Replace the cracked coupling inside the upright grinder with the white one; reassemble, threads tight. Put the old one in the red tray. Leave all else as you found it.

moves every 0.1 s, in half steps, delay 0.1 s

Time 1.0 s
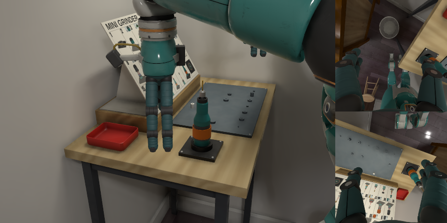C525 R555553462501600500499500400126t500425646i512574647m488574647e598499523 L496565374500600499501501600126t500575645i512426647m488426647e540518315

hold
B498502499
B494507497
B489514495
B483522493
B478527491
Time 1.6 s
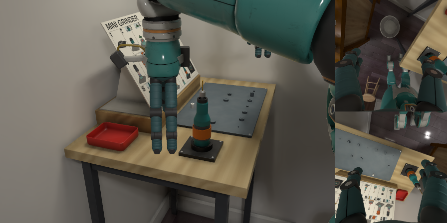C525 R560553458501600500498500400126t500425646i512574647m488574647e604500518 L499565371500600499503501600126t500575645i512426647m488426647e543518311

B475531489
B473533488
B473534488
B474532488
B476530489
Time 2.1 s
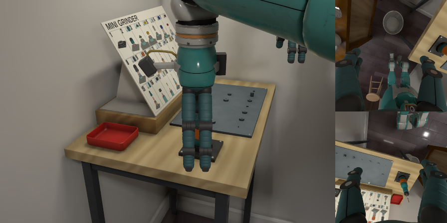C525 R577553442501600500493500400126t500425646i512574647m488574647e622500501 L512565358500600499507501600126t500575645i512426647m488426647e553518297

B480525491
B485520493
B490513495
B495506498
hold
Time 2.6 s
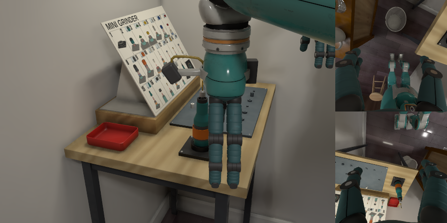C525 R585553433501600500491500400126t500425646i512574647m488574647e632499491 L519565351500600500509500600126t500575645i512426647m488426647e558518289

hold
hold
hold
hold
hold
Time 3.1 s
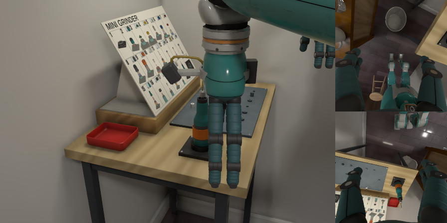C525 R585553434501600500491500400126t500425646i512574647m488574647e632499492 L518565352500600499509501600126t500575645i512426647m488426647e558518289

hold
R496500500500502500500t500506500i500494500m500494500 L502506508506502506500t500493500i500507500m500507500
R494500499500504500500t500512500i500488500m500488500 L504514514510506510500t500488500i500512500m500512500
R489502499500506500500t500511500i500489500m500489500 L506518517513508514500t500489500i500511500m500511500
R484502500500506500500t500509499i500490499m500490499 L506518522516508516500t500491500i500511500m500511500
R478502499500508500500t500507500i500489500m500489500 L505520524518510517500t500493500i500511500m500511500
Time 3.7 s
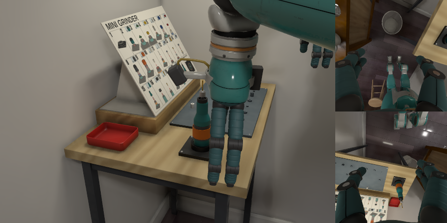C525 R583553434501600500488500401108t500437646i512562647m488562647e631498490 L519568355492599507514494599108t500563646i512438647m488438647e559520285

R474502497500508500500t500506500i500489500m500489500 L505522524519510520500t500494500i500511500m500511500
R470502497500508500500t500506500i500488500m500488500 L508522527520512521500t500494500i500511500m500511500
R464502498499508502500t500507500i500489500m500489500 L508522530522512522500t500494500i500504500m500504500
R460504498499508502500t500507500i500489500m500489500 L507524529522512522500t500493500i500504500m500504500
R455504498500510500500t500508500i500488500m500488500 L508524530524514523500t500492500i500503500m500503500
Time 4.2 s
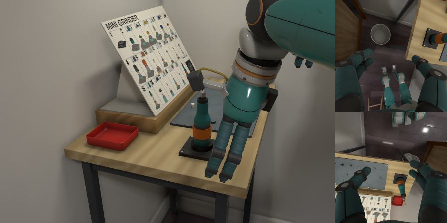C525 R575554433501600500480500402081t500447646i512545647m488545647e627495485 L520574363475593527527480594085t500554646i512452647m488452647e562525276

R454504497500510500500t500509500i500488500m500488500e470494481 L509524533526514524500t500498500i500505500m500505500
R454504497502510501500t500509500i500489500m500489500e463504488 L509526533525514525500t500481498i500519498m500519498
R454504497502512501500t500509500i500495500m500495500e462506490 L508526534525514525500t500498500i500501500m500501500
R454504497499512502500t500510500i500496500m500496500e462506490 L508524534526514526500t500491499i500505500m500505500
R454504497499510502500t500512500e464508491 L508524534526514526500t500506500i500492500m500492500
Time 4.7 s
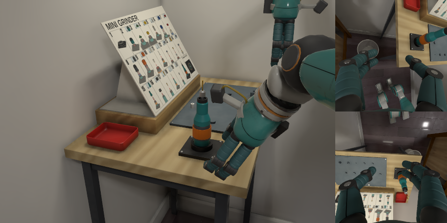C525 R562555433501600501471501404054t500460646i512531647m488531647e618495481 L522580373461576551545467583062t500541646i512461647m488461647e564533269

R454506497500510500500t500511498i500489498m500489498e463510488 L507526536526514526500
R454506497500512500500t500503500i500499500m500499500e465508485 L507524536525514525500
R454504497499512502500t500501500e463514488 L509522537525514525500i500497500m500497500
R454504497499512502500e458524497 L507520536526514526500
R455504498500510500500i500502500m500502500e450536504 L507518536525514525500
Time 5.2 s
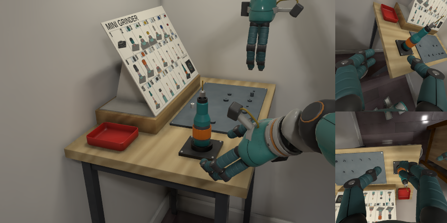C525 R549556432500600500461500408041t500469646i512528647m488528647e607499478 L524586383454551573564462567072t500545646i512456646m488456646e563549267

R455504498500510500500e446546506 L505516535523512524500e502598501
R458504497500510500500e442562509 L504516534522512522500e507610504
R467504497500508500500e443574511 L504514530519510520500e512604507
R480502503499506502500e455568514 L502510524515508518500e517594510
Re478538511 L503508523514506515500e523592513
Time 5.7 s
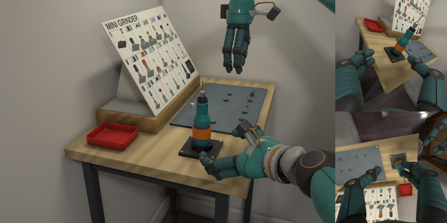C525 R539557431501600500453500412042t500470646i512529647m488529647e592515481 L526590393455526585578464552073t500546646i512455646m488455646e565575269

L501506514510504510500e519568511
R501498498 Le509530505
hold
hold
R509502505500498500500 L502500505502502501500
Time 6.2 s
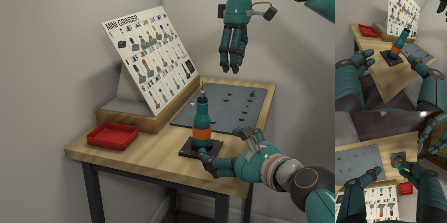C525 R538557432500600500452500412042t500470646i512529647m488529647e592516481 L526591395456518588581466548073t500546646i512455646m488455646e567584270

R519504511e519492515 L502502513504502505500
R533504523500496500500e535486527 L503506520508502507500
R549504532500494500500e548486536 L505508528508504507500
R561508542500494500500 L507508536508504509500
R570508547501494498500 L506508542508504509500
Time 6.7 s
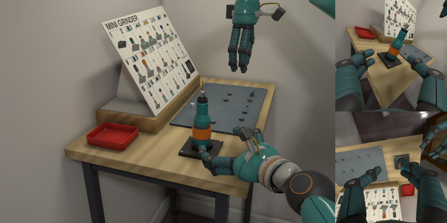C525 R547558437500600500456500410042t500470646i512529647m488529647e602514490 L527591400458512590584468543073t500546646i512455646m488455646e569596276

R565508544 L505508540509504508500
R553506537501496498500 L505506532509504508500
R538506526501496498500 L503508523508504507500
R525504517500496500500 L501504514506502506500
R512502507 L501502507502502504500
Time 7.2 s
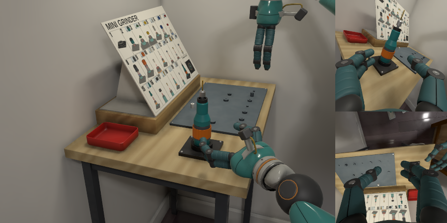C525 R562560447500600500459500409042t500470646i512529647m488529647e613518499 L529593409461501592588471538073t500546646i512455646m488455646e573606285

R503500502
hold
hold
hold
R499500502
R498498503
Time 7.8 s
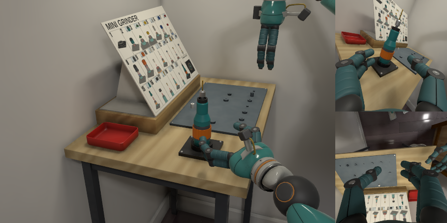C525 R563560447500600500460500408042t500470646i512529647m488529647e614518499 L529593410462501592589472537073t500546646i512455646m488455646e573606285

R498498508502502501500
R499496511501504503500
R499496513501504503500
R499494518501506503500
R498492520501506503500e514494503
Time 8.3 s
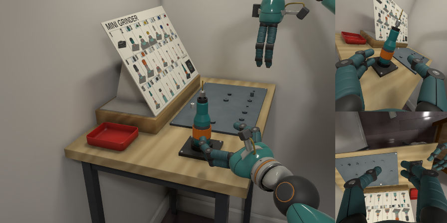C525 R562559451498600501457500410042t500470646i512529647m488529647e616519501 L529593410462501592589472537073t500546646i512455646m488455646e573606285

R497492521502506504500e516492504
R498492524502508504500e518494505
R498494529501510503500e518500508
R498492531500508504500e520504509
R500492532500508504500e522504510
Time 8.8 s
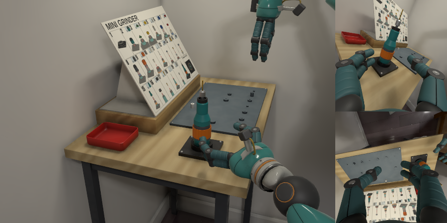C525 R561557458495600502450499413042t500470646i512529647m488529647e621518502 L529593410462501592589472537073t500546646i512455646m488455646e573606285

R500492532500510504500e522504510
R499492534499512506500e521508512
R498494536499512506500e523510513
R498496536497510505500e521510512
R498498536495510504500e520516514
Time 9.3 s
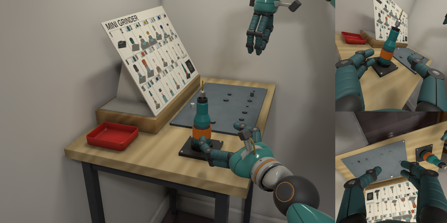C525 R561555467490599501442495419042t500470646i512529647m488529647e627520506 L529593410462501592589472537073t500546646i512455646m488455646e573606285

R498500536495510504500e518518513
R499504534495510504500e515520513
R498506531494510503500
R497508530492508502500
R494510527492506502500
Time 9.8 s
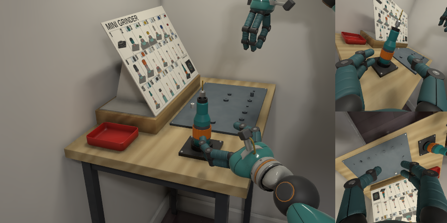C525 R561556476487599496435488425042t500470646i512529647m488529647e631526509 L529593410462501592589472537073t500546646i512455646m488455646e573606285

R492512523492506502500
R488516516492504502500e496530511
R487518511490502501500e487536511
R483520506490500501500e481538510
R478522502489500499500e477536508
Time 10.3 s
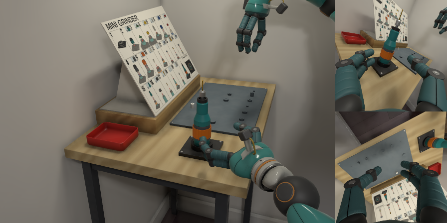C525 R558560480485598488433481428042t500470646i512529647m488529647e629535512 L529593410462501592589472537073t500546646i512455646m488455646e573606285

R477520496491498500500e475530504
R476518489494496499500e471528502
R475518483494494499500
R473516478492492498500
R472514473492492498500e462516494
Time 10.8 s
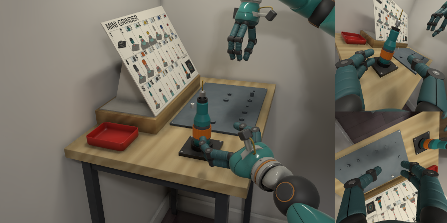C525 R551565477487597480436477427042t500470646i512529647m488529647e621542512 L529593410462501592589472537073t500546646i512455646m488455646e573606285

R470510467495492497500e459508491
R471506463495490497500e454506488
R472504461496490495500e453504485
R474500460498490496500e460492485
R476498457498490496500e460488482
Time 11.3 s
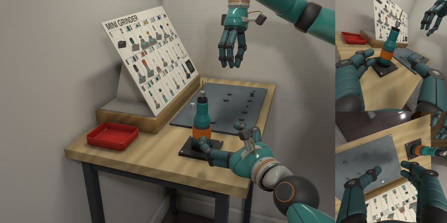C525 R543567467493597475442476422042t500470646i512529647m488529647e609543509 L529594410462501592588472537073t500546646i512455646m488455646e573606285

R477492455500490496500e455488479
R477492455500492496500e455484477 Le503494499
R479490456502492497500e463478477
R484490459505492496500e464476475
R486484460506492497500e466472474
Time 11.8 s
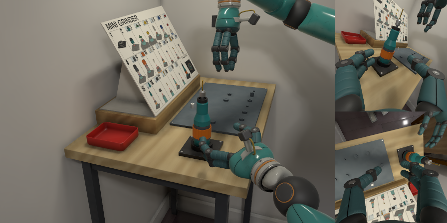C525 R538565455499597476448480417042t500470646i512529647m488529647e597538503 L529594410462501592588472537073t500546646i512455646m488455646e573607285

R486480464505492498500e471468474
R488482468507494499500e475466475
R490482469510496499500e476466473
R491480472510496499500e482468476
R493480475509496500500e483464474
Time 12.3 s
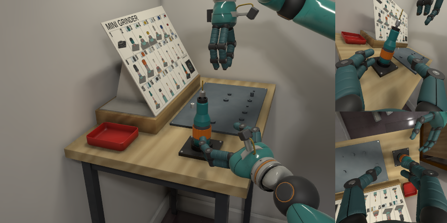C525 R535560446502599484452487413042t500470646i512529647m488529647e590529496 L529593410462500592589472537073t500546646i512455646m488455646e573606285

R493480480509496500500e489466478
R494482483509498500500e489470478
R495482484509498500500e493470480
R496482486508498502500e495470481
R497482489508500502500e498472483
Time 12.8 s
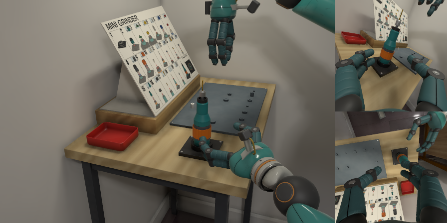C525 R533554442502600493454494411042t500470646i512529647m488529647e587520490 L529593410462500592589472537073t500546646i512455646m488455646e573606285

R498486492508500502500e499478486
R499486493506500501500e499478486
R498486495506500501500e500482488
R498490496e500486491
R499492497503500502500e501488494
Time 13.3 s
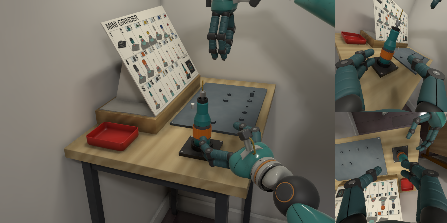C525 R532551440501600498454499411042t500470646i512529647m488529647e587515486 L529593410462500592589472537073t500546646i512455646m488455646e573606285

R499494497e501490494
R500496500502500501500
R500498500
hold
hold
R494506494
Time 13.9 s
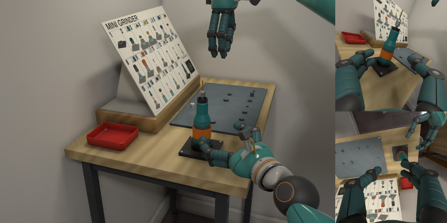C525 R532550440500600500454500411042t500470646i512529647m488529647e587513485 L529593410462500592589472537073t500546646i512455646m488455646e573606285

R485510487e490492485
R472518477501502498500e483488474
R464522470
R460528468
R462530469
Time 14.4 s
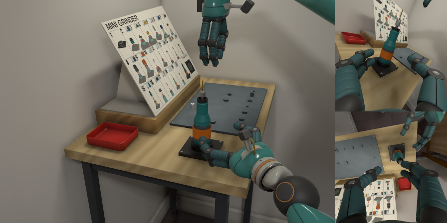C525 R525555434501600500454500411042t500470646i512529647m488529647e582513479 L529593410462501592589472537073t500546646i512455646m488455646e573606285

R472524477
R481514485
R491508492
hold
hold
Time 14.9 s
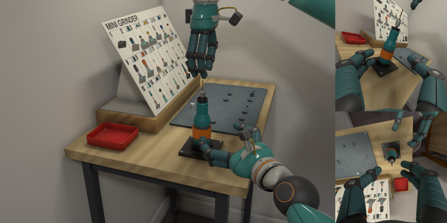C525 R520559430501600500454500411042t500470646i512529647m488529647e578514475 L529593410462501592589472537073t500546646i512455646m488455646e573606285

hold
R500508500t500502500i500498500m500498500 L496504507
R500520500t500507499i500495499m500495499 L493512517e502516522
R499536502t500501500i500499500m500499500 L485520531e504526537
R498550503 L477526540t500496500i500504500m500504500e503526548
R499562502 L474526550t500495500i500505500m500505500e500522557
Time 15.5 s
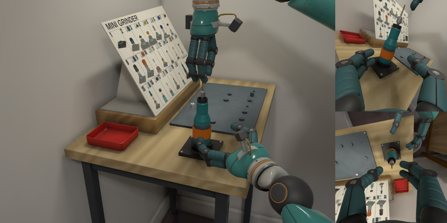C525 R520565430500600500454500411036t500473645i512526646m488526646e577517477 L526596415462500592589472537073t500546646i512455646m488455646e573610292

R499568502 L475524552t500495500i500505500m500505500e498520561
R499560502 L479516545t500496500i500504500m500504500e498514552
R500548500 L483510534t500482497i500514499m500514499
R499534497 L488504525t500494499i500505500m500505500
R500524500t500504500i500496500m500496500 L491502520t500483497i500514498m500514498
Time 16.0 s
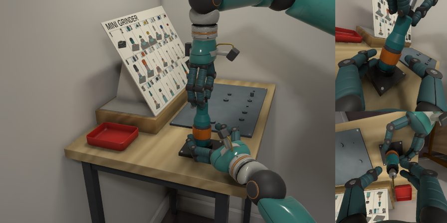C525 R520580430501600500453500411039t500471645i512527647m488527647e576523479 L521601427462500593589472536048t500532644i512466646m488466646e572613305

R500514500t500512500i500488500m500488500 Lt500502501i500504500m500499500
Rt500512500i500488500m500488500 Lt500499501i500501500m500502500
Rt500505499i500496499m500496499 Lt500480495i500513497m500516497
Rt500519491i500486494m500485494 Lt500463484i500527492m500530492
Rt500533480i500475487m500473486 Lt500457477i500533488m500536487
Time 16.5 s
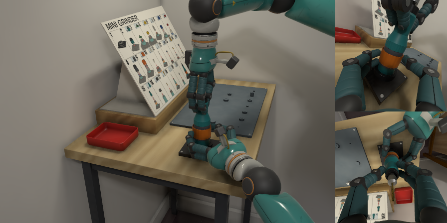C525 R520583430500600500454500411022t500480646i512519647m488520647e576523479 L520601428462501592589472537043t500530645i512471646m488468646e572613306

Rt500530483i500477489m500475488 Lt500463481i500528490m500532489
Rt500530483i500476489m500473488 L499498502t500469486i500524492m500527492
Rt500532482i500474489m500471487 Lt500474490i500520494m500523494
Rt500535478i500471486m500468485
Rt500539474i500468484m500465482
Rt500540471i500467482m500463480 Lt500473490
Rt500540472
R499496502
R497494501
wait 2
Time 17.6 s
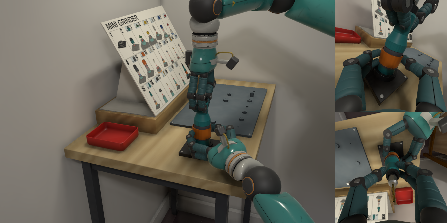C525 R520583430501600500453500412018t500483644i512516645m488519646e576523479 L520601429462501592589473537042t500529644i512471646m488468646e572613306

R496496502502454501500
R496494502502410501500
R496494502502392501500e499506502
R496496502500392500500
R496496502500392500500
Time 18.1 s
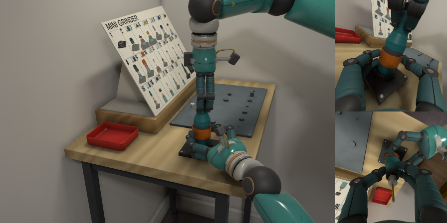C525 R520583431500600500524500403018t500483644i512517645m488519646e576525480 L520601428462501592589473537042t500529644i512471646m488468646e572613306

R495494502502390501500
R496494500502390501500e497506498
R496496500502390501500
R496496500502392501500
R496494500501392503500
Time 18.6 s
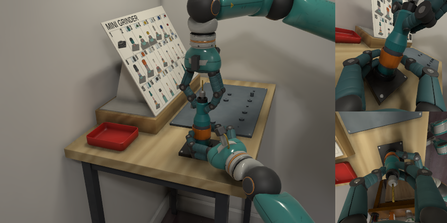C525 R519583430500600500595500469017t500483644i512516645m488519646e574529480 L520601429462501592589473537042t500529644i512471646m488468646e572613306

R497496498499390502500e500500500
R498496499502392501500
R498494499502392501500
R499496497499392502500
R499496497499392502500
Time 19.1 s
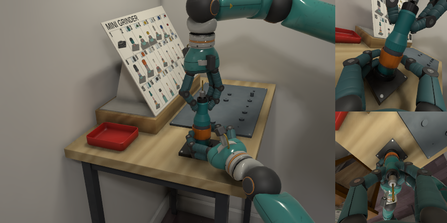C525 R518583430500600500577500564017t500483644i512516645m488519646e574531480 L520601429462501592589473537042t500529644i512471646m488468646e572613306

R501496498501392503500
R501496498501394503500t500537476i500471485m500466482
R500496500500394500500t500540472i500468483m500463479
R502496501500392500500e498502499
R502496501500390500500
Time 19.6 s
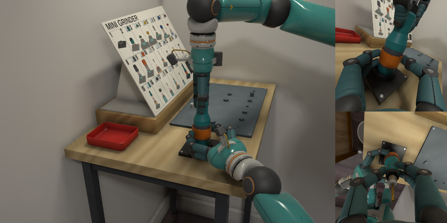C525 R519583429500600500487500599017t500483644i512516645m488519646e573533480 L520601429462501592589473537042t500529644i512471646m488468646e572613306

R502496501500392500500
R502496501500392500500
R502496504500392500500
R502496504500392500500e502502504
R501496503500390500500
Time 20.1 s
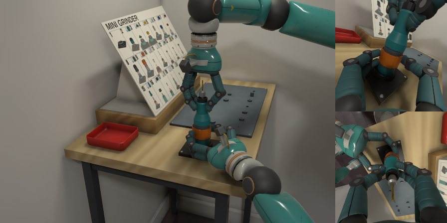C525 R520582429500600500409500541017t500483644i512516645m488519646e573535480 L520601429462501592589473537042t500529644i512471646m488468646e572613306

R500496504500392500500
R500496504500392500500
R500496504500398500500t500532481i500476488m500471486
R500496504500432500500t500512495i500491497m500489496e500498500
R498496503500466500500t500499500i500501500m500501500
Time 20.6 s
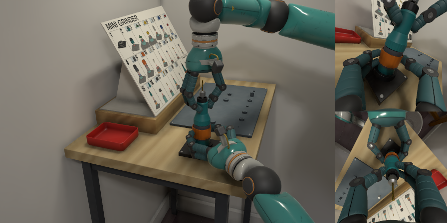C525 R520582430500600500411500455018t500482644i512516645m488519646e573537481 L520601429462501592589473537042t500529644i512471646m488468646e572613306

R499496502500488500500t500498500i500502500m500502500
R499498502t500498500i500502500m500503500
Rt500498500i500502500m500503500
Rm500502500
Ri500501499
Ri500500499
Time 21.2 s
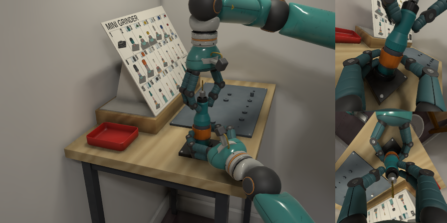C525 R520582430500600500413500450027t500478644i512521645m488523646e573537481 L520601429462501592589473537042t500529644i512471646m488468646e572613306

R500502500
R501504498
hold
Ri500501501
Rt500498500i500503501
Rt500498501i500503501m500501500
R500500500500524500500t500497501
R500500500500566500500
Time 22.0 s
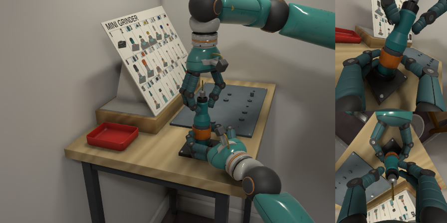C525 R520582430500600500412500452030t500476645i512523646m488524646e573537481 L520601429462501592589473537042t500529644i512471646m488468646e572613306

R500500500500596500500i500501500
R500500500500604500500e503488499
R500500500500606500500
R500498500498606499500
R498498499498608499500
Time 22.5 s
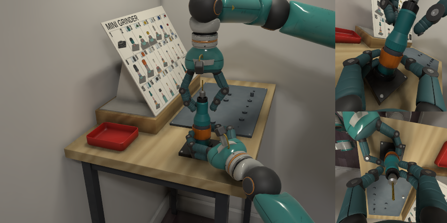C525 R520582430500600500408500538032t500475645i512524646m488524646e573535481 L520601428462501592589473537042t500529644i512471646m488468646e572613306

R497500501500608500500
R498500499500606500500e503488499
R498500499500606500500
R499500502500606500500
R499502502500606500500
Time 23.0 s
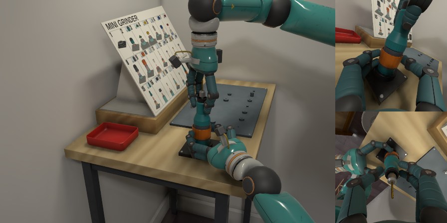C525 R520582429500600500483500598032t500475645i512524646m488524646e573533480 L520601428462501592589473537042t500529644i512471646m488468646e572613306

R498500499499606502500
R498500499499608502500e503490499
R499500502498608499500
R499500502498606499500
R499498502500606500500e502484497
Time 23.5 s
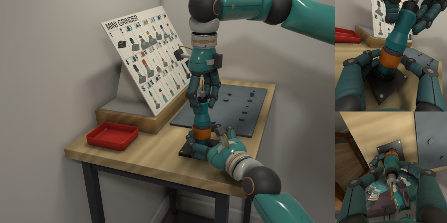C525 R519582430500600500573501568032t500475645i512524646m488524646e574531480 L520601429462501592589473537042t500529644i512471646m488468646e572613306

R499500502500608500500
R499500502500608500500
R499502502500608500500
R500500500500606500500
R502500501498606499500
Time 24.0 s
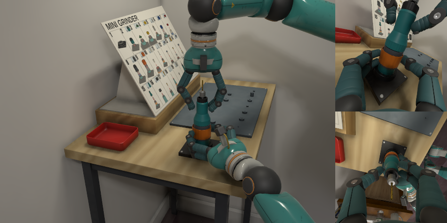C525 R519582430499600501597501475032t500475645i512524646m488524646e574528480 L520601429462501592589473537042t500529644i512471646m488468646e572613306

R502500501498606499500e505484498
R501500503500608500500
R500500500500606500500
R500500500500608500500
R502500501500606500500
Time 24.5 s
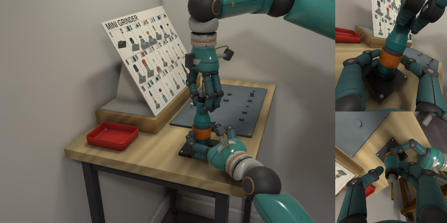C525 R519582430500600500531500405032t500475645i512524646m488524646e575525479 L520601429462501592589473537042t500529644i512471646m488468646e572613306

R502500501500606500500
R500500500499586502500t500505500i500496500m500496500
R500500500499550502500
R500500500500522500500t500505500i500496500m500496500
Rt500504500i500496500m500496500
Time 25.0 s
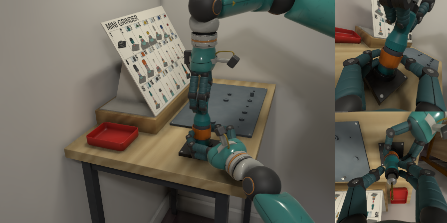C525 R520582430500600501460500408025t500479645i512521646m488521646e576524479 L520601429462501592589473537042t500529644i512471646m488468646e572613306

Rt500501500i500501500m500501500
Rt500506498i500497499m500497499
Rt500511495i500492497m500492497
R500500500500476500500t500515494i500489497m500489497e502498501
R500500500500434500500i500490497m500490497
R498498499500406500500i500490497m500490497
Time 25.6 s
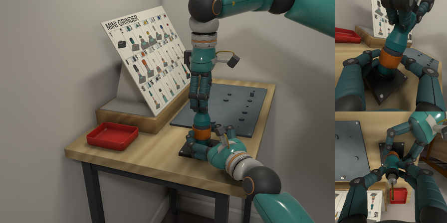C525 R520582430500600501481501402020t500481645i512519646m488519646e576524479 L520601428462501592589473537042t500529644i512471646m488468646e572613306

R498500499500396500500
R500500500500392500500e497506501
R500498500500392500500
R500498500502392501500
R500500500502392501500
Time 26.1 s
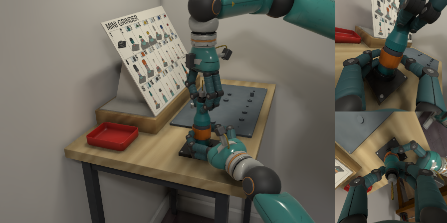C525 R519582430499600500572500430020t500481645i512519646m488519646e575527480 L520601429462501592589473537042t500529644i512471646m488468646e572613306

R501500498503394499500
R501500498501394498500
R500500500500392500500e498502499
R500498500500392500500 Lt500472489i500520495
R503498499502394501500
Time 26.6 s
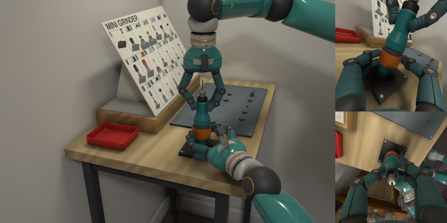C525 R519582430500600500597500523020t500481645i512518646m488518646e574529480 L520601428462501592589473537042t500529644i512471646m488468646e572613306

R502500501502394501500
R502500501500394500500
R502500501500392500500
R502500501500392500500
R502500501500392500500e498502499
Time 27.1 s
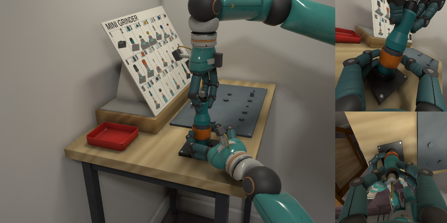C525 R519582429500600500533501594020t500481645i512518646m488518646e574532480 L520601429462501592589473537042t500529644i512471646m488468646e572613306

R502500501500392500500
R502498501502394501500
R501500503502394501500
R501500503500392500500
R501500503500392500500
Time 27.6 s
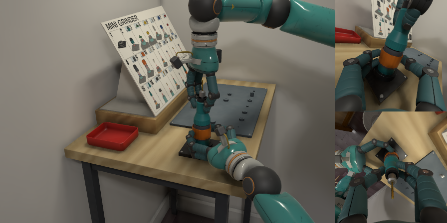C525 R520582429500600500438500579020t500481645i512518646m488518646e573534481 L520601429462501592589473537042t500529644i512471646m488468646e572613306

R501500503500394500500e498500499
R499500502500394500500 Le506504506
R499500502500392500500
R499500502502392501500
R499500502502394501500
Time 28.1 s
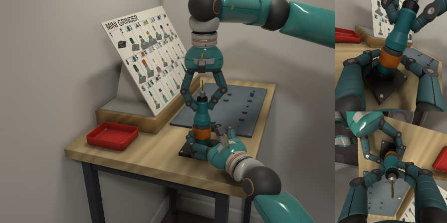C525 R520582430500600500400500491020t500481645i512519646m488518646e573536481 L520601429462501592589473537042t500529644i512471646m488468646e573614307

R499500502500414500500t500507498i500495499m500495499
R500500500500450500500t500499500i500499500m500499500
R500500500500478500500t500498500i500501500m500501500
Rt500498500i500503500m500503500
Rt500497500i500504500m500504500
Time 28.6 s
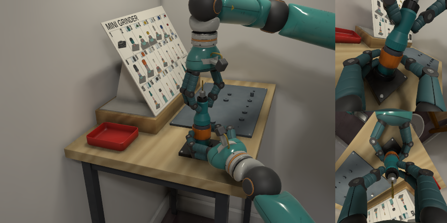C525 R520582430500600500414500450025t500479645i512521646m488520646e573537481 L520601429462501592589473537042t500529644i512471646m488468646e573614307

hold
Rt500498500
R500500500500524500500t500498500
R500500500500566500500i500501500m500501500e501490498
R500500500500596500500m500501500
R498498499500606500500t500499500
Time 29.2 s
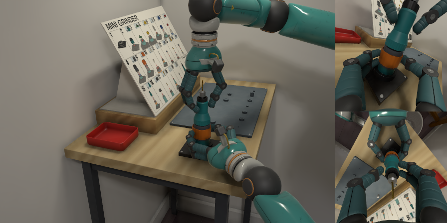C525 R520582430500600500402500480031t500475645i512524647m488524646e573536481 L520601429462501592589473537042t500529644i512471646m488468646e573614307

R499500497498606499500
R501500498498606499500e501490498
R500500500500606500500 Le497496501
R498500499500608500500
R498500499499606502500
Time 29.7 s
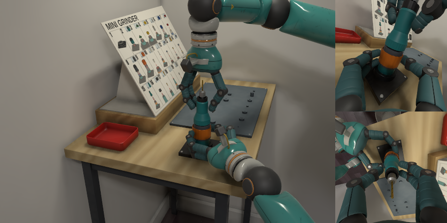C525 R520582430500600500430500571032t500474645i512524647m488524646e573533480 L520601429462501592589473537042t500529644i512471646m488468646e573614307

R500502500500608500500
R500500500500606500500
R497500501498606499500
R497498501497606501500e503488499
R497500501500608500500
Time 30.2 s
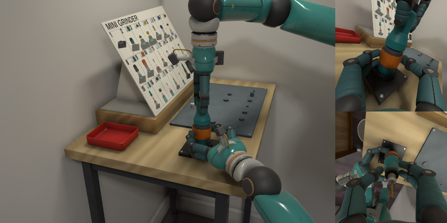C525 R519582430500600499522501598032t500474645i512524647m488524646e574532480 L520601429462501592589473537042t500529644i512471646m488468646e573614307

R500500500500608500500
R500500500500608500500
R499500502500606500500e504488500
R499500502500606500500
R499500502500608500500
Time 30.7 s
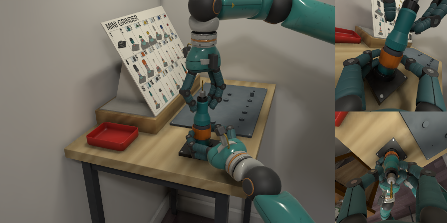C525 R519582430499600500594501534032t500474645i512524647m488524646e574529480 L520601429462501592589473537042t500529644i512471646m488468646e573614307

R499500502498606499500
R500500500498606499500e504486498
R502500501500608500500
R502500501500608500500
R499500502500606500500
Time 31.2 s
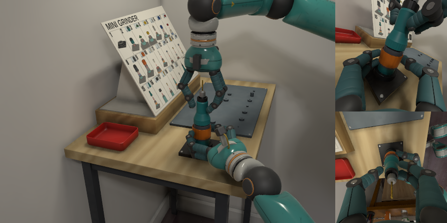C525 R519582430500600500579500439032t500474645i512524647m488524646e575527479 L520601429462501592589473537042t500529644i512471646m488468646e573614307

R499500502500606500500
R502500501500608500500
R503500499498608499500e505484498
R501500498497606501500
R500500500500586500500t500505500i500495500m500495500
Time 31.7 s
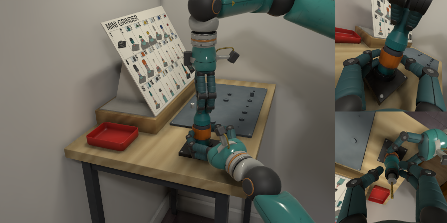C525 R519582430500600500491500400032t500474645i512524647m488524646e576524479 L520601429462501592589473537042t500529644i512471646m488468646e573614307

R502502501500550500500
R500500500500522500500i500495500m500495500
Rt500505500i500495500m500496500
Rt500505499i500497499m500496499
Rt500510496i500493497m500492497
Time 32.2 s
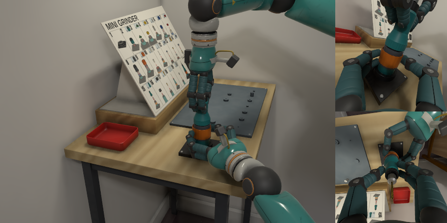C525 R520582430500600500459500409022t500480646i512519647m488520647e576523479 L520601429462501592589473537042t500529644i512471646m488468646e573614307

Rt500514494i500490496m500489496
R499500502500476500500
R499498502500434500500t500514495i500489497m500488497
R497498501500404500500
R497500501500394500500m500488496
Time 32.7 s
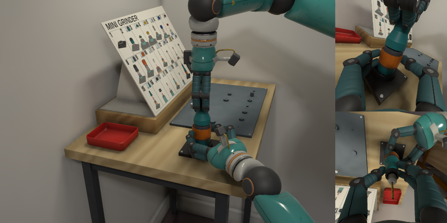C525 R519582430500600500500500400020t500481645i512518646m488518647e576525479 L520601429462501592589473537042t500529644i512471646m488468646e573614307

R498500499502394501500i500489496
R498500499502394501500e497504498
R498500499502392501500
R498498499500392500500
R500498500500392500500
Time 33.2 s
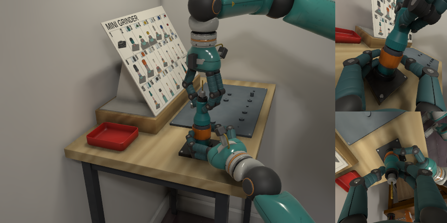C525 R519582430500600500584500446020t500481645i512518646m488518646e575527480 L520601429462501592589473537042t500529644i512471646m488468646e573614307

R500500500502394501500
R498500499502394501500e498504499
R498500499500392500500
R500498500500394500500
R500500500502394501500
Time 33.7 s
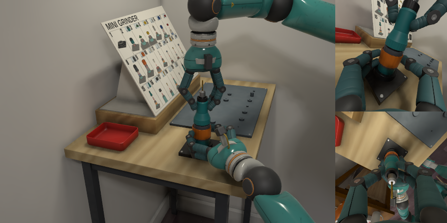C525 R519582430500600499591501541020t500481645i512518646m488518646e574530480 L520601429462501592589473537042t500529644i512471646m488468646e573614307

R500500500502392501500
R500500500500394500500
R500500500500394500500e498502499
R500500500500394500500
R500498500500394500500
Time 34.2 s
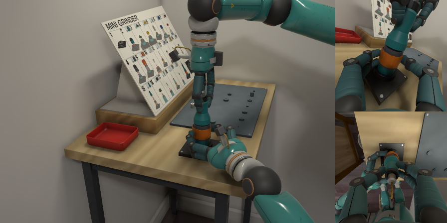C525 R519582429500600499515501599020t500481645i512518646m488518646e574532480 L520601429462501592589473537042t500529644i512471646m488468646e573614307

R500500500502392501500
R502500501502392501500
R502498501500392500500
R502500501500392500500e498500499
R500500500500394500500
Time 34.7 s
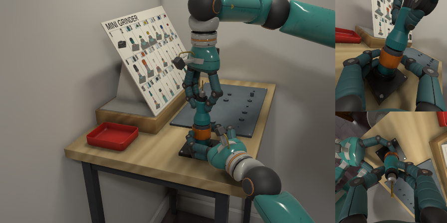C525 R520582430500600500424500565020t500481645i512518646m488518646e573534480 L520601429462501592589473537042t500529644i512471646m488468646e573614307

R502498501500392500500
R501500503500392500500
R499500502500394500500
R499500502500394500500
R500500500502412501500t500507497i500495498m500495498
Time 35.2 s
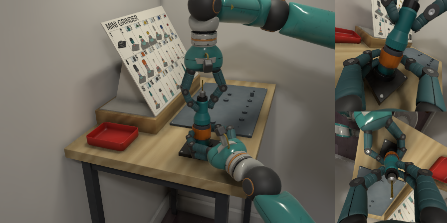C525 R520582430501600500404501472020t500481645i512518646m488518646e573537480 L520601429462501592589473537042t500529644i512471646m488468646e573614307

R500500500502450501500t500500499i500499500m500499500
R500500500500478500500t500499500i500501500m500501500
Rt500498500i500503500m500503500
Rt500497500i500504500m500504500
Rt500496500i500504500m500504500
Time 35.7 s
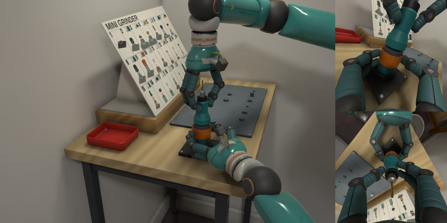C525 R520582430500600500414500449026t500478645i512521646m488521647e572537480 L520601429462501592589473537042t500529644i512471646m488468646e573614307

Rt500497500m500503500
R500500500500522500500i500502500m500502500e501490498
R500500500500562500500
R500500500500588500500m500501500
R500500500498596499500
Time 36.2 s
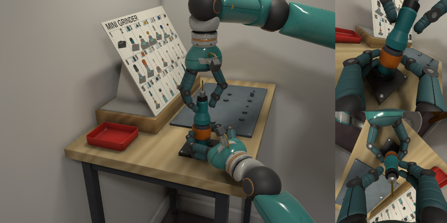C525 R520582430500600500401500486032t500475645i512524646m488524647e573536480 L520601429462501592589473537042t500529644i512471646m488468646e573614307

R498500499498598499500
R498500499500598500500
R500500500500598500500e503486499
R500500500500598500500
R498498499500598500500
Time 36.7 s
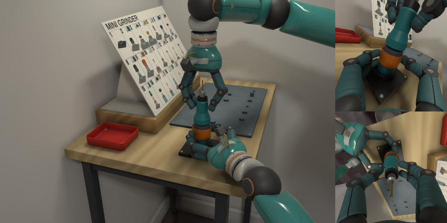C525 R520582430500600500429500570032t500475645i512524646m488524647e573534480 L520601429462501592589473537042t500529644i512471646m488468646e573614307

R498500499500598500500
R498500499500598500500
R500500500500596500500
R499500502500598500500e503490499
R499500502499598502500
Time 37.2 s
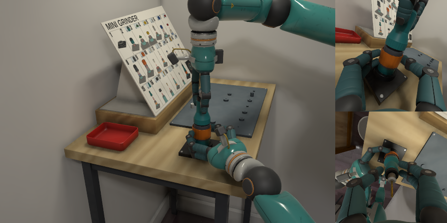C525 R519582430500600500512500599032t500475645i512524646m488524647e573532480 L520601429462501592589473537042t500529644i512471646m488468646e573614307

R497500501499598502500
R497500501498598499500
R500500500498580499500t500508500i500495500m500495500
R500500500500548500500t500510500e503490499
R500500500500520500500t500504500m500495500
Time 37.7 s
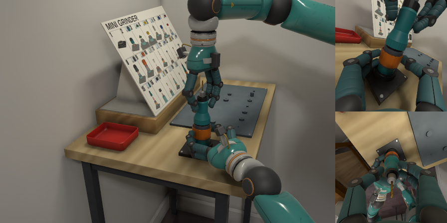C525 R519582430500600500577501564024t500480646i512521646m488521647e574531480 L520601429462501592589473537042t500529644i512471646m488468646e573614307

R500500500500506500500t500499500i500495500m500495500
Rt500507498i500495499m500495499
Rt500522491i500486495m500486495
Rt500533483i500478490m500478490
R500500500500476500500t500535480i500475488m500474488
R502500501500432500500i500474488m500474488
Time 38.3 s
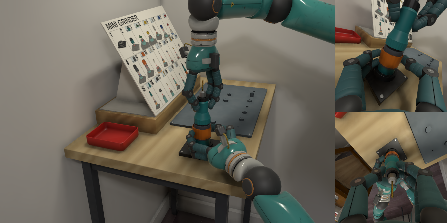C525 R519582429500600500577501564019t500482645i512518646m488518646e574530480 L520601429462501592589473537042t500529644i512471646m488468646e573614307

R502500501500402500500
R500498500502394501500
R499498502502392501500
R499500502500392500500e498502499
R499498502500392500500
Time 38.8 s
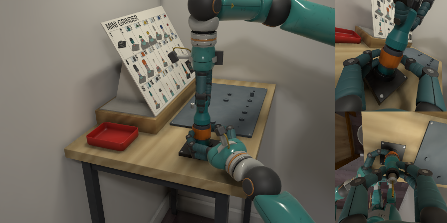C525 R519582429500600500496500600018t500483645i512518646m488518646e573533480 L520601429462501592589473537042t500529644i512471646m488468646e573614307

R499498502500392500500
R499500502500392500500
R497500501499392502500
R497498501499390502500
R497498501502392501500e500504500
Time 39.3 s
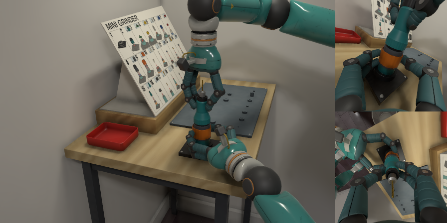C525 R520582429501600499413501550018t500482645i512518646m488518646e573535480 L520601429462501592589473537042t500529644i512471646m488468646e573614307

R497500501502392501500
R497498501500392500500
R497496501500414500500
R497496498500450500500
R497496498499478502500
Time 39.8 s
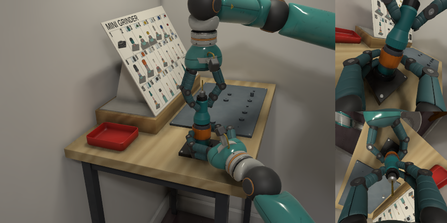C525 R520581430501600500407501464018t500483645i512518646m488518646e572537480 L520601429462501592589473537042t500529644i512471646m488468646e573614307

hold
hold
R497498498500500500500
hold
hold
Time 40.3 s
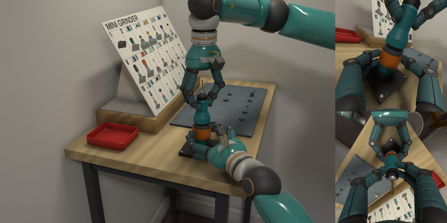C525 R520581430501600500409501458018t500483645i512518646m488518646e572537480 L520601429462501592589473537042t500529644i512471646m488468646e573614307

R501498498 L499502502
R503498499 L499506502
R503498499 L499510502501500498500
R500496500e501490498 L499512502m500522495
R500492500
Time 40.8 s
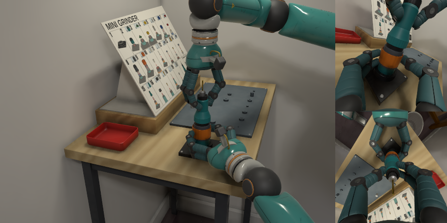C525 R520581430500600500409501458018t500483645i512518646m488518646e573536480 L520601429462500592589473537042t500529644i512471646m488468646e573615307

R500488500
R500486500
R500482500
R500490500
R500492500
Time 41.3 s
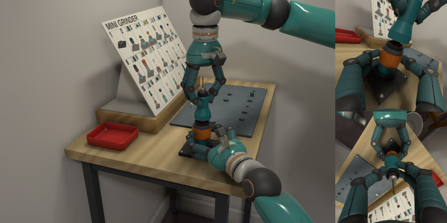C525 R520578430500600500409500458018t500483645i512518646m488518646e573535480 L520601429462500592589473537042t500529644i512471646m488468646e573615307

R499492502
R499492502
R497494501
hold
hold
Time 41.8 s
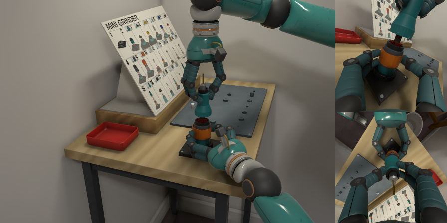C525 R520576430500600500409500458018t500483645i512518646m488518646e573534480 L520601429462500592589473537042t500529644i512471646m488468646e573615307

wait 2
R500490500t500531483i500475489
R502478501t500529485i500477490m500476490
R503464506500502500500t500527486i500478490m500478490
R507458516500506500500t500526487i500479491m500479491
R519472543500510500500t500525488i500480492m500480492
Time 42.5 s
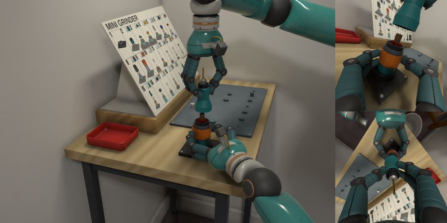C525 R521570431500600500409500459018t500483645i512518646m488518646e574531480 L520601429462500592589473537042t500529644i512471646m488468646e573615307

R534494574500512500500
R543506591500514500500t500524489i500481492
R545508592500516500500
R543510591500518500500m500481492e571498561
R543516591500520500500e576498557
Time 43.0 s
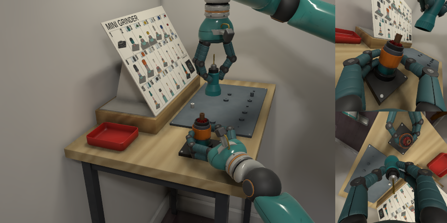C525 R531569451500600500404500472019t500482645i512518646m488518646e590531496 L520601429462500592589473537042t500529644i512471646m488468646e573615307

R541534585499520497500t500524489e571508549
R536556575499518497500e564514541
R526574556501516498500e554510531
R519586540500516500500e540516523
R510584526500514500500e528516516
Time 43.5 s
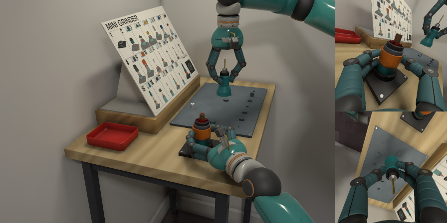C525 R541583470501600500401501489019t500482645i512518646m488518646e606535507 L520601429462500592589473537042t500529644i512471646m488468646e573615307

R506574517500512500500
R502554508
R500536504
R499526502
R499520502
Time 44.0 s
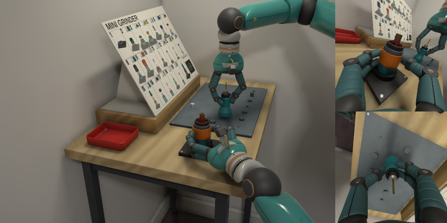C525 R542599474501600500400501495019t500482645i512518646m488518646e608537508 L520601429462500592589473537042t500529644i512471646m488468646e573615307

hold
R500502500
hold
hold
Rt500518493i500486495m500486495
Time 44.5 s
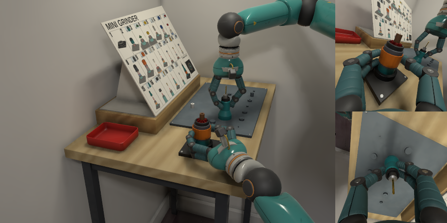C525 R543601474500600500400500495019t500482645i512518646m488518646e608538508 L520601429462500592589473537042t500529644i512471646m488468646e573615307

Rt500506498i500495499m500495499
R497500501t500499500i500501500m500501500
R497498501t500498500i500502500m500502500
R500494500t500497500i500503500m500503500
R500486500t500497500i500504500m500504500
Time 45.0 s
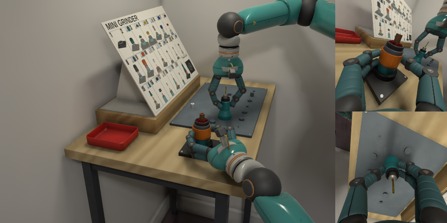C525 R542600473501600500400501495025t500479646i512521647m488521647e608538508 L520601429462500592589473537042t500529644i512471646m488468646e573615307

R499470502t500492500i500508500m500508500
R499456502i500506500m500506500
R499436502
R498420496
R491418483500498500500
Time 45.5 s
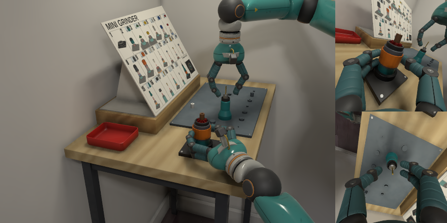C525 R542585473500600500400500495039t500471646i512528647m488528647e608535507 L520601429462500592589473537042t500529644i512471646m488468646e573615307

R482428467500496500500t500505500i500496500m500495500
R468458443501492498500i500495500
R456488423501488498500t500505500i500495500m500495500e429494460
R451502412500486500500t500503499i500498499m500498499
R451502412499484502500t500510497i500493498m500492498
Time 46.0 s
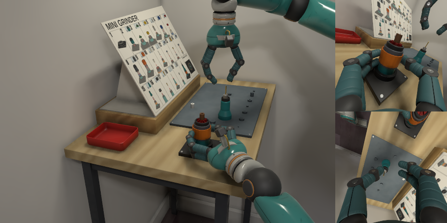C525 R533575457501600500401501487029t500477645i512523646m488523647e593533499 L520601429462500592589473537042t500529644i512471646m488468646e573615307

R451504412500482500500t500504499i500497499m500497499
R452504413500482500500t500510497i500492498m500492498
R458504424500482500500t500496502i500501501m500502501
R465504436499484502500t500495502
R474504456499486502500
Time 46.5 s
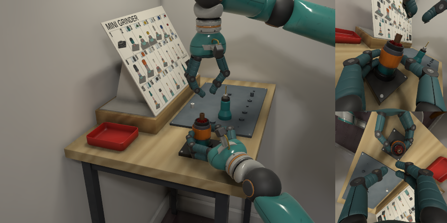C525 R521576435501600500404501471021t500481645i512519646m488519646e576534483 L520601429461500592589473537042t500529644i512471646m488468646e573615307

R484502472500488500500i500502501
R492500486
hold
hold
hold
hold
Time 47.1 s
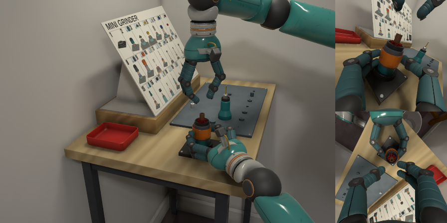C525 R519576431501600500406501466025t500478646i512521647m488521646e573535480 L520601429462500592589473537042t500529644i512471646m488468646e573615307

hold
R496502502
hold
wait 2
R500514500t500502500i500498500m500499500
R501530498t500506498i500495499m500496499
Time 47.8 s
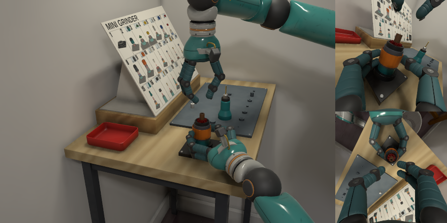C525 R519577432501600500406501466025t500478646i512521647m488521646e573535480 L520601429462500592589473537042t500529644i512471646m488468646e573615307

R500542500t500503499i500498499m500498499
R498548499t500506498i500495499m500495499
R498542499t500498501i500501501m500500501
R500530500t500501501i500498501m500498501
R499516502t500502502i500496501m500497501
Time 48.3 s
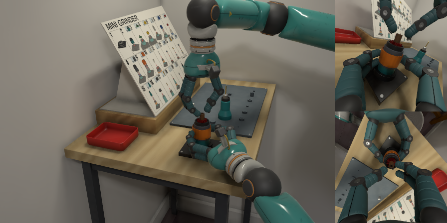C525 R519587431501600500406501466017t500483645i512517646m488517646e573540481 L520601429462500592589473537042t500529644i512471646m488468646e573615307

R499506502i500495500m500496500
Rt500505500i500494500m500495500
Rt500506499i500499499m500495500
Rt500506500m500495500
Rt500501500m500495500
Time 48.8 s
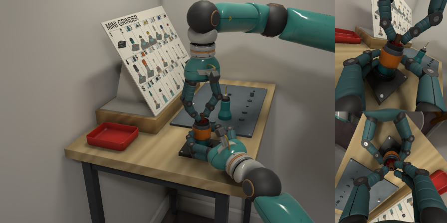C525 R519589431501600500406501466008t500488646i512515647m488512647e573540482 L520601429462500592589473537042t500529644i512471646m488468646e573615307

Rt500499500m500495500
Rm500495500
Rt500505498i500497499m500499499
Rt500509497i500495499m500497498
Rt500513495i500492497m500495497
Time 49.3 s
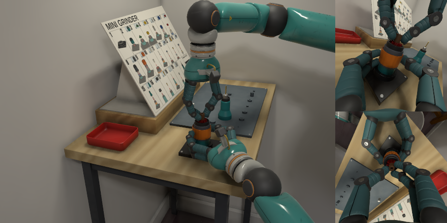C525 R519589431501600500406501466003t500489645i512514646m488506646e573540482 L520601429462500592589473537042t500529644i512471646m488468646e573615307

hold
Rt500511495i500491497m500496498
Ri500490496m500497498
Rt500511495i500489496m500496498
hold
R498500499499506502500e502492501
R498498499499540502500e502490501
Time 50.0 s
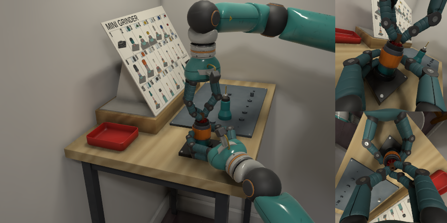C525 R519589431501600500406501466000t500492645i512513646m488501643e573540482 L520601429461500592589473537042t500529644i512471646m488468646e573615307

R500498500500578500500
R501498498500596500500
R501496498500600500500
R501494498497600501500
R499494497497600501500e504484500
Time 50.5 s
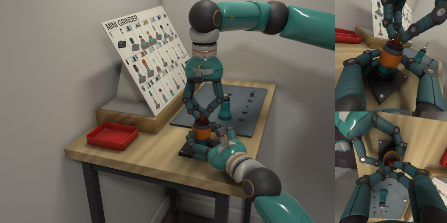C525 R520588431501600500408501539000t500492645i512513646m488501643e573539482 L520601429461500592589473537042t500529644i512471646m488468646e573615307

R499494497500600500500
R499494497500600500500
R498496496499600502500
R498496496499602502500
R497494498500600500500
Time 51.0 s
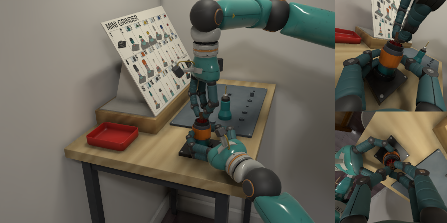C525 R521588430500600500476500597000t500492645i512514647m488501643e574536482 L520601429462500592589473537042t500529644i512471646m488468646e573615307

R497496498500600500500
R497496498500598500500e502484497
R496494500500598500500
R496492500500598500500
R497494498500592500500
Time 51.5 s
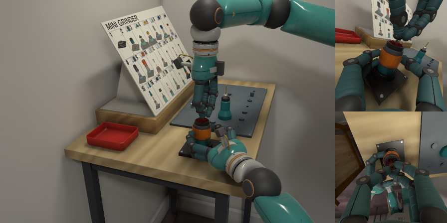C525 R520586429500600500563500578000t500493645i512514647m488501644e574533481 L520601429462500592589473537042t500529644i512471646m488468646e573615307

R497498498500558500500
R498500499500522500500
Rt500508497m500499500
Rt500504499i500492497m500501501
R499498502500500500500t500503499i500493497m500502501
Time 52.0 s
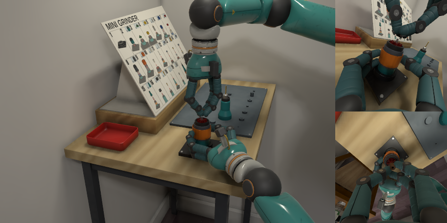C525 R520586429500600500586500551000t500492645i512514647m488502644e573533480 L520601429462500592589473537042t500529644i512471646m488468646e573615307

R499492502500508500500
R495484502499520502500
R480478507498540503500t500505498i500494498
R465480513499560506500
R446494518499574511500
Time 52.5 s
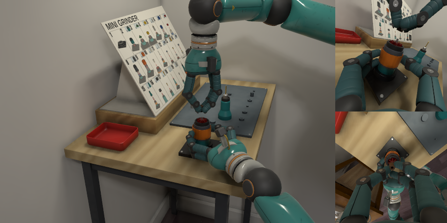C525 R517582430498600500595502530000t500491646i512514646m488503645e573531479 L520601429462500592589473537042t500529644i512471646m488468646e573615307

R431510521495584513500e492500486
R423520523491590516500e490504485
R422520525490594517500i500493498
R422522525487596518500t500507497i500492497m500499499
R422522525484598521500t500508496i500491496m500498499
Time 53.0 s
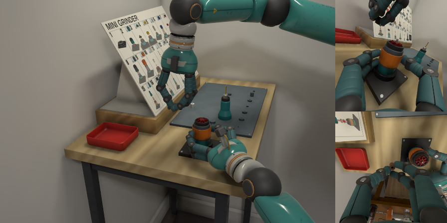C525 R498585436484599501586514450000t500492646i512514647m488503645e569533474 L520601429461500592589473537042t500529644i512471646m488468646e573615307

R422520525479594520500t500509496i500490496m500497499
R422522525477588521500t500510496i500489496m500496499
R423526526477580521500t500510495i500488495m500496498
R425532522478570519500
R433544517481554517500t500511495i500487495m500496498
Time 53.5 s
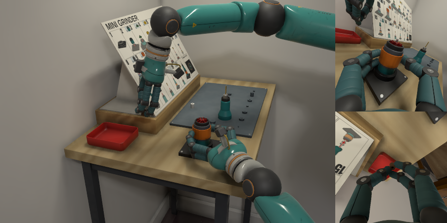C525 R476591442467594502518508402000t500493645i512514646m488501644e564540467 L520601429461500592589473537042t500529644i512471646m488468646e573615307

R442552513487538515500t500510495
R457556510492520514500
R471552507499506511500
R483540502
R488530500
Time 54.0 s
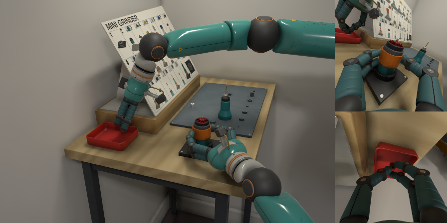C525 R464604445457590503494500400000t500493645i512514646m488501644e561548462 L520601429461500592589473537042t500529644i512471646m488468646e573615307

R493520501499500502500
R495518502
hold
hold
hold
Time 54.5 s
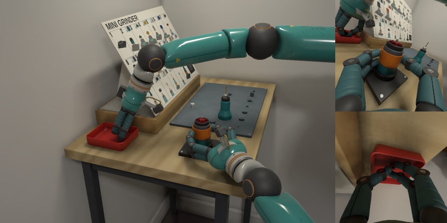C525 R462609445456590503494500400000t500493645i512514646m488501644e560551461 L520601429462500592589473537042t500529644i512471646m488468646e573615307

hold
Rt500508497i500490496m500497499
R498500499t500503499i500496499m500499500
R498498499t500499500i500501500m500501500
Rt500498500i500502500m500502500
R499498502t500497500i500503500m500504500
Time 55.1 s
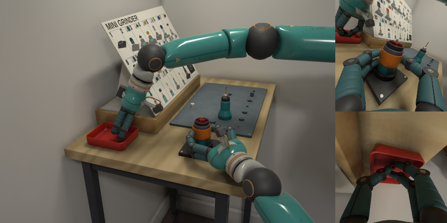C525 R462608445456590503494500400000t500491646i512516647m488502644e560550460 L520601429462500592589473537042t500529644i512471646m488468646e573615307

R499496502t500496500i500504500m500505500
R503488502t500491500i500507500m500512502
R507478499499500497500i500504500m500512502
R513460501500500488500i500499500m500510502
R523444499499500481500t500496500i500499500m500507501
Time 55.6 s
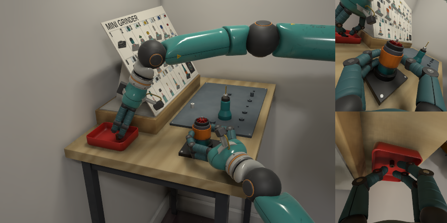C525 R464604445458591503494500400018t500482646i512522647m488514646e561547460 L520601429462500592589473537042t500529644i512471646m488468646e573615307

R543434492498500476500t500496500m500506501
R564432488499500469500
R578438484500502468500
R586446486498504467500m500501500
R591450494497506469500
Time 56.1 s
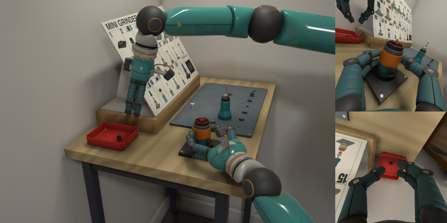C525 R480587442482598502493500400025t500478646i512520647m488520647e562536462 L520601429462500592589473537042t500529644i512471646m488468646e573615307

R591454506497510473500e525464542
R585462532497512480500e535466559
R577474559498514487500e547476575
R560486585499516493500e549492576
R544498596499516497500e550498570
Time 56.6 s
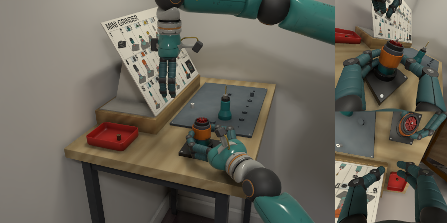C525 R503576450499600500483500401025t500478646i512520647m488521647e573529478 L520601429462500592589473537042t500529644i512471646m488468646e573615307

R536504603501516498500e548502562
R531504603500518500500
R529510604500518500500
R530520602501516498500
R524540592501514498500
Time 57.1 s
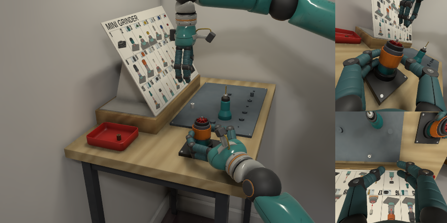C525 R513578478500600501468500405025t500478646i512520647m488521647e586531493 L520601429462500592589473537042t500529644i512471646m488468646e573615307

R519560580500514500500
R509572560500514500500
R504572541500512500500
R501558523
R501538514500504500500
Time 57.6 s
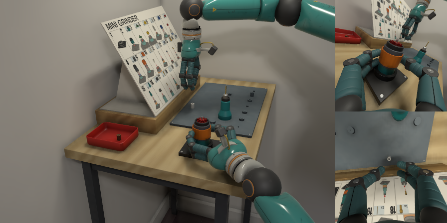C525 R517594494500600500456501410025t500478646i512520647m488521647e591537499 L520601429462500592589473537042t500529644i512471646m488468646e573615307

R499518506
R498506503
hold
hold
R498512499t500502499i500498499m500498499
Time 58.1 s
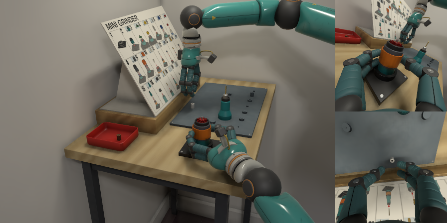C525 R517598496500600500455500411025t500478646i512520647m488521647e591538499 L520601429462500592589473537042t500529644i512471646m488468646e573615307

R497526498t500506499i500495499m500496499
R497540498t500502500i500499500m500499500
R497544498t500504499i500497499m500497499
R498538499t500499501i500501501m500500501
R499528502t500503501i500497501m500497501
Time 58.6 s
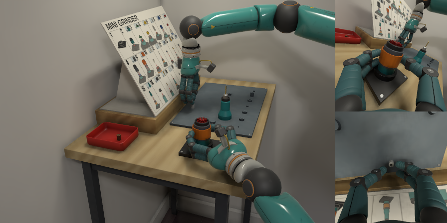C525 R516607495500600500455501410018t500482645i512517646m488518646e590542499 L520601429462500592589473537042t500529644i512471646m488468646e573615307

R499514502t500503501i500496501m500497501
Rt500505500i500495500m500495500
Rt500506500i500494500m500494500
Rt500506500i500494500m500494500
Rt500505500i500494500m500494500
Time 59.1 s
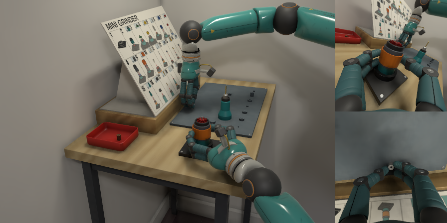C525 R516608495500600500455500410007t500488646i512512647m488512647e590542499 L520601429462500592589473537042t500529644i512471646m488468646e573615307

Rt500500499i500499499m500494499
Rt500502499i500496498m500497499
Rt500506498i500494498m500498499
Rt500510496i500492497m500497498
Rt500511496i500490497m500495498
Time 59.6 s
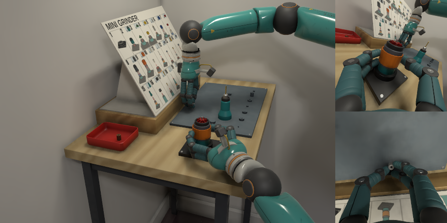C525 R516608495500600500455500411002t500490646i512512648m488506646e590542499 L520601429462500592589473537042t500529644i512471646m488468646e573615307

Rt500509496i500489496m500496498
hold
Rt500507497i500487495
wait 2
R500492500
R500476500500496500500
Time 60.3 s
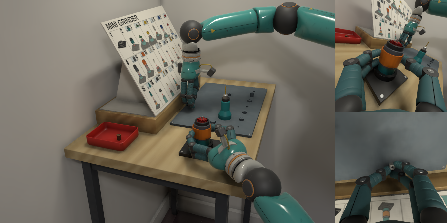C525 R516608495500600500455500411000t500491645i512513648m488503644e590542499 L520601429462500592589473537042t500529644i512471646m488468646e573615307

R497456501500478500500e502480497
R498438499500458500500e498470495
R500420496500438500500e498470495
R501412487500424500500
R502418464501414498500
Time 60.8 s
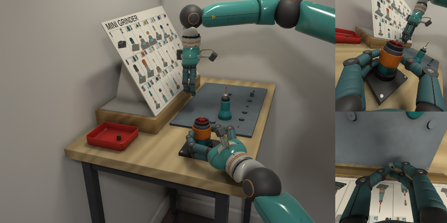C525 R516592494500600500491500400000t500491645i512513648m488503644e591535498 L520601429462500592589473537042t500529644i512471646m488468646e573615307

R503430442501406498500
R503454421500398500500
R505476411500394500500
R506490404500392500500
R505498402500392500500e480494482
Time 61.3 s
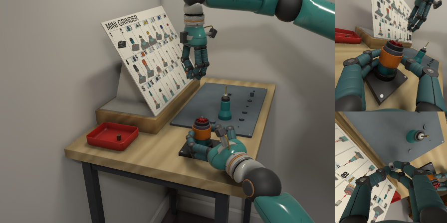C525 R518578475500600500574501433000t500491645i512513648m488503644e588532495 L520601429462500592589473537042t500529644i512471646m488468646e573615307

R505500402501394498500e476496477
R505500402500398500500e473500475
R505500402500404500500e470500472
R505500402500410500500e467496465
R505500406498420499500e466498462
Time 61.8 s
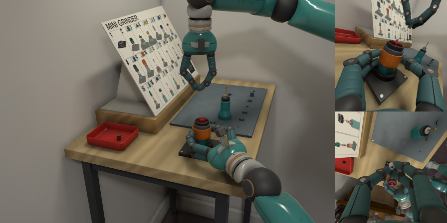C525 R519578448499600501598501522000t500491645i512513648m488503644e580531487 L520601429462500592589473537042t500529644i512471646m488468646e573614307

R505502411498432499500
R504512431500454500500t500506498i500486494
R503526451500474500500
R500530475498490499500
R500526491
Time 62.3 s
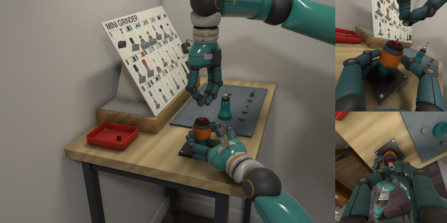C525 R520581429500600500577500563000t500490646i512512648m488503644e573533480 L520601429462500592589473537042t500529644i512471646m488468646e573615307

R498514499
R499504502500500500500
hold
hold
R500508500
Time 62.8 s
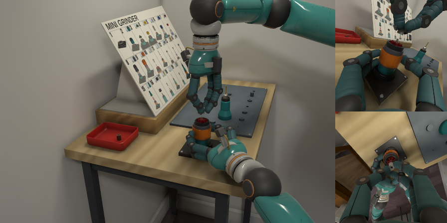C525 R520584429500600500577500564000t500490646i512512648m488503644e573534481 L520601429462500592589473537042t500529644i512471646m488468646e573615307

R500514500
R499514502
R499508502
R499506502
R497506501
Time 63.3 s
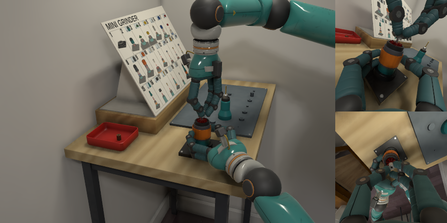C525 R521586429500600500577500563000t500490646i512512648m488503644e573535481 L520601429462500592589473537042t500529644i512471646m488468646e573615307

R497508501
R498510499500506500500
R497510498500540500500t500507497i500488495
R494510499500578500500
R491508500500596500500
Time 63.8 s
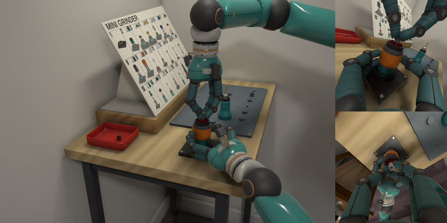C525 R520587428499600500592501538000t500491646i512512647m488503644e573535481 L520601429462500592589473537042t500529644i512471646m488468646e573615307

R490508501498600499500
R492510502498600499500e497492494
R492510502500594500500
R495508502500558500500
R497506501500522500500
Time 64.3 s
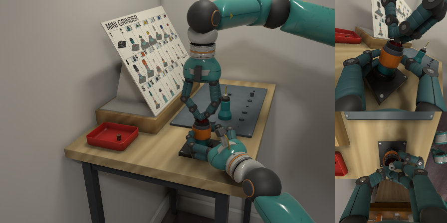C525 R518588429499600500592501461000t500491645i512512647m488503644e573534480 L520601429461500592589473537042t500529644i512471646m488468646e573614307

hold
hold
R501508498500460500500t500508496i500486494m500499499
R504508498500418500500t500512494i500483492m500496498
R505508498500402500500m500495498
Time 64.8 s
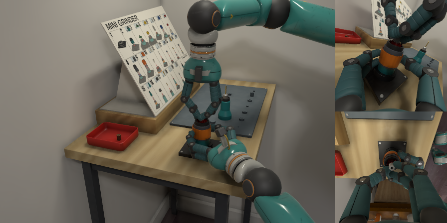C525 R519588428499600500599501487000t500491645i512512647m488502643e573535480 L520601429461500592589473537042t500529644i512471646m488468646e573615307

R506510501501400498500i500482493
R506510501501400498500t500512495m500497499
R506510501500406500500t500509496i500487495m500498499e503506506
R505506503500442500500t500503499i500495499m500499500e504496505
R501502503501476498500t500499500i500501500m500501500
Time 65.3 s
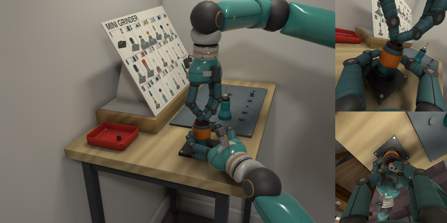C525 R520589428499600500579501562000t500490645i512512647m488500643e573536481 L520601429461500592589473537042t500529644i512471646m488468646e573614307

R499500502t500498500i500502500m500503500
Rt500498499i500503499m500504500
Rt500497499i500504499m500505500
Rt500493500i500505500m500511502
R500502500i500502500m500511503
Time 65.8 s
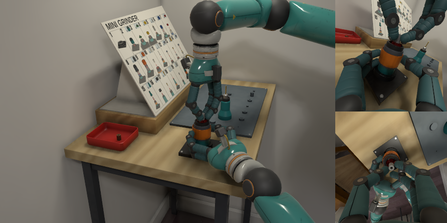C525 R520588428500600500577500564009t500486645i512517647m488506643e573535481 L520601429462500592589473537042t500529644i512471646m488468646e573614307

R500500500t500496501m500510503
R499490502t500499500
R499476502t500496500i500504500m500507501
R500464500t500488500i500512500m500514500
R501458503t500489500i500511500
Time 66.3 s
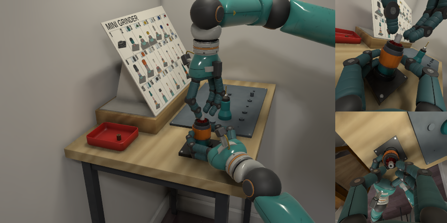C525 R521584428500600500577500564026t500478645i512521647m488520646e573534480 L520601429462500592589473537042t500529644i512471646m488468646e573614307

R510454524m500509500
R519458548
R531478571
R538502583
R540510592
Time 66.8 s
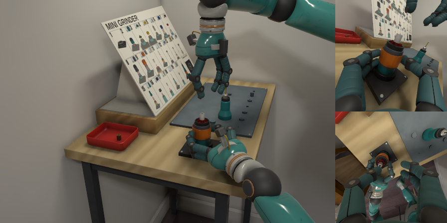C525 R527576442500600500577500564041t500470645i512529647m488529646e583531490 L520601429462500592589473537042t500529644i512471646m488468646e573614307

R538510591
R541512590
R539512589
R535510580
R529508567
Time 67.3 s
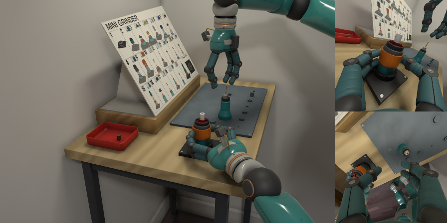C525 R538579466500600500577501564042t500470645i512529647m488529646e602532504 L520601429462500592589473537042t500529644i512471646m488468646e573614307

R521506549
R514504533
hold
R500502504
hold
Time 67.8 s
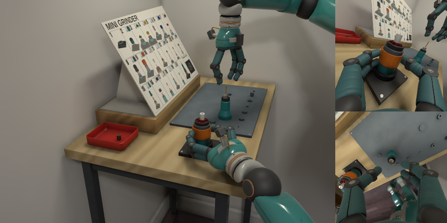C525 R542580473500600500577500564042t500470645i512529647m488529646e608532507 L520601429462500592589473537042t500529644i512471646m488468646e573614307

hold
R499514502t500501500i500499500 Lt500474489i500518495m500520496
R500528504t500504499i500497499m500497499 Lt500476491i500516496m500518497
R500548504t500501500i500499500m500500501 Lt500478492i500515497m500517497
R499564502m500499500e507506504 Lt500479493i500514497m500516497
R498568499 Lt500480493
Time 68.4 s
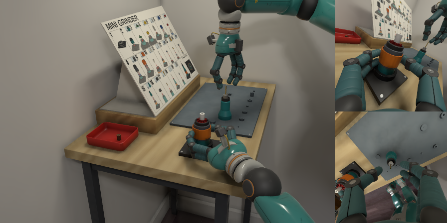C525 R542587474500600500577500564039t500472645i512527646m488528647e608534507 L520601429461500592589473537042t500529644i512471646m488468647e573615307

R498562499 Li500514497m500515497
R499548502 Lt500481493i500513497
R499532502t500504500i500496500m500496500
R500516500t500511500i500489500m500489500 Lt500481494m500514498
R500506500t500505499i500496499m500497499
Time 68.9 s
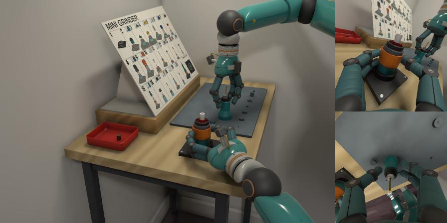C525 R542600474500600500577500564035t500474645i512526647m488526646e608536508 L520601429461500592589473537042t500529644i512471646m488468647e573615307

Rt500502500i500498500m500498500
Rt500501500i500498500m500498500
Rt500508498i500493499m500494499
Rt500515495i500488497m500489497
Rt500501500i500499500m500499500
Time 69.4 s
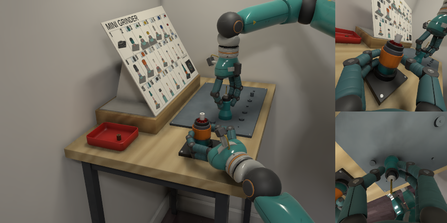C525 R542600474500600500577500564022t500480645i512519646m488520646e608536508 L520601429461500592589473537042t500529644i512471646m488468647e573615307

Rt500506498i500495498m500494498
Rt500513495i500490496m500489496
Rt500518492i500487495m500486495
hold
Rt500517493i500487496m500486496
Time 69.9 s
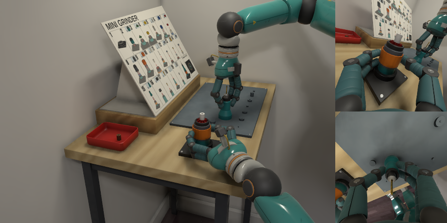C525 R542600474500600500577500564020t500482644i512518646m488519646e608536508 L520601429461500592589473537042t500529644i512471646m488468647e573615307

hold
hold
R498494499m500486495
R497484501500498500500
R497470501500484500500
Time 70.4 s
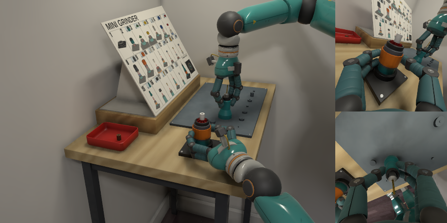C525 R542599474500600500577500564020t500482644i512518646m488519646e608536508 L520601429461500592589473537042t500529644i512471646m488468647e573615307

R499458502500466500500
R500442500500448500500
R500432500500436500500
R498426499500426500500
R497424494500418500500
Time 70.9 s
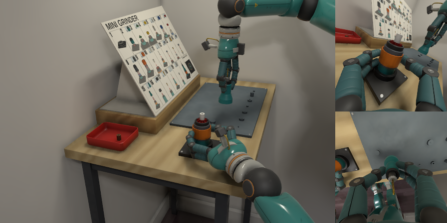C525 R542583474500600500536501593020t500482644i512518646m488519646e608533507 L520601429461500592589473537042t500529644i512471646m488468647e573615307

R490428481500410500500e478480485
R484434468501404498500e463484479
R475452451501402498500e449494473
R470472439500400500500e444496468
R465486432500398500500
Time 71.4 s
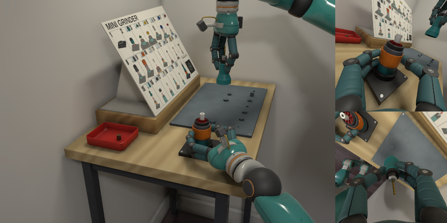C525 R537568463500600499450501586020t500482644i512518646m488519646e598530501 L520601429461500592589473537042t500529644i512471646m488468647e573615307

R466496430502400501500
R464500429500402500500
R465500427500404500500
R464502429500408500500e451492452
R466502430499412502500e459482451
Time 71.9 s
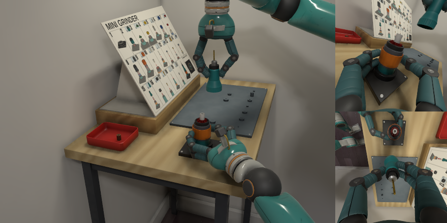C525 R527567444501600500401501513020t500482644i512518646m488519646e582530489 L520601429461500592589473537042t500529644i512471646m488468647e573615307

R467502436499420502500e460490452
R471506445500430500500
R480514459500444500500
R489522475500456500500
R494524490499476502500
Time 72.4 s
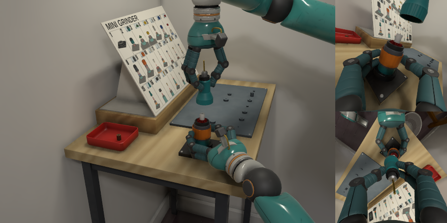C525 R521570431501600500411501454020t500482644i512518646m488519646e573531479 L520601429461500592589473537042t500529644i512471646m488468647e573615307

R497520498
R497510501
hold
R500500500
hold
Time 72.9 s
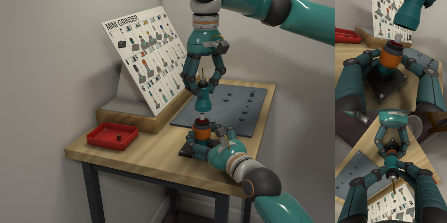C525 R520572430500600500413500451020t500482644i512518646m488519646e573532480 L520601429461500592589473537042t500529644i512471646m488468647e573614307

R499502502
R499510502
R499520502501500503500
R497524501
R497524501499500502500
R497520501
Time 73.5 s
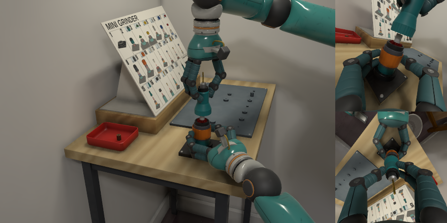C525 R520576430499600500413499451020t500482644i512518646m488519646e573534481 L520601429461500592589473537042t500529644i512471646m488468647e573614307

R499516502
R499514502
R497512501
R498508499
R500508500
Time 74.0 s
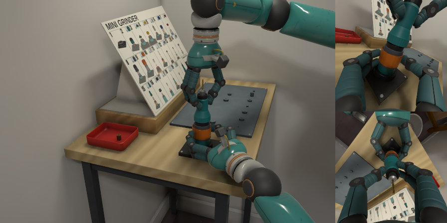C525 R520580430498600500413498451020t500482644i512518646m488519646e573536481 L520601429461500592589473537042t500529644i512471646m488468647e573614307

R499508502t500516494i500487495m500485494
R499508502
hold
hold
R500504500500544500500 Lt500482494i500512497m500514497
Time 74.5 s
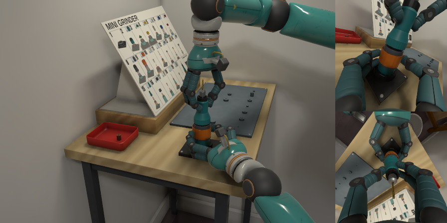C525 R520582430498600500413498451019t500482644i512518646m488519646e573537482 L520601429461500592589473537042t500529644i512471646m488468647e573614307

R500504500500588500500e501492498
R500504500500606500500
R500502500498608499500
R500504500498608499500e498488495
R498504499500608500500
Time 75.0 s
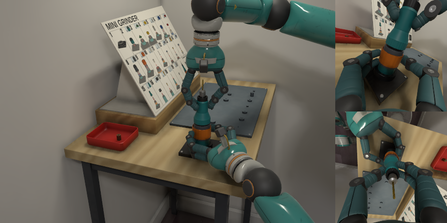C525 R520582429498600501405498530019t500482644i512518646m488519646e573534481 L520601429461500592589473537043t500529644i512471646m488468647e573615307

R498504499500608500500
R500504500498606499500
R500504500498606499500
R498504499498606499500
R498504499499606497500e502488497
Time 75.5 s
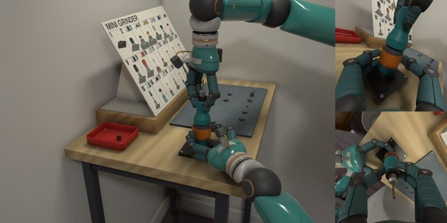C525 R519582429500600501473498596019t500481644i512518646m488519646e573533480 L520601429462500592589473537043t500529644i512471646m488468647e573615307

R500504500501608498500
R500504500500606500500
R499504502498606499500
R499502502498606499500
R500504500500608500500
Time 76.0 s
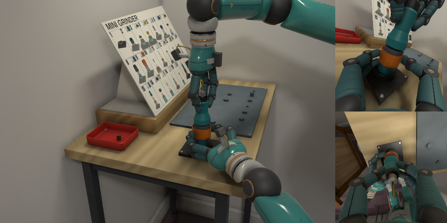C525 R519582430501600501566499575019t500481645i512517646m488518646e573531479 L520601429462500592589473537042t500529644i512471646m488468647e573615307

R500504500500606500500e504488500
R499504502498608499500
R499502502498608499500
R499502502498606499500
R500504500498606499500
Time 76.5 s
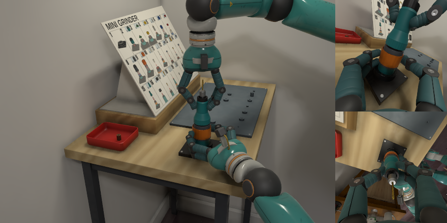C525 R519582430501600499599499484019t500481645i512517646m488518646e574528479 L520601429461500592589473537042t500529644i512471646m488468647e573615307

R500504500500606500500e506486501
R499502502500606500500
R500504500498606499500
R500504500498608499500 L499512502
R502502501500608500500
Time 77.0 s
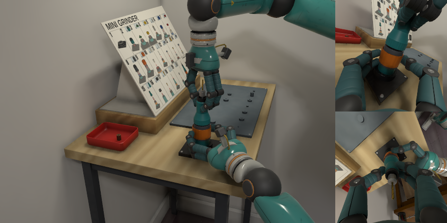C525 R519582430500600498541498409019t500481645i512517646m488518645e576526480 L520601429461500592589473537042t500529644i512471646m488468647e573615307

R500502500500606500500e507484499
R500504500498598499500t500513495i500491497m500490496
R500504500498570499500t500504499i500497499m500496499
R499504502500534500500t500499500i500501500m500501500
R499504502500512500500t500498500i500502500m500502500
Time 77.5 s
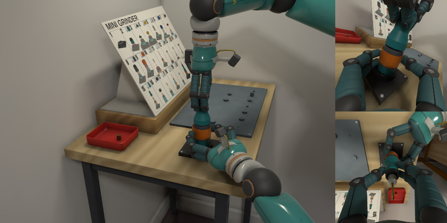C525 R520582430499600499462499407021t500480645i512518646m488519646e577523480 L520601429462500592589473537042t500529644i512471646m488468647e573615307

Rt500497500i500503500m500503500
Rt500497500i500503500
hold
R497500501500492500500
R497500501500456500500t500499500i500502500m500501500
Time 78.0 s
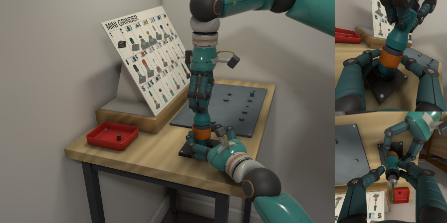C525 R520582430499600499460499408028t500477645i512522646m488522646e577523480 L520601429462500592589473537042t500529644i512471646m488468647e573615307

R498500499500416500500t500498500
R497500501500398500500i500502501m500502501
R497500501502394501500e497504498
R497500501502394501500
R498500499502394501500
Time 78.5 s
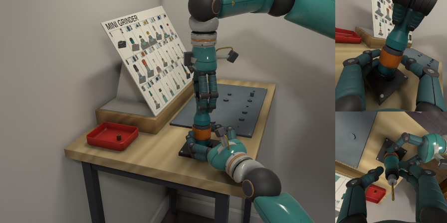C525 R519582430500600499539499408032t500475645i512524647m488524647e576525480 L520601429462500592589473537042t500529644i512471646m488468647e573615307

R498502499500392500500
R498502499500394500500
R498502499502394501500
R498500499502394501500
R499500497502392501500e498504499
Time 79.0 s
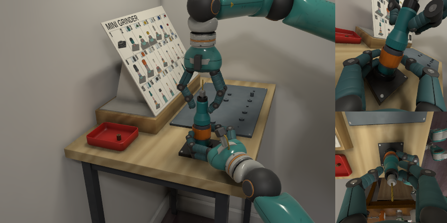C525 R519582430500600499599500483033t500475645i512524647m488524647e574529480 L520601429462500592589473537042t500529644i512471646m488468647e573615307

R500502500502394501500
R500500500502394501500
R500502500500394500500
R500502500500394500500
R500502500500394500500e501506503
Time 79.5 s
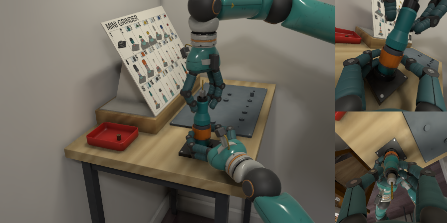C525 R519582430500600500568500574033t500475645i512524647m488524647e574532480 L520601428462500592589473537042t500529644i512471646m488468647e573615307

R500500500500392500500
R500500500500392500500
R500500500500394500500
R499502502500394500500e502502504
R501502503500394500500
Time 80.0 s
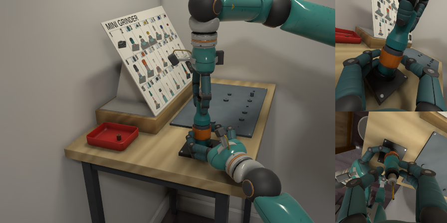C525 R520582429500600500474500597033t500475645i512524647m488524647e573533480 L520601429462500592589473537042t500529644i512471646m488468647e573615307

R502500501500394500500
R500502500500394500500
R499500502500392500500
R498500503500392500500
R499502502500394500500
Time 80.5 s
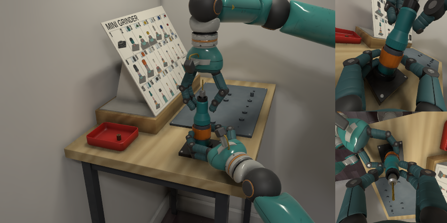C525 R520582430500600500405500531033t500475645i512524647m488524647e573536481 L520601429462500592589473537042t500529644i512471646m488468647e573614307

R499502502500394500500e498504499
R499500502502400501500t500503501i500495500m500495500
R499500502502430501500t500504501
R500500500500466500500t500504500i500495500m500495500
R497502501500488500500t500506500i500495500m500495500
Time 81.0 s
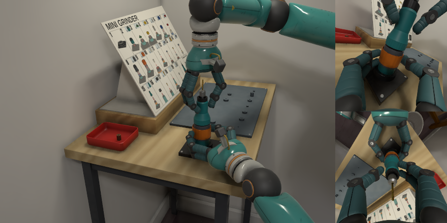C525 R520582430500600500412500452026t500477646i512521647m488521647e573537481 L520601429462500592589473537042t500529644i512471646m488468647e573615307

R499502502t500503499i500497499m500497499
Rt500507497i500494498m500494498
Rt500512495i500491496m500491496
R500502500500508500500i500490496m500490496
R500500500498544499500t500513495i500489496m500489496
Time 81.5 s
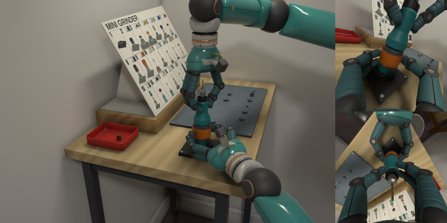C525 R520582430500600500413500450021t500481645i512518646m488519646e573537481 L520601429462500592589473537042t500529644i512471646m488468647e573615307

R500500500498584499500e499492497
R500500500500602500500
R500500500500606500500m500488497
R498500499498606499500e501490498
R498500499498608499500t500513495m500488496
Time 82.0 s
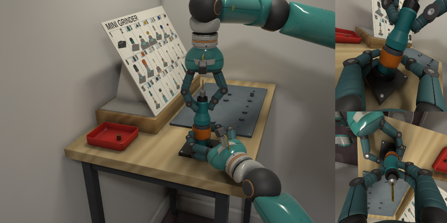C525 R520582430500600500404500529020t500481645i512518646m488519646e573535481 L520601429462500592589473537042t500529644i512471646m488468647e573614307

R498500499500608500500
R498500499500606500500
R498500499500606500500e504488500
R498500499498606499500
R498500499498606499500
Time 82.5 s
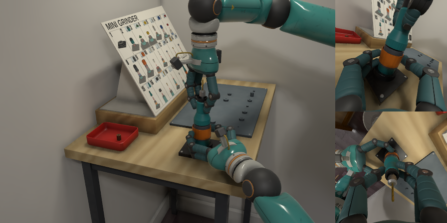C525 R519582429500600500473500596020t500481645i512518646m488518646e573533480 L520601429462500592589473537042t500529644i512471646m488468647e573615307

R497500501500608500500
R497500501500606500500
R498500499499608502500e504486500
R499500502499608502500
R499500502500608500500
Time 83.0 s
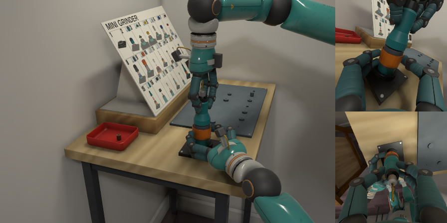C525 R519582429499600500567500575020t500481645i512518646m488518646e574530480 L520601429462500592589473537042t500529644i512471646m488468647e573614307

R499500502498606499500
R499500502498606499500
R499500502500606500500
R499500502500608500500e504486498
R499500502499606502500
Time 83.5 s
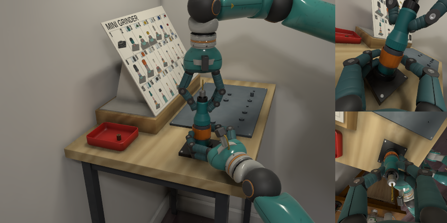C525 R519583430500600500599500484020t500481645i512518646m488518646e574528480 L520601429462500592589473537042t500529644i512471646m488468647e573615307

R499500502500606500500
R499500502498608499500
R500500500500608500500
R502500501500606500500e505484498
R500500500500606500500
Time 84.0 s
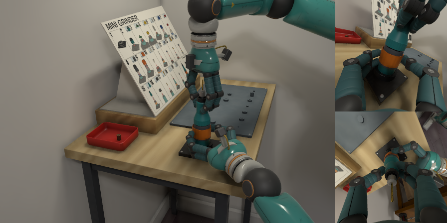C525 R519583430500600501540501408020t500481645i512518646m488518646e575526479 L520601429462500592589473537042t500529644i512471646m488468647e573615307

R500500500500606500500
R500500500500602500500t500511496i500492498m500491497
R500500500499570502500t500504499i500497499m500497499
R499500502499534502500t500499500i500501500m500501500
R499500502498512499500t500498500i500502500m500502500
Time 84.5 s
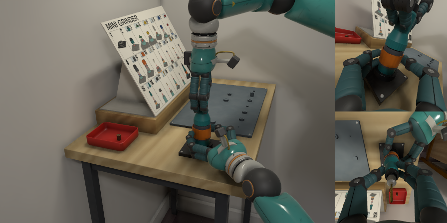C525 R520583430500600501461500408021t500480645i512518646m488519646e576524479 L520601429462500592589473537042t500529644i512471646m488468647e573615307

Rt500497500i500503500m500503500
Rt500497500i500503500m500503500
Ri500503500
R500502500500492500500m500503500
R499502502500456500500t500499500i500502500
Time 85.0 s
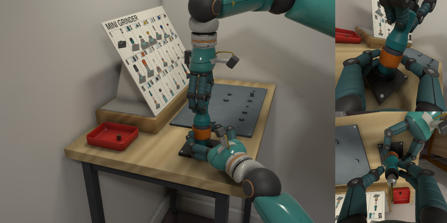C525 R520583430500600500459500409029t500476645i512522646m488523647e576524479 L520601429462500592589473537042t500529644i512471646m488468647e573615307

R497500501502416501500t500499500e498502499
R497500501502398501500t500499500
R498500499500394500500i500501500
R497502501501392498500
R497502501502394501500
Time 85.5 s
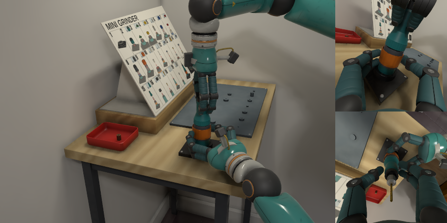C525 R519582430500600500539500408032t500475645i512524646m488524647e575526479 L520601429462500592589473537042t500529644i512471646m488468647e573615307

R498502499500394500500
R500500500500394500500e501504503
R498500499500392500500
R498500499502394501500
R498502499502394501500
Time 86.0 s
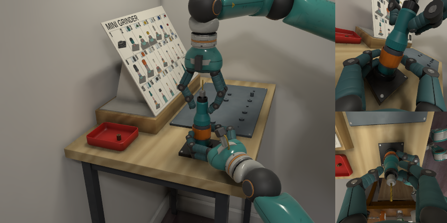C525 R519582430500600500599500483032t500475645i512524646m488524647e574529480 L520601428462500592589473537042t500529644i512471646m488468647e573615307

R500502500500394500500 Lt500482495i500511498m500515497
R500502500500394500500
R500500500500392500500e497504498
R500500500503392499500
R500500500502394501500
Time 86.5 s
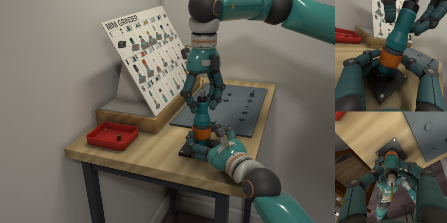C525 R519583429500600500568501574032t500475645i512524646m488524647e574531480 L520601428462500592589473537043t500530644i512471646m488468647e573615307

R500502500500394500500
R499500502500394500500
R500502500500394500500e498502499
R500502500500392500500
R502500501500392500500
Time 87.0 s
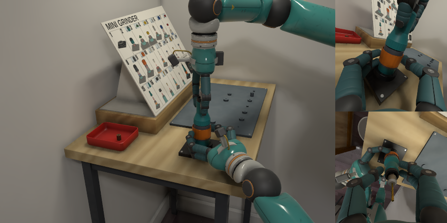C525 R520583429500600499475500597032t500475645i512524646m488524647e573533480 L520601428462500592589473537043t500530644i512471646m488468647e573615307

R501500503500392500500
R499500502500394500500
R499502502502394501500
R499502502502394501500e500500500
R499502502500394500500
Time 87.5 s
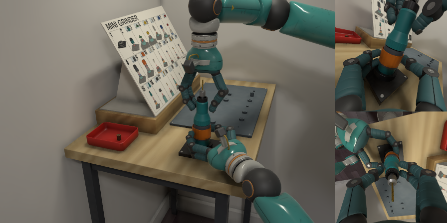C525 R520583430500600500405500531032t500475645i512524646m488524647e573536481 L520601428462500592589473537043t500530644i512471646m488468647e573615307

R499500502500392500500
R499502502501398498500t500504500i500496500m500496500
R499500502501430498500i500495500m500495500
R499500502500466500500t500504500m500495500
Rt500504500i500495500m500495500
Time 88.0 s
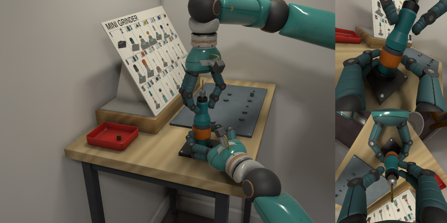C525 R520583430501600500412501452026t500478645i512521646m488521647e573537481 L520601428462500592589473537043t500530644i512471646m488468647e573615307

R500502500500498500500t500501500i500499500m500499500
Rt500506498i500496498m500495498
Rt500512496i500492497m500491497
R499502502500508500500t500514495i500490497m500489496
R500500500500544500500t500514495i500489497m500488496
R500500500500584500500m500487496
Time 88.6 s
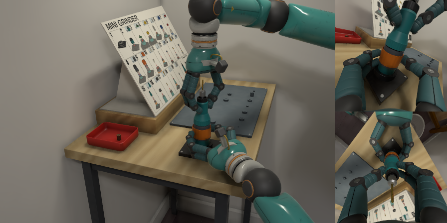C525 R520583430500600500411500455020t500481645i512518646m488519646e573537481 L520601428462500592589473537043t500530644i512471646m488468647e573615307

R498500499500604500500e503488499
R498500499500606500500
R500500500498606499500
R500500500498608499500
R500500500500608500500
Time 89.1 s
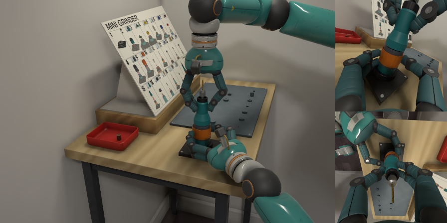C525 R520583429501600500412501547020t500481645i512518646m488519646e573535481 L520601428462500592589473537043t500530644i512471646m488468646e573614307

R500500500500608500500e503488499
R500500500500606500500
R500500500500606500500
R498500499498608499500
R500500500498606499500e503488499
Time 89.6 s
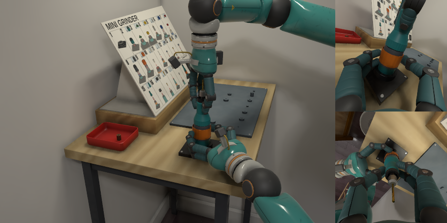C525 R519583429500600500493500600020t500481645i512518646m488519646e573533480 L520601428462500592589473537043t500530644i512471646m488468646e573615307

R500500500500606500500
R500500500500608500500
R500500500500608500500
R500500500500606500500
R500500500497606501500e503488499
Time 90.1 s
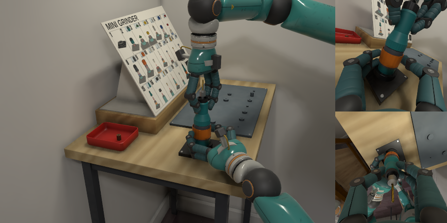C525 R519583429500600500580500560020t500481645i512518646m488518646e574531480 L520601428462500592589473537043t500530644i512471646m488468646e573614307

R500500500497608501500
R500500500500606500500
R500500500500608500500
R500500500498606499500e504486498
R500500500498608499500
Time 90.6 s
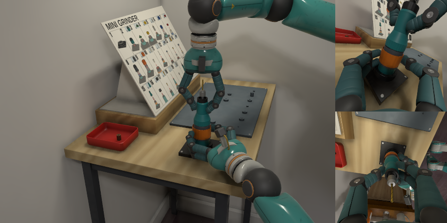C525 R519583430500600501594501465020t500481645i512518646m488518646e575528480 L520601428462500592589473537043t500530644i512471646m488468646e573615307

R500500500500608500500
R500500500500606500500
R500500500499606502500
R500500500499606502500
R500500500498608499500e504486498
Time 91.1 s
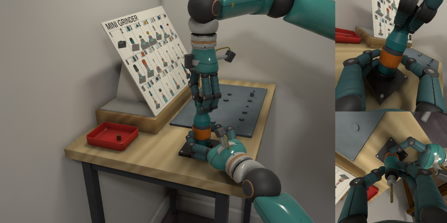C525 R519583430500600501522501402020t500481645i512518646m488518646e575526479 L520601428462500592589473537043t500530644i512471646m488468646e573615307

R500502500498602499500t500511496i500493498m500492498
R498500499500570500500t500504499i500498499m500497499
R500500500500534500500t500499500i500501500m500501500
R500502500500512500500t500498500i500502500m500502500
R499502502500504500500t500497500i500503500m500503500
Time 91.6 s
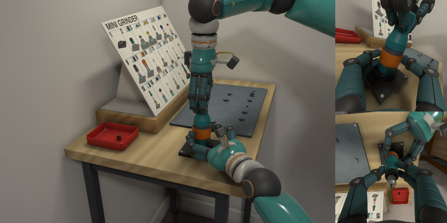C525 R520583430500600500459500409023t500479646i512519646m488520647e576524479 L520601428462500592589473537043t500530644i512471646m488468646e573614307

Rt500496500i500504500m500504500
hold
Ri500503500
R500500500500492500500i500502500
R497500501500454500500m500501500
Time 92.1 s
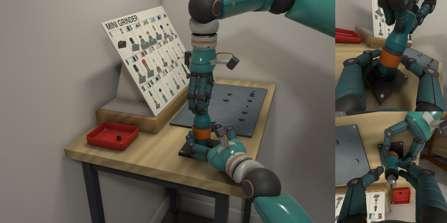C525 R520583430500600500459500409031t500475646i512523646m488524647e576524479 L520601428462500592589473537043t500530644i512471646m488468646e573614307

R497500501500412500500i500501500
R497502501500394500500
R497502501500390500500e499506502
R497502501502390501500
R498498499502388501500
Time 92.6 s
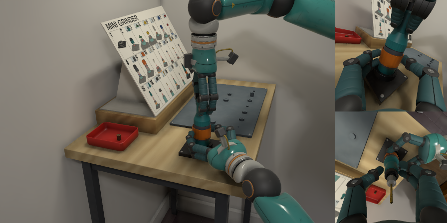C525 R519583430500600500541500409032t500475646i512524646m488524647e575526480 L520601428462500592589473537043t500530644i512471646m488468646e573614307

R498500499501390498500
R498502499501390498500
R500502500500390500500
R500500500500390500500e501504503
R497500501502390501500
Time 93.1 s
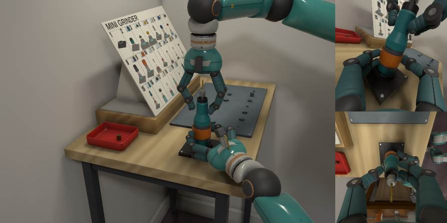C525 R519583430500600500599500488033t500475646i512524646m488524647e574529480 L520601428462500592589473537043t500530644i512471646m488468646e573614307

R498500499500390500500
R500502500500390500500
R500502500500390500500
R500502500500390500500e501506503
R500500500500390500500
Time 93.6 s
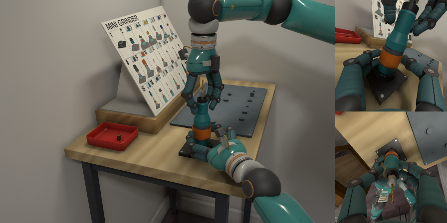C525 R519583429500600500561500579033t500475646i512524646m488524647e574532480 L520601428462500592589473537043t500530644i512471646m488468646e573614307

R500500500500390500500
R500502500500390500500
R502502501500390500500
R502500501502390501500e502504504
R499500502502390501500
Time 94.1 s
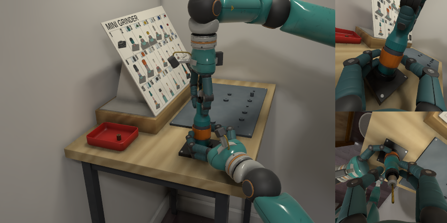C525 R520583429500600499463501593033t500475646i512524646m488524647e573534480 L520601428462500592589473537043t500530644i512471646m488468646e573615307

R499500502500390500500
R499502502500390500500
R499500502500396500500t500505500i500496500m500495500e498502499
R499502502501428498500i500490500m500494500
R500502500500466500500t500505500i500496500
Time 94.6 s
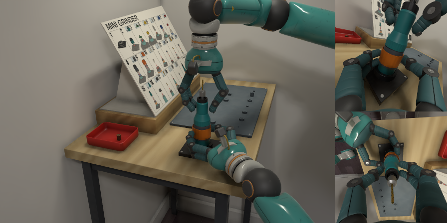C525 R520583430500600500402500522028t500477646i512522646m488522647e573535480 L520601428462500592589473537043t500530644i512471646m488468646e573614307

R500502500500488500500t500505500i500495500m500494500
Rt500505499i500496499m500496499
Rt500516493i500487495m500487495
Rt500523489i500482492m500482492
R500500500500506500500t500522490i500483493
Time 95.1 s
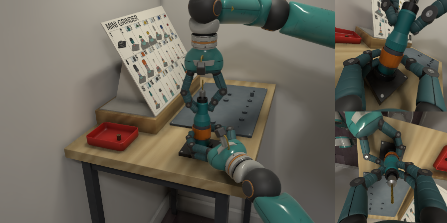C525 R520583430500600500401500513019t500481645i512518646m488518646e573536481 L520601428462500592589473537043t500530644i512471646m488468646e573614307

R500500500500540500500i500482493m500482493
R498500499500576500500
R498500499498592499500
R498500499498596499500
R499500502500598500500e503488499
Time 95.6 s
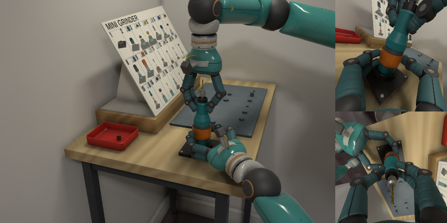C525 R520583429501600499429501570019t500481645i512517646m488518646e573535480 L520601428462500592589473537043t500530644i512471646m488468646e573614307

R500500500500596500500
R500498500500596500500
R497498501500596500500t500523489i500481493m500481493
R497500501500596500500t500526487i500479492m500479491
R499500502499596502500t500525488i500480492m500480492e503486499
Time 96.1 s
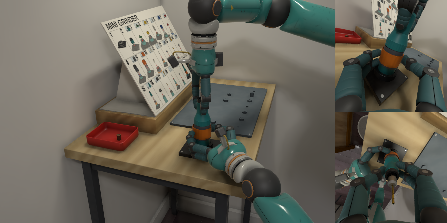C525 R519583429500600500511500599019t500482645i512517646m488518646e573533480 L520601428462500592589473537043t500530644i512471646m488468646e573615307

R499498502499598502500t500521490i500483493m500482493
R499498502498598499500
R500498500498598499500t500524488i500481492m500480492
R500500500500592500500t500527486i500479491m500477490
R501500498500570500500t500530484i500478491m500474489
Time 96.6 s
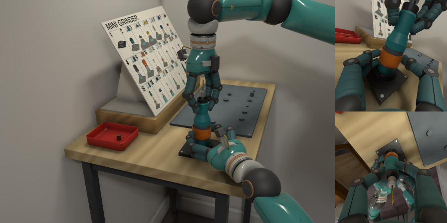C525 R519583430500600500584500554018t500482645i512515645m488519647e574531480 L520601428462500592589473537043t500530644i512471646m488468646e573615307

R502498497498546499500i500480491
R503498495498536499500i500483492m500473488
R504498493499532502500i500485493m500472487
R503498490499532502500
R503498490498532499500e500490496
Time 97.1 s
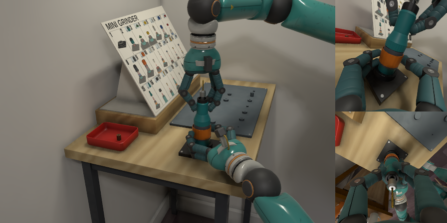C525 R519583431499600501598501520015t500483644i512509644m488520647e574530481 L520601429462500592589473537043t500530644i512471646m488468646e573615307

R501500498500488500500i500489495m500470487 L500500500500500500500
hold
Ri500494497m500469486
hold
hold
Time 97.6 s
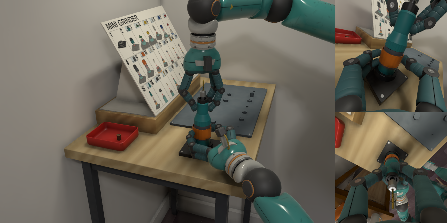C525 R519583432499600501597501524013t500483644i512506643m488521647e575530481 L520601428461500592589473537043t500530644i512471646m488468647e573615307

R501498494t500516493i500497499m500482494
Rt500502500i500499500m500498500
Rt500499500i500501500m500501500
R500496496t500498500i500502500m500502500
R500490496t500497499i500503499m500503499
R501482494t500495500i500510501m500505500
R503470495t500493500i500514501m500503499
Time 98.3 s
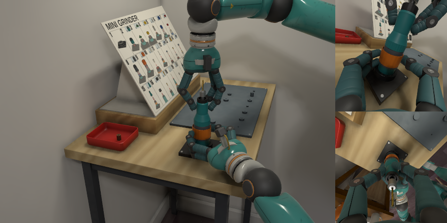C525 R519582431499600501597501525021t500479645i512511644m488524647e575529480 L520601428461500592589473537043t500530644i512471646m488468647e573615307

R503458495498498499500t500496501i500516502m500500499
R505450491i500511502m500498500
R507448488t500503500i500499501m500496500
R507458488t500505500i500497501m500496500
R503472490i500496500m500495500
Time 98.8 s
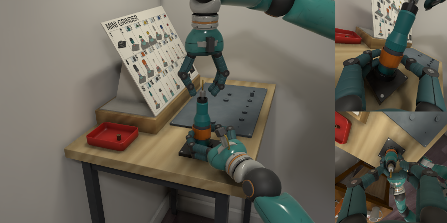C525 R520570429499600500597501525031t500476645i512524646m488524647e575524478 L520601428461500592589473537043t500530644i512471646m488468647e573615307

Rt500504500i500496500m500495500
Rt500504500i500495500m500495500
R500504500t500504500m500495500
Rt500504500i500495500m500495500
R500504500t500504500i500495500m500495500
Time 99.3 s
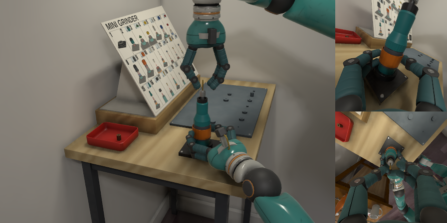C525 R520568428500600500597500526018t500482645i512518646m488517647e575524477 L520601428461500592589473537043t500530644i512471646m488468647e573615307

Rt500504500i500495500m500495500
Rt500504500i500495500m500495500
Rt500504500i500495500m500495500
Rt500504500i500495500m500495500
Rt500504500i500495500m500495500
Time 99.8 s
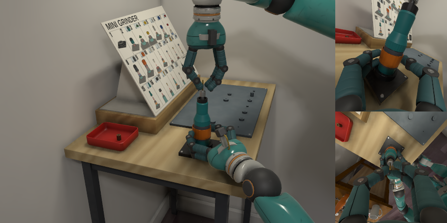C525 R520568428499600500597501526005t500488645i512511647m488510647e575524477 L520601428461500592589473537043t500530644i512471646m488468647e573615307

Rt500504500i500495500m500495500
Rt500504500i500495500
Rt500502499i500498499m500498499
Rt500506498i500495498m500495498
Rt500508496i500494497m500494497
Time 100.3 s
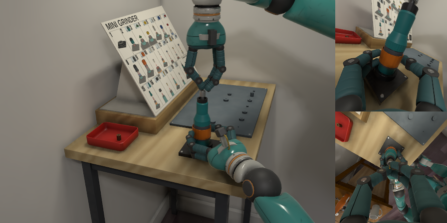C525 R520568428499600500597501525000t500493645i512506646m488504646e575524477 L520601428461500592589473537043t500530644i512471646m488468647e573615307

Rt500504499i500497499m500496499
R500500500t500502499m500497499
R500500500
R500504500
R500508500
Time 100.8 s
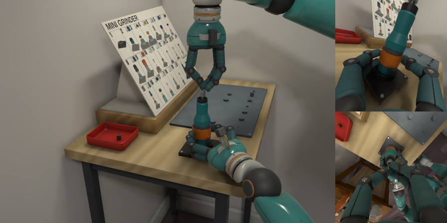C525 R520568428499600500597501526000t500495644i512504646m488504646e575524477 L520601428461500592589473537043t500530644i512471646m488468647e573615307

R500514500
R500516500
R499518502
R499524502t500503499i500497499
R499528502
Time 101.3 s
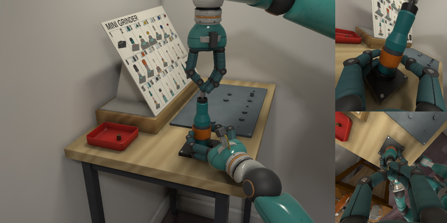C525 R521569428498600500597502525000t500495644i512505646m488504646e575525478 L520601428461500592589473537043t500529644i512471646m488468647e573615307

R499532502
R499536502500500496500
R499538502
R499540502
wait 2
R498540503
hold
R499542502
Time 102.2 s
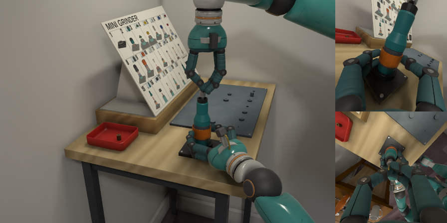C525 R521570428498600500597502525000t500496643i512506646m488504646e575525478 L520601428461500592589473537042t500529644i512471646m488468647e573615307

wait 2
R499530502
R499520502
R499508502
R499500502t500501500i500496499 Lt500487496i500509498m500512497
R499498502t500494501i500504500m500504500 L498500499t500495499i500503500m500504499
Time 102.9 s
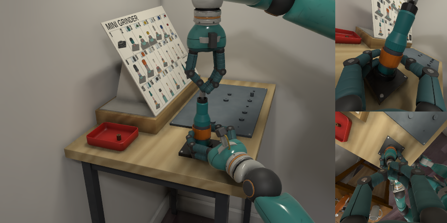C525 R520569428500600500597500525000t500496644i512505646m488504646e574525478 L520601428461500592589473537043t500529644i512471646m488468647e573615307

R500498500t500481502i500518501m500519501 Lt500501500i500499500m500499500
R500496500t500472502i500527501m500528501 L498498499t500502500i500498500m500498500e503502502
R500496500t500476501i500523500m500525500 Lt500502500i500496500m500497500e505504503
R500490500 L503498490t500503500i500495500m500496500
R500482500 L510498478t500513500i500488500m500488500
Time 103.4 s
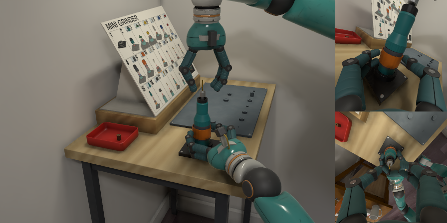C525 R520568428500600500597500525046t500467646i512530646m488531647e574524477 L520601428462499592589473537050t500533645i512467647m488464647e574616307

R501466498 L518496460t500514500i500488500
R503450499 L525488443m500493500
R516436504 L531478425i500495500
R533428512e525458505 L537470415t500501501
R547440518e539456520 L536468419
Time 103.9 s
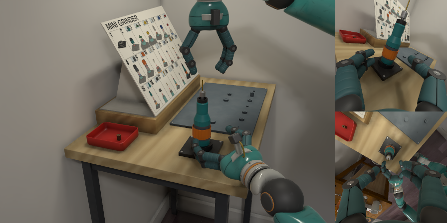C525 R524554429500600500597500525050t500465646i512533646m488533646e577518476 L527596411461500592589473537074t500547645i512455647m488455647e580616291

R555460520e541472530 L532470431
R546480517 L523478451
R530488512 L513486468
R513494505 L506494485
hold
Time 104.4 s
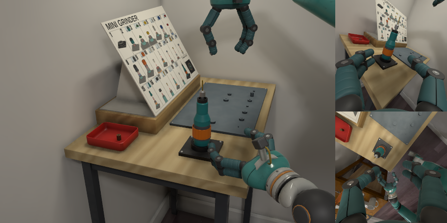C525 R534547433500600500597500525050t500465646i512533646m488533646e584514482 L533591398462500592589473537074t500546646i512455647m488455647e584613279

hold
hold
hold
hold
hold
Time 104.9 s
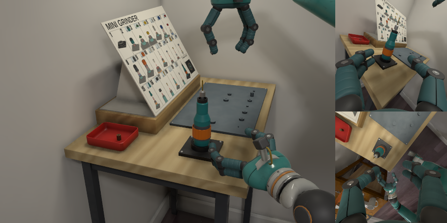C525 R534547432500600500597500525050t500465646i512533646m488533646e584514482 L533591398462500592589473537074t500546646i512455647m488455647e584613279

hold
hold
hold
hold
hold
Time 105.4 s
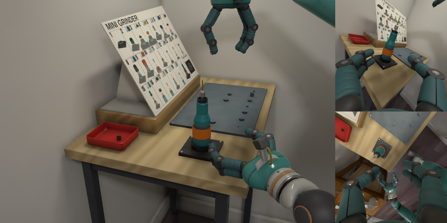C525 R534547432500600500597500525050t500465646i512533646m488533646e584514482 L533591398462500592589473537074t500546646i512455647m488455647e584613279

done
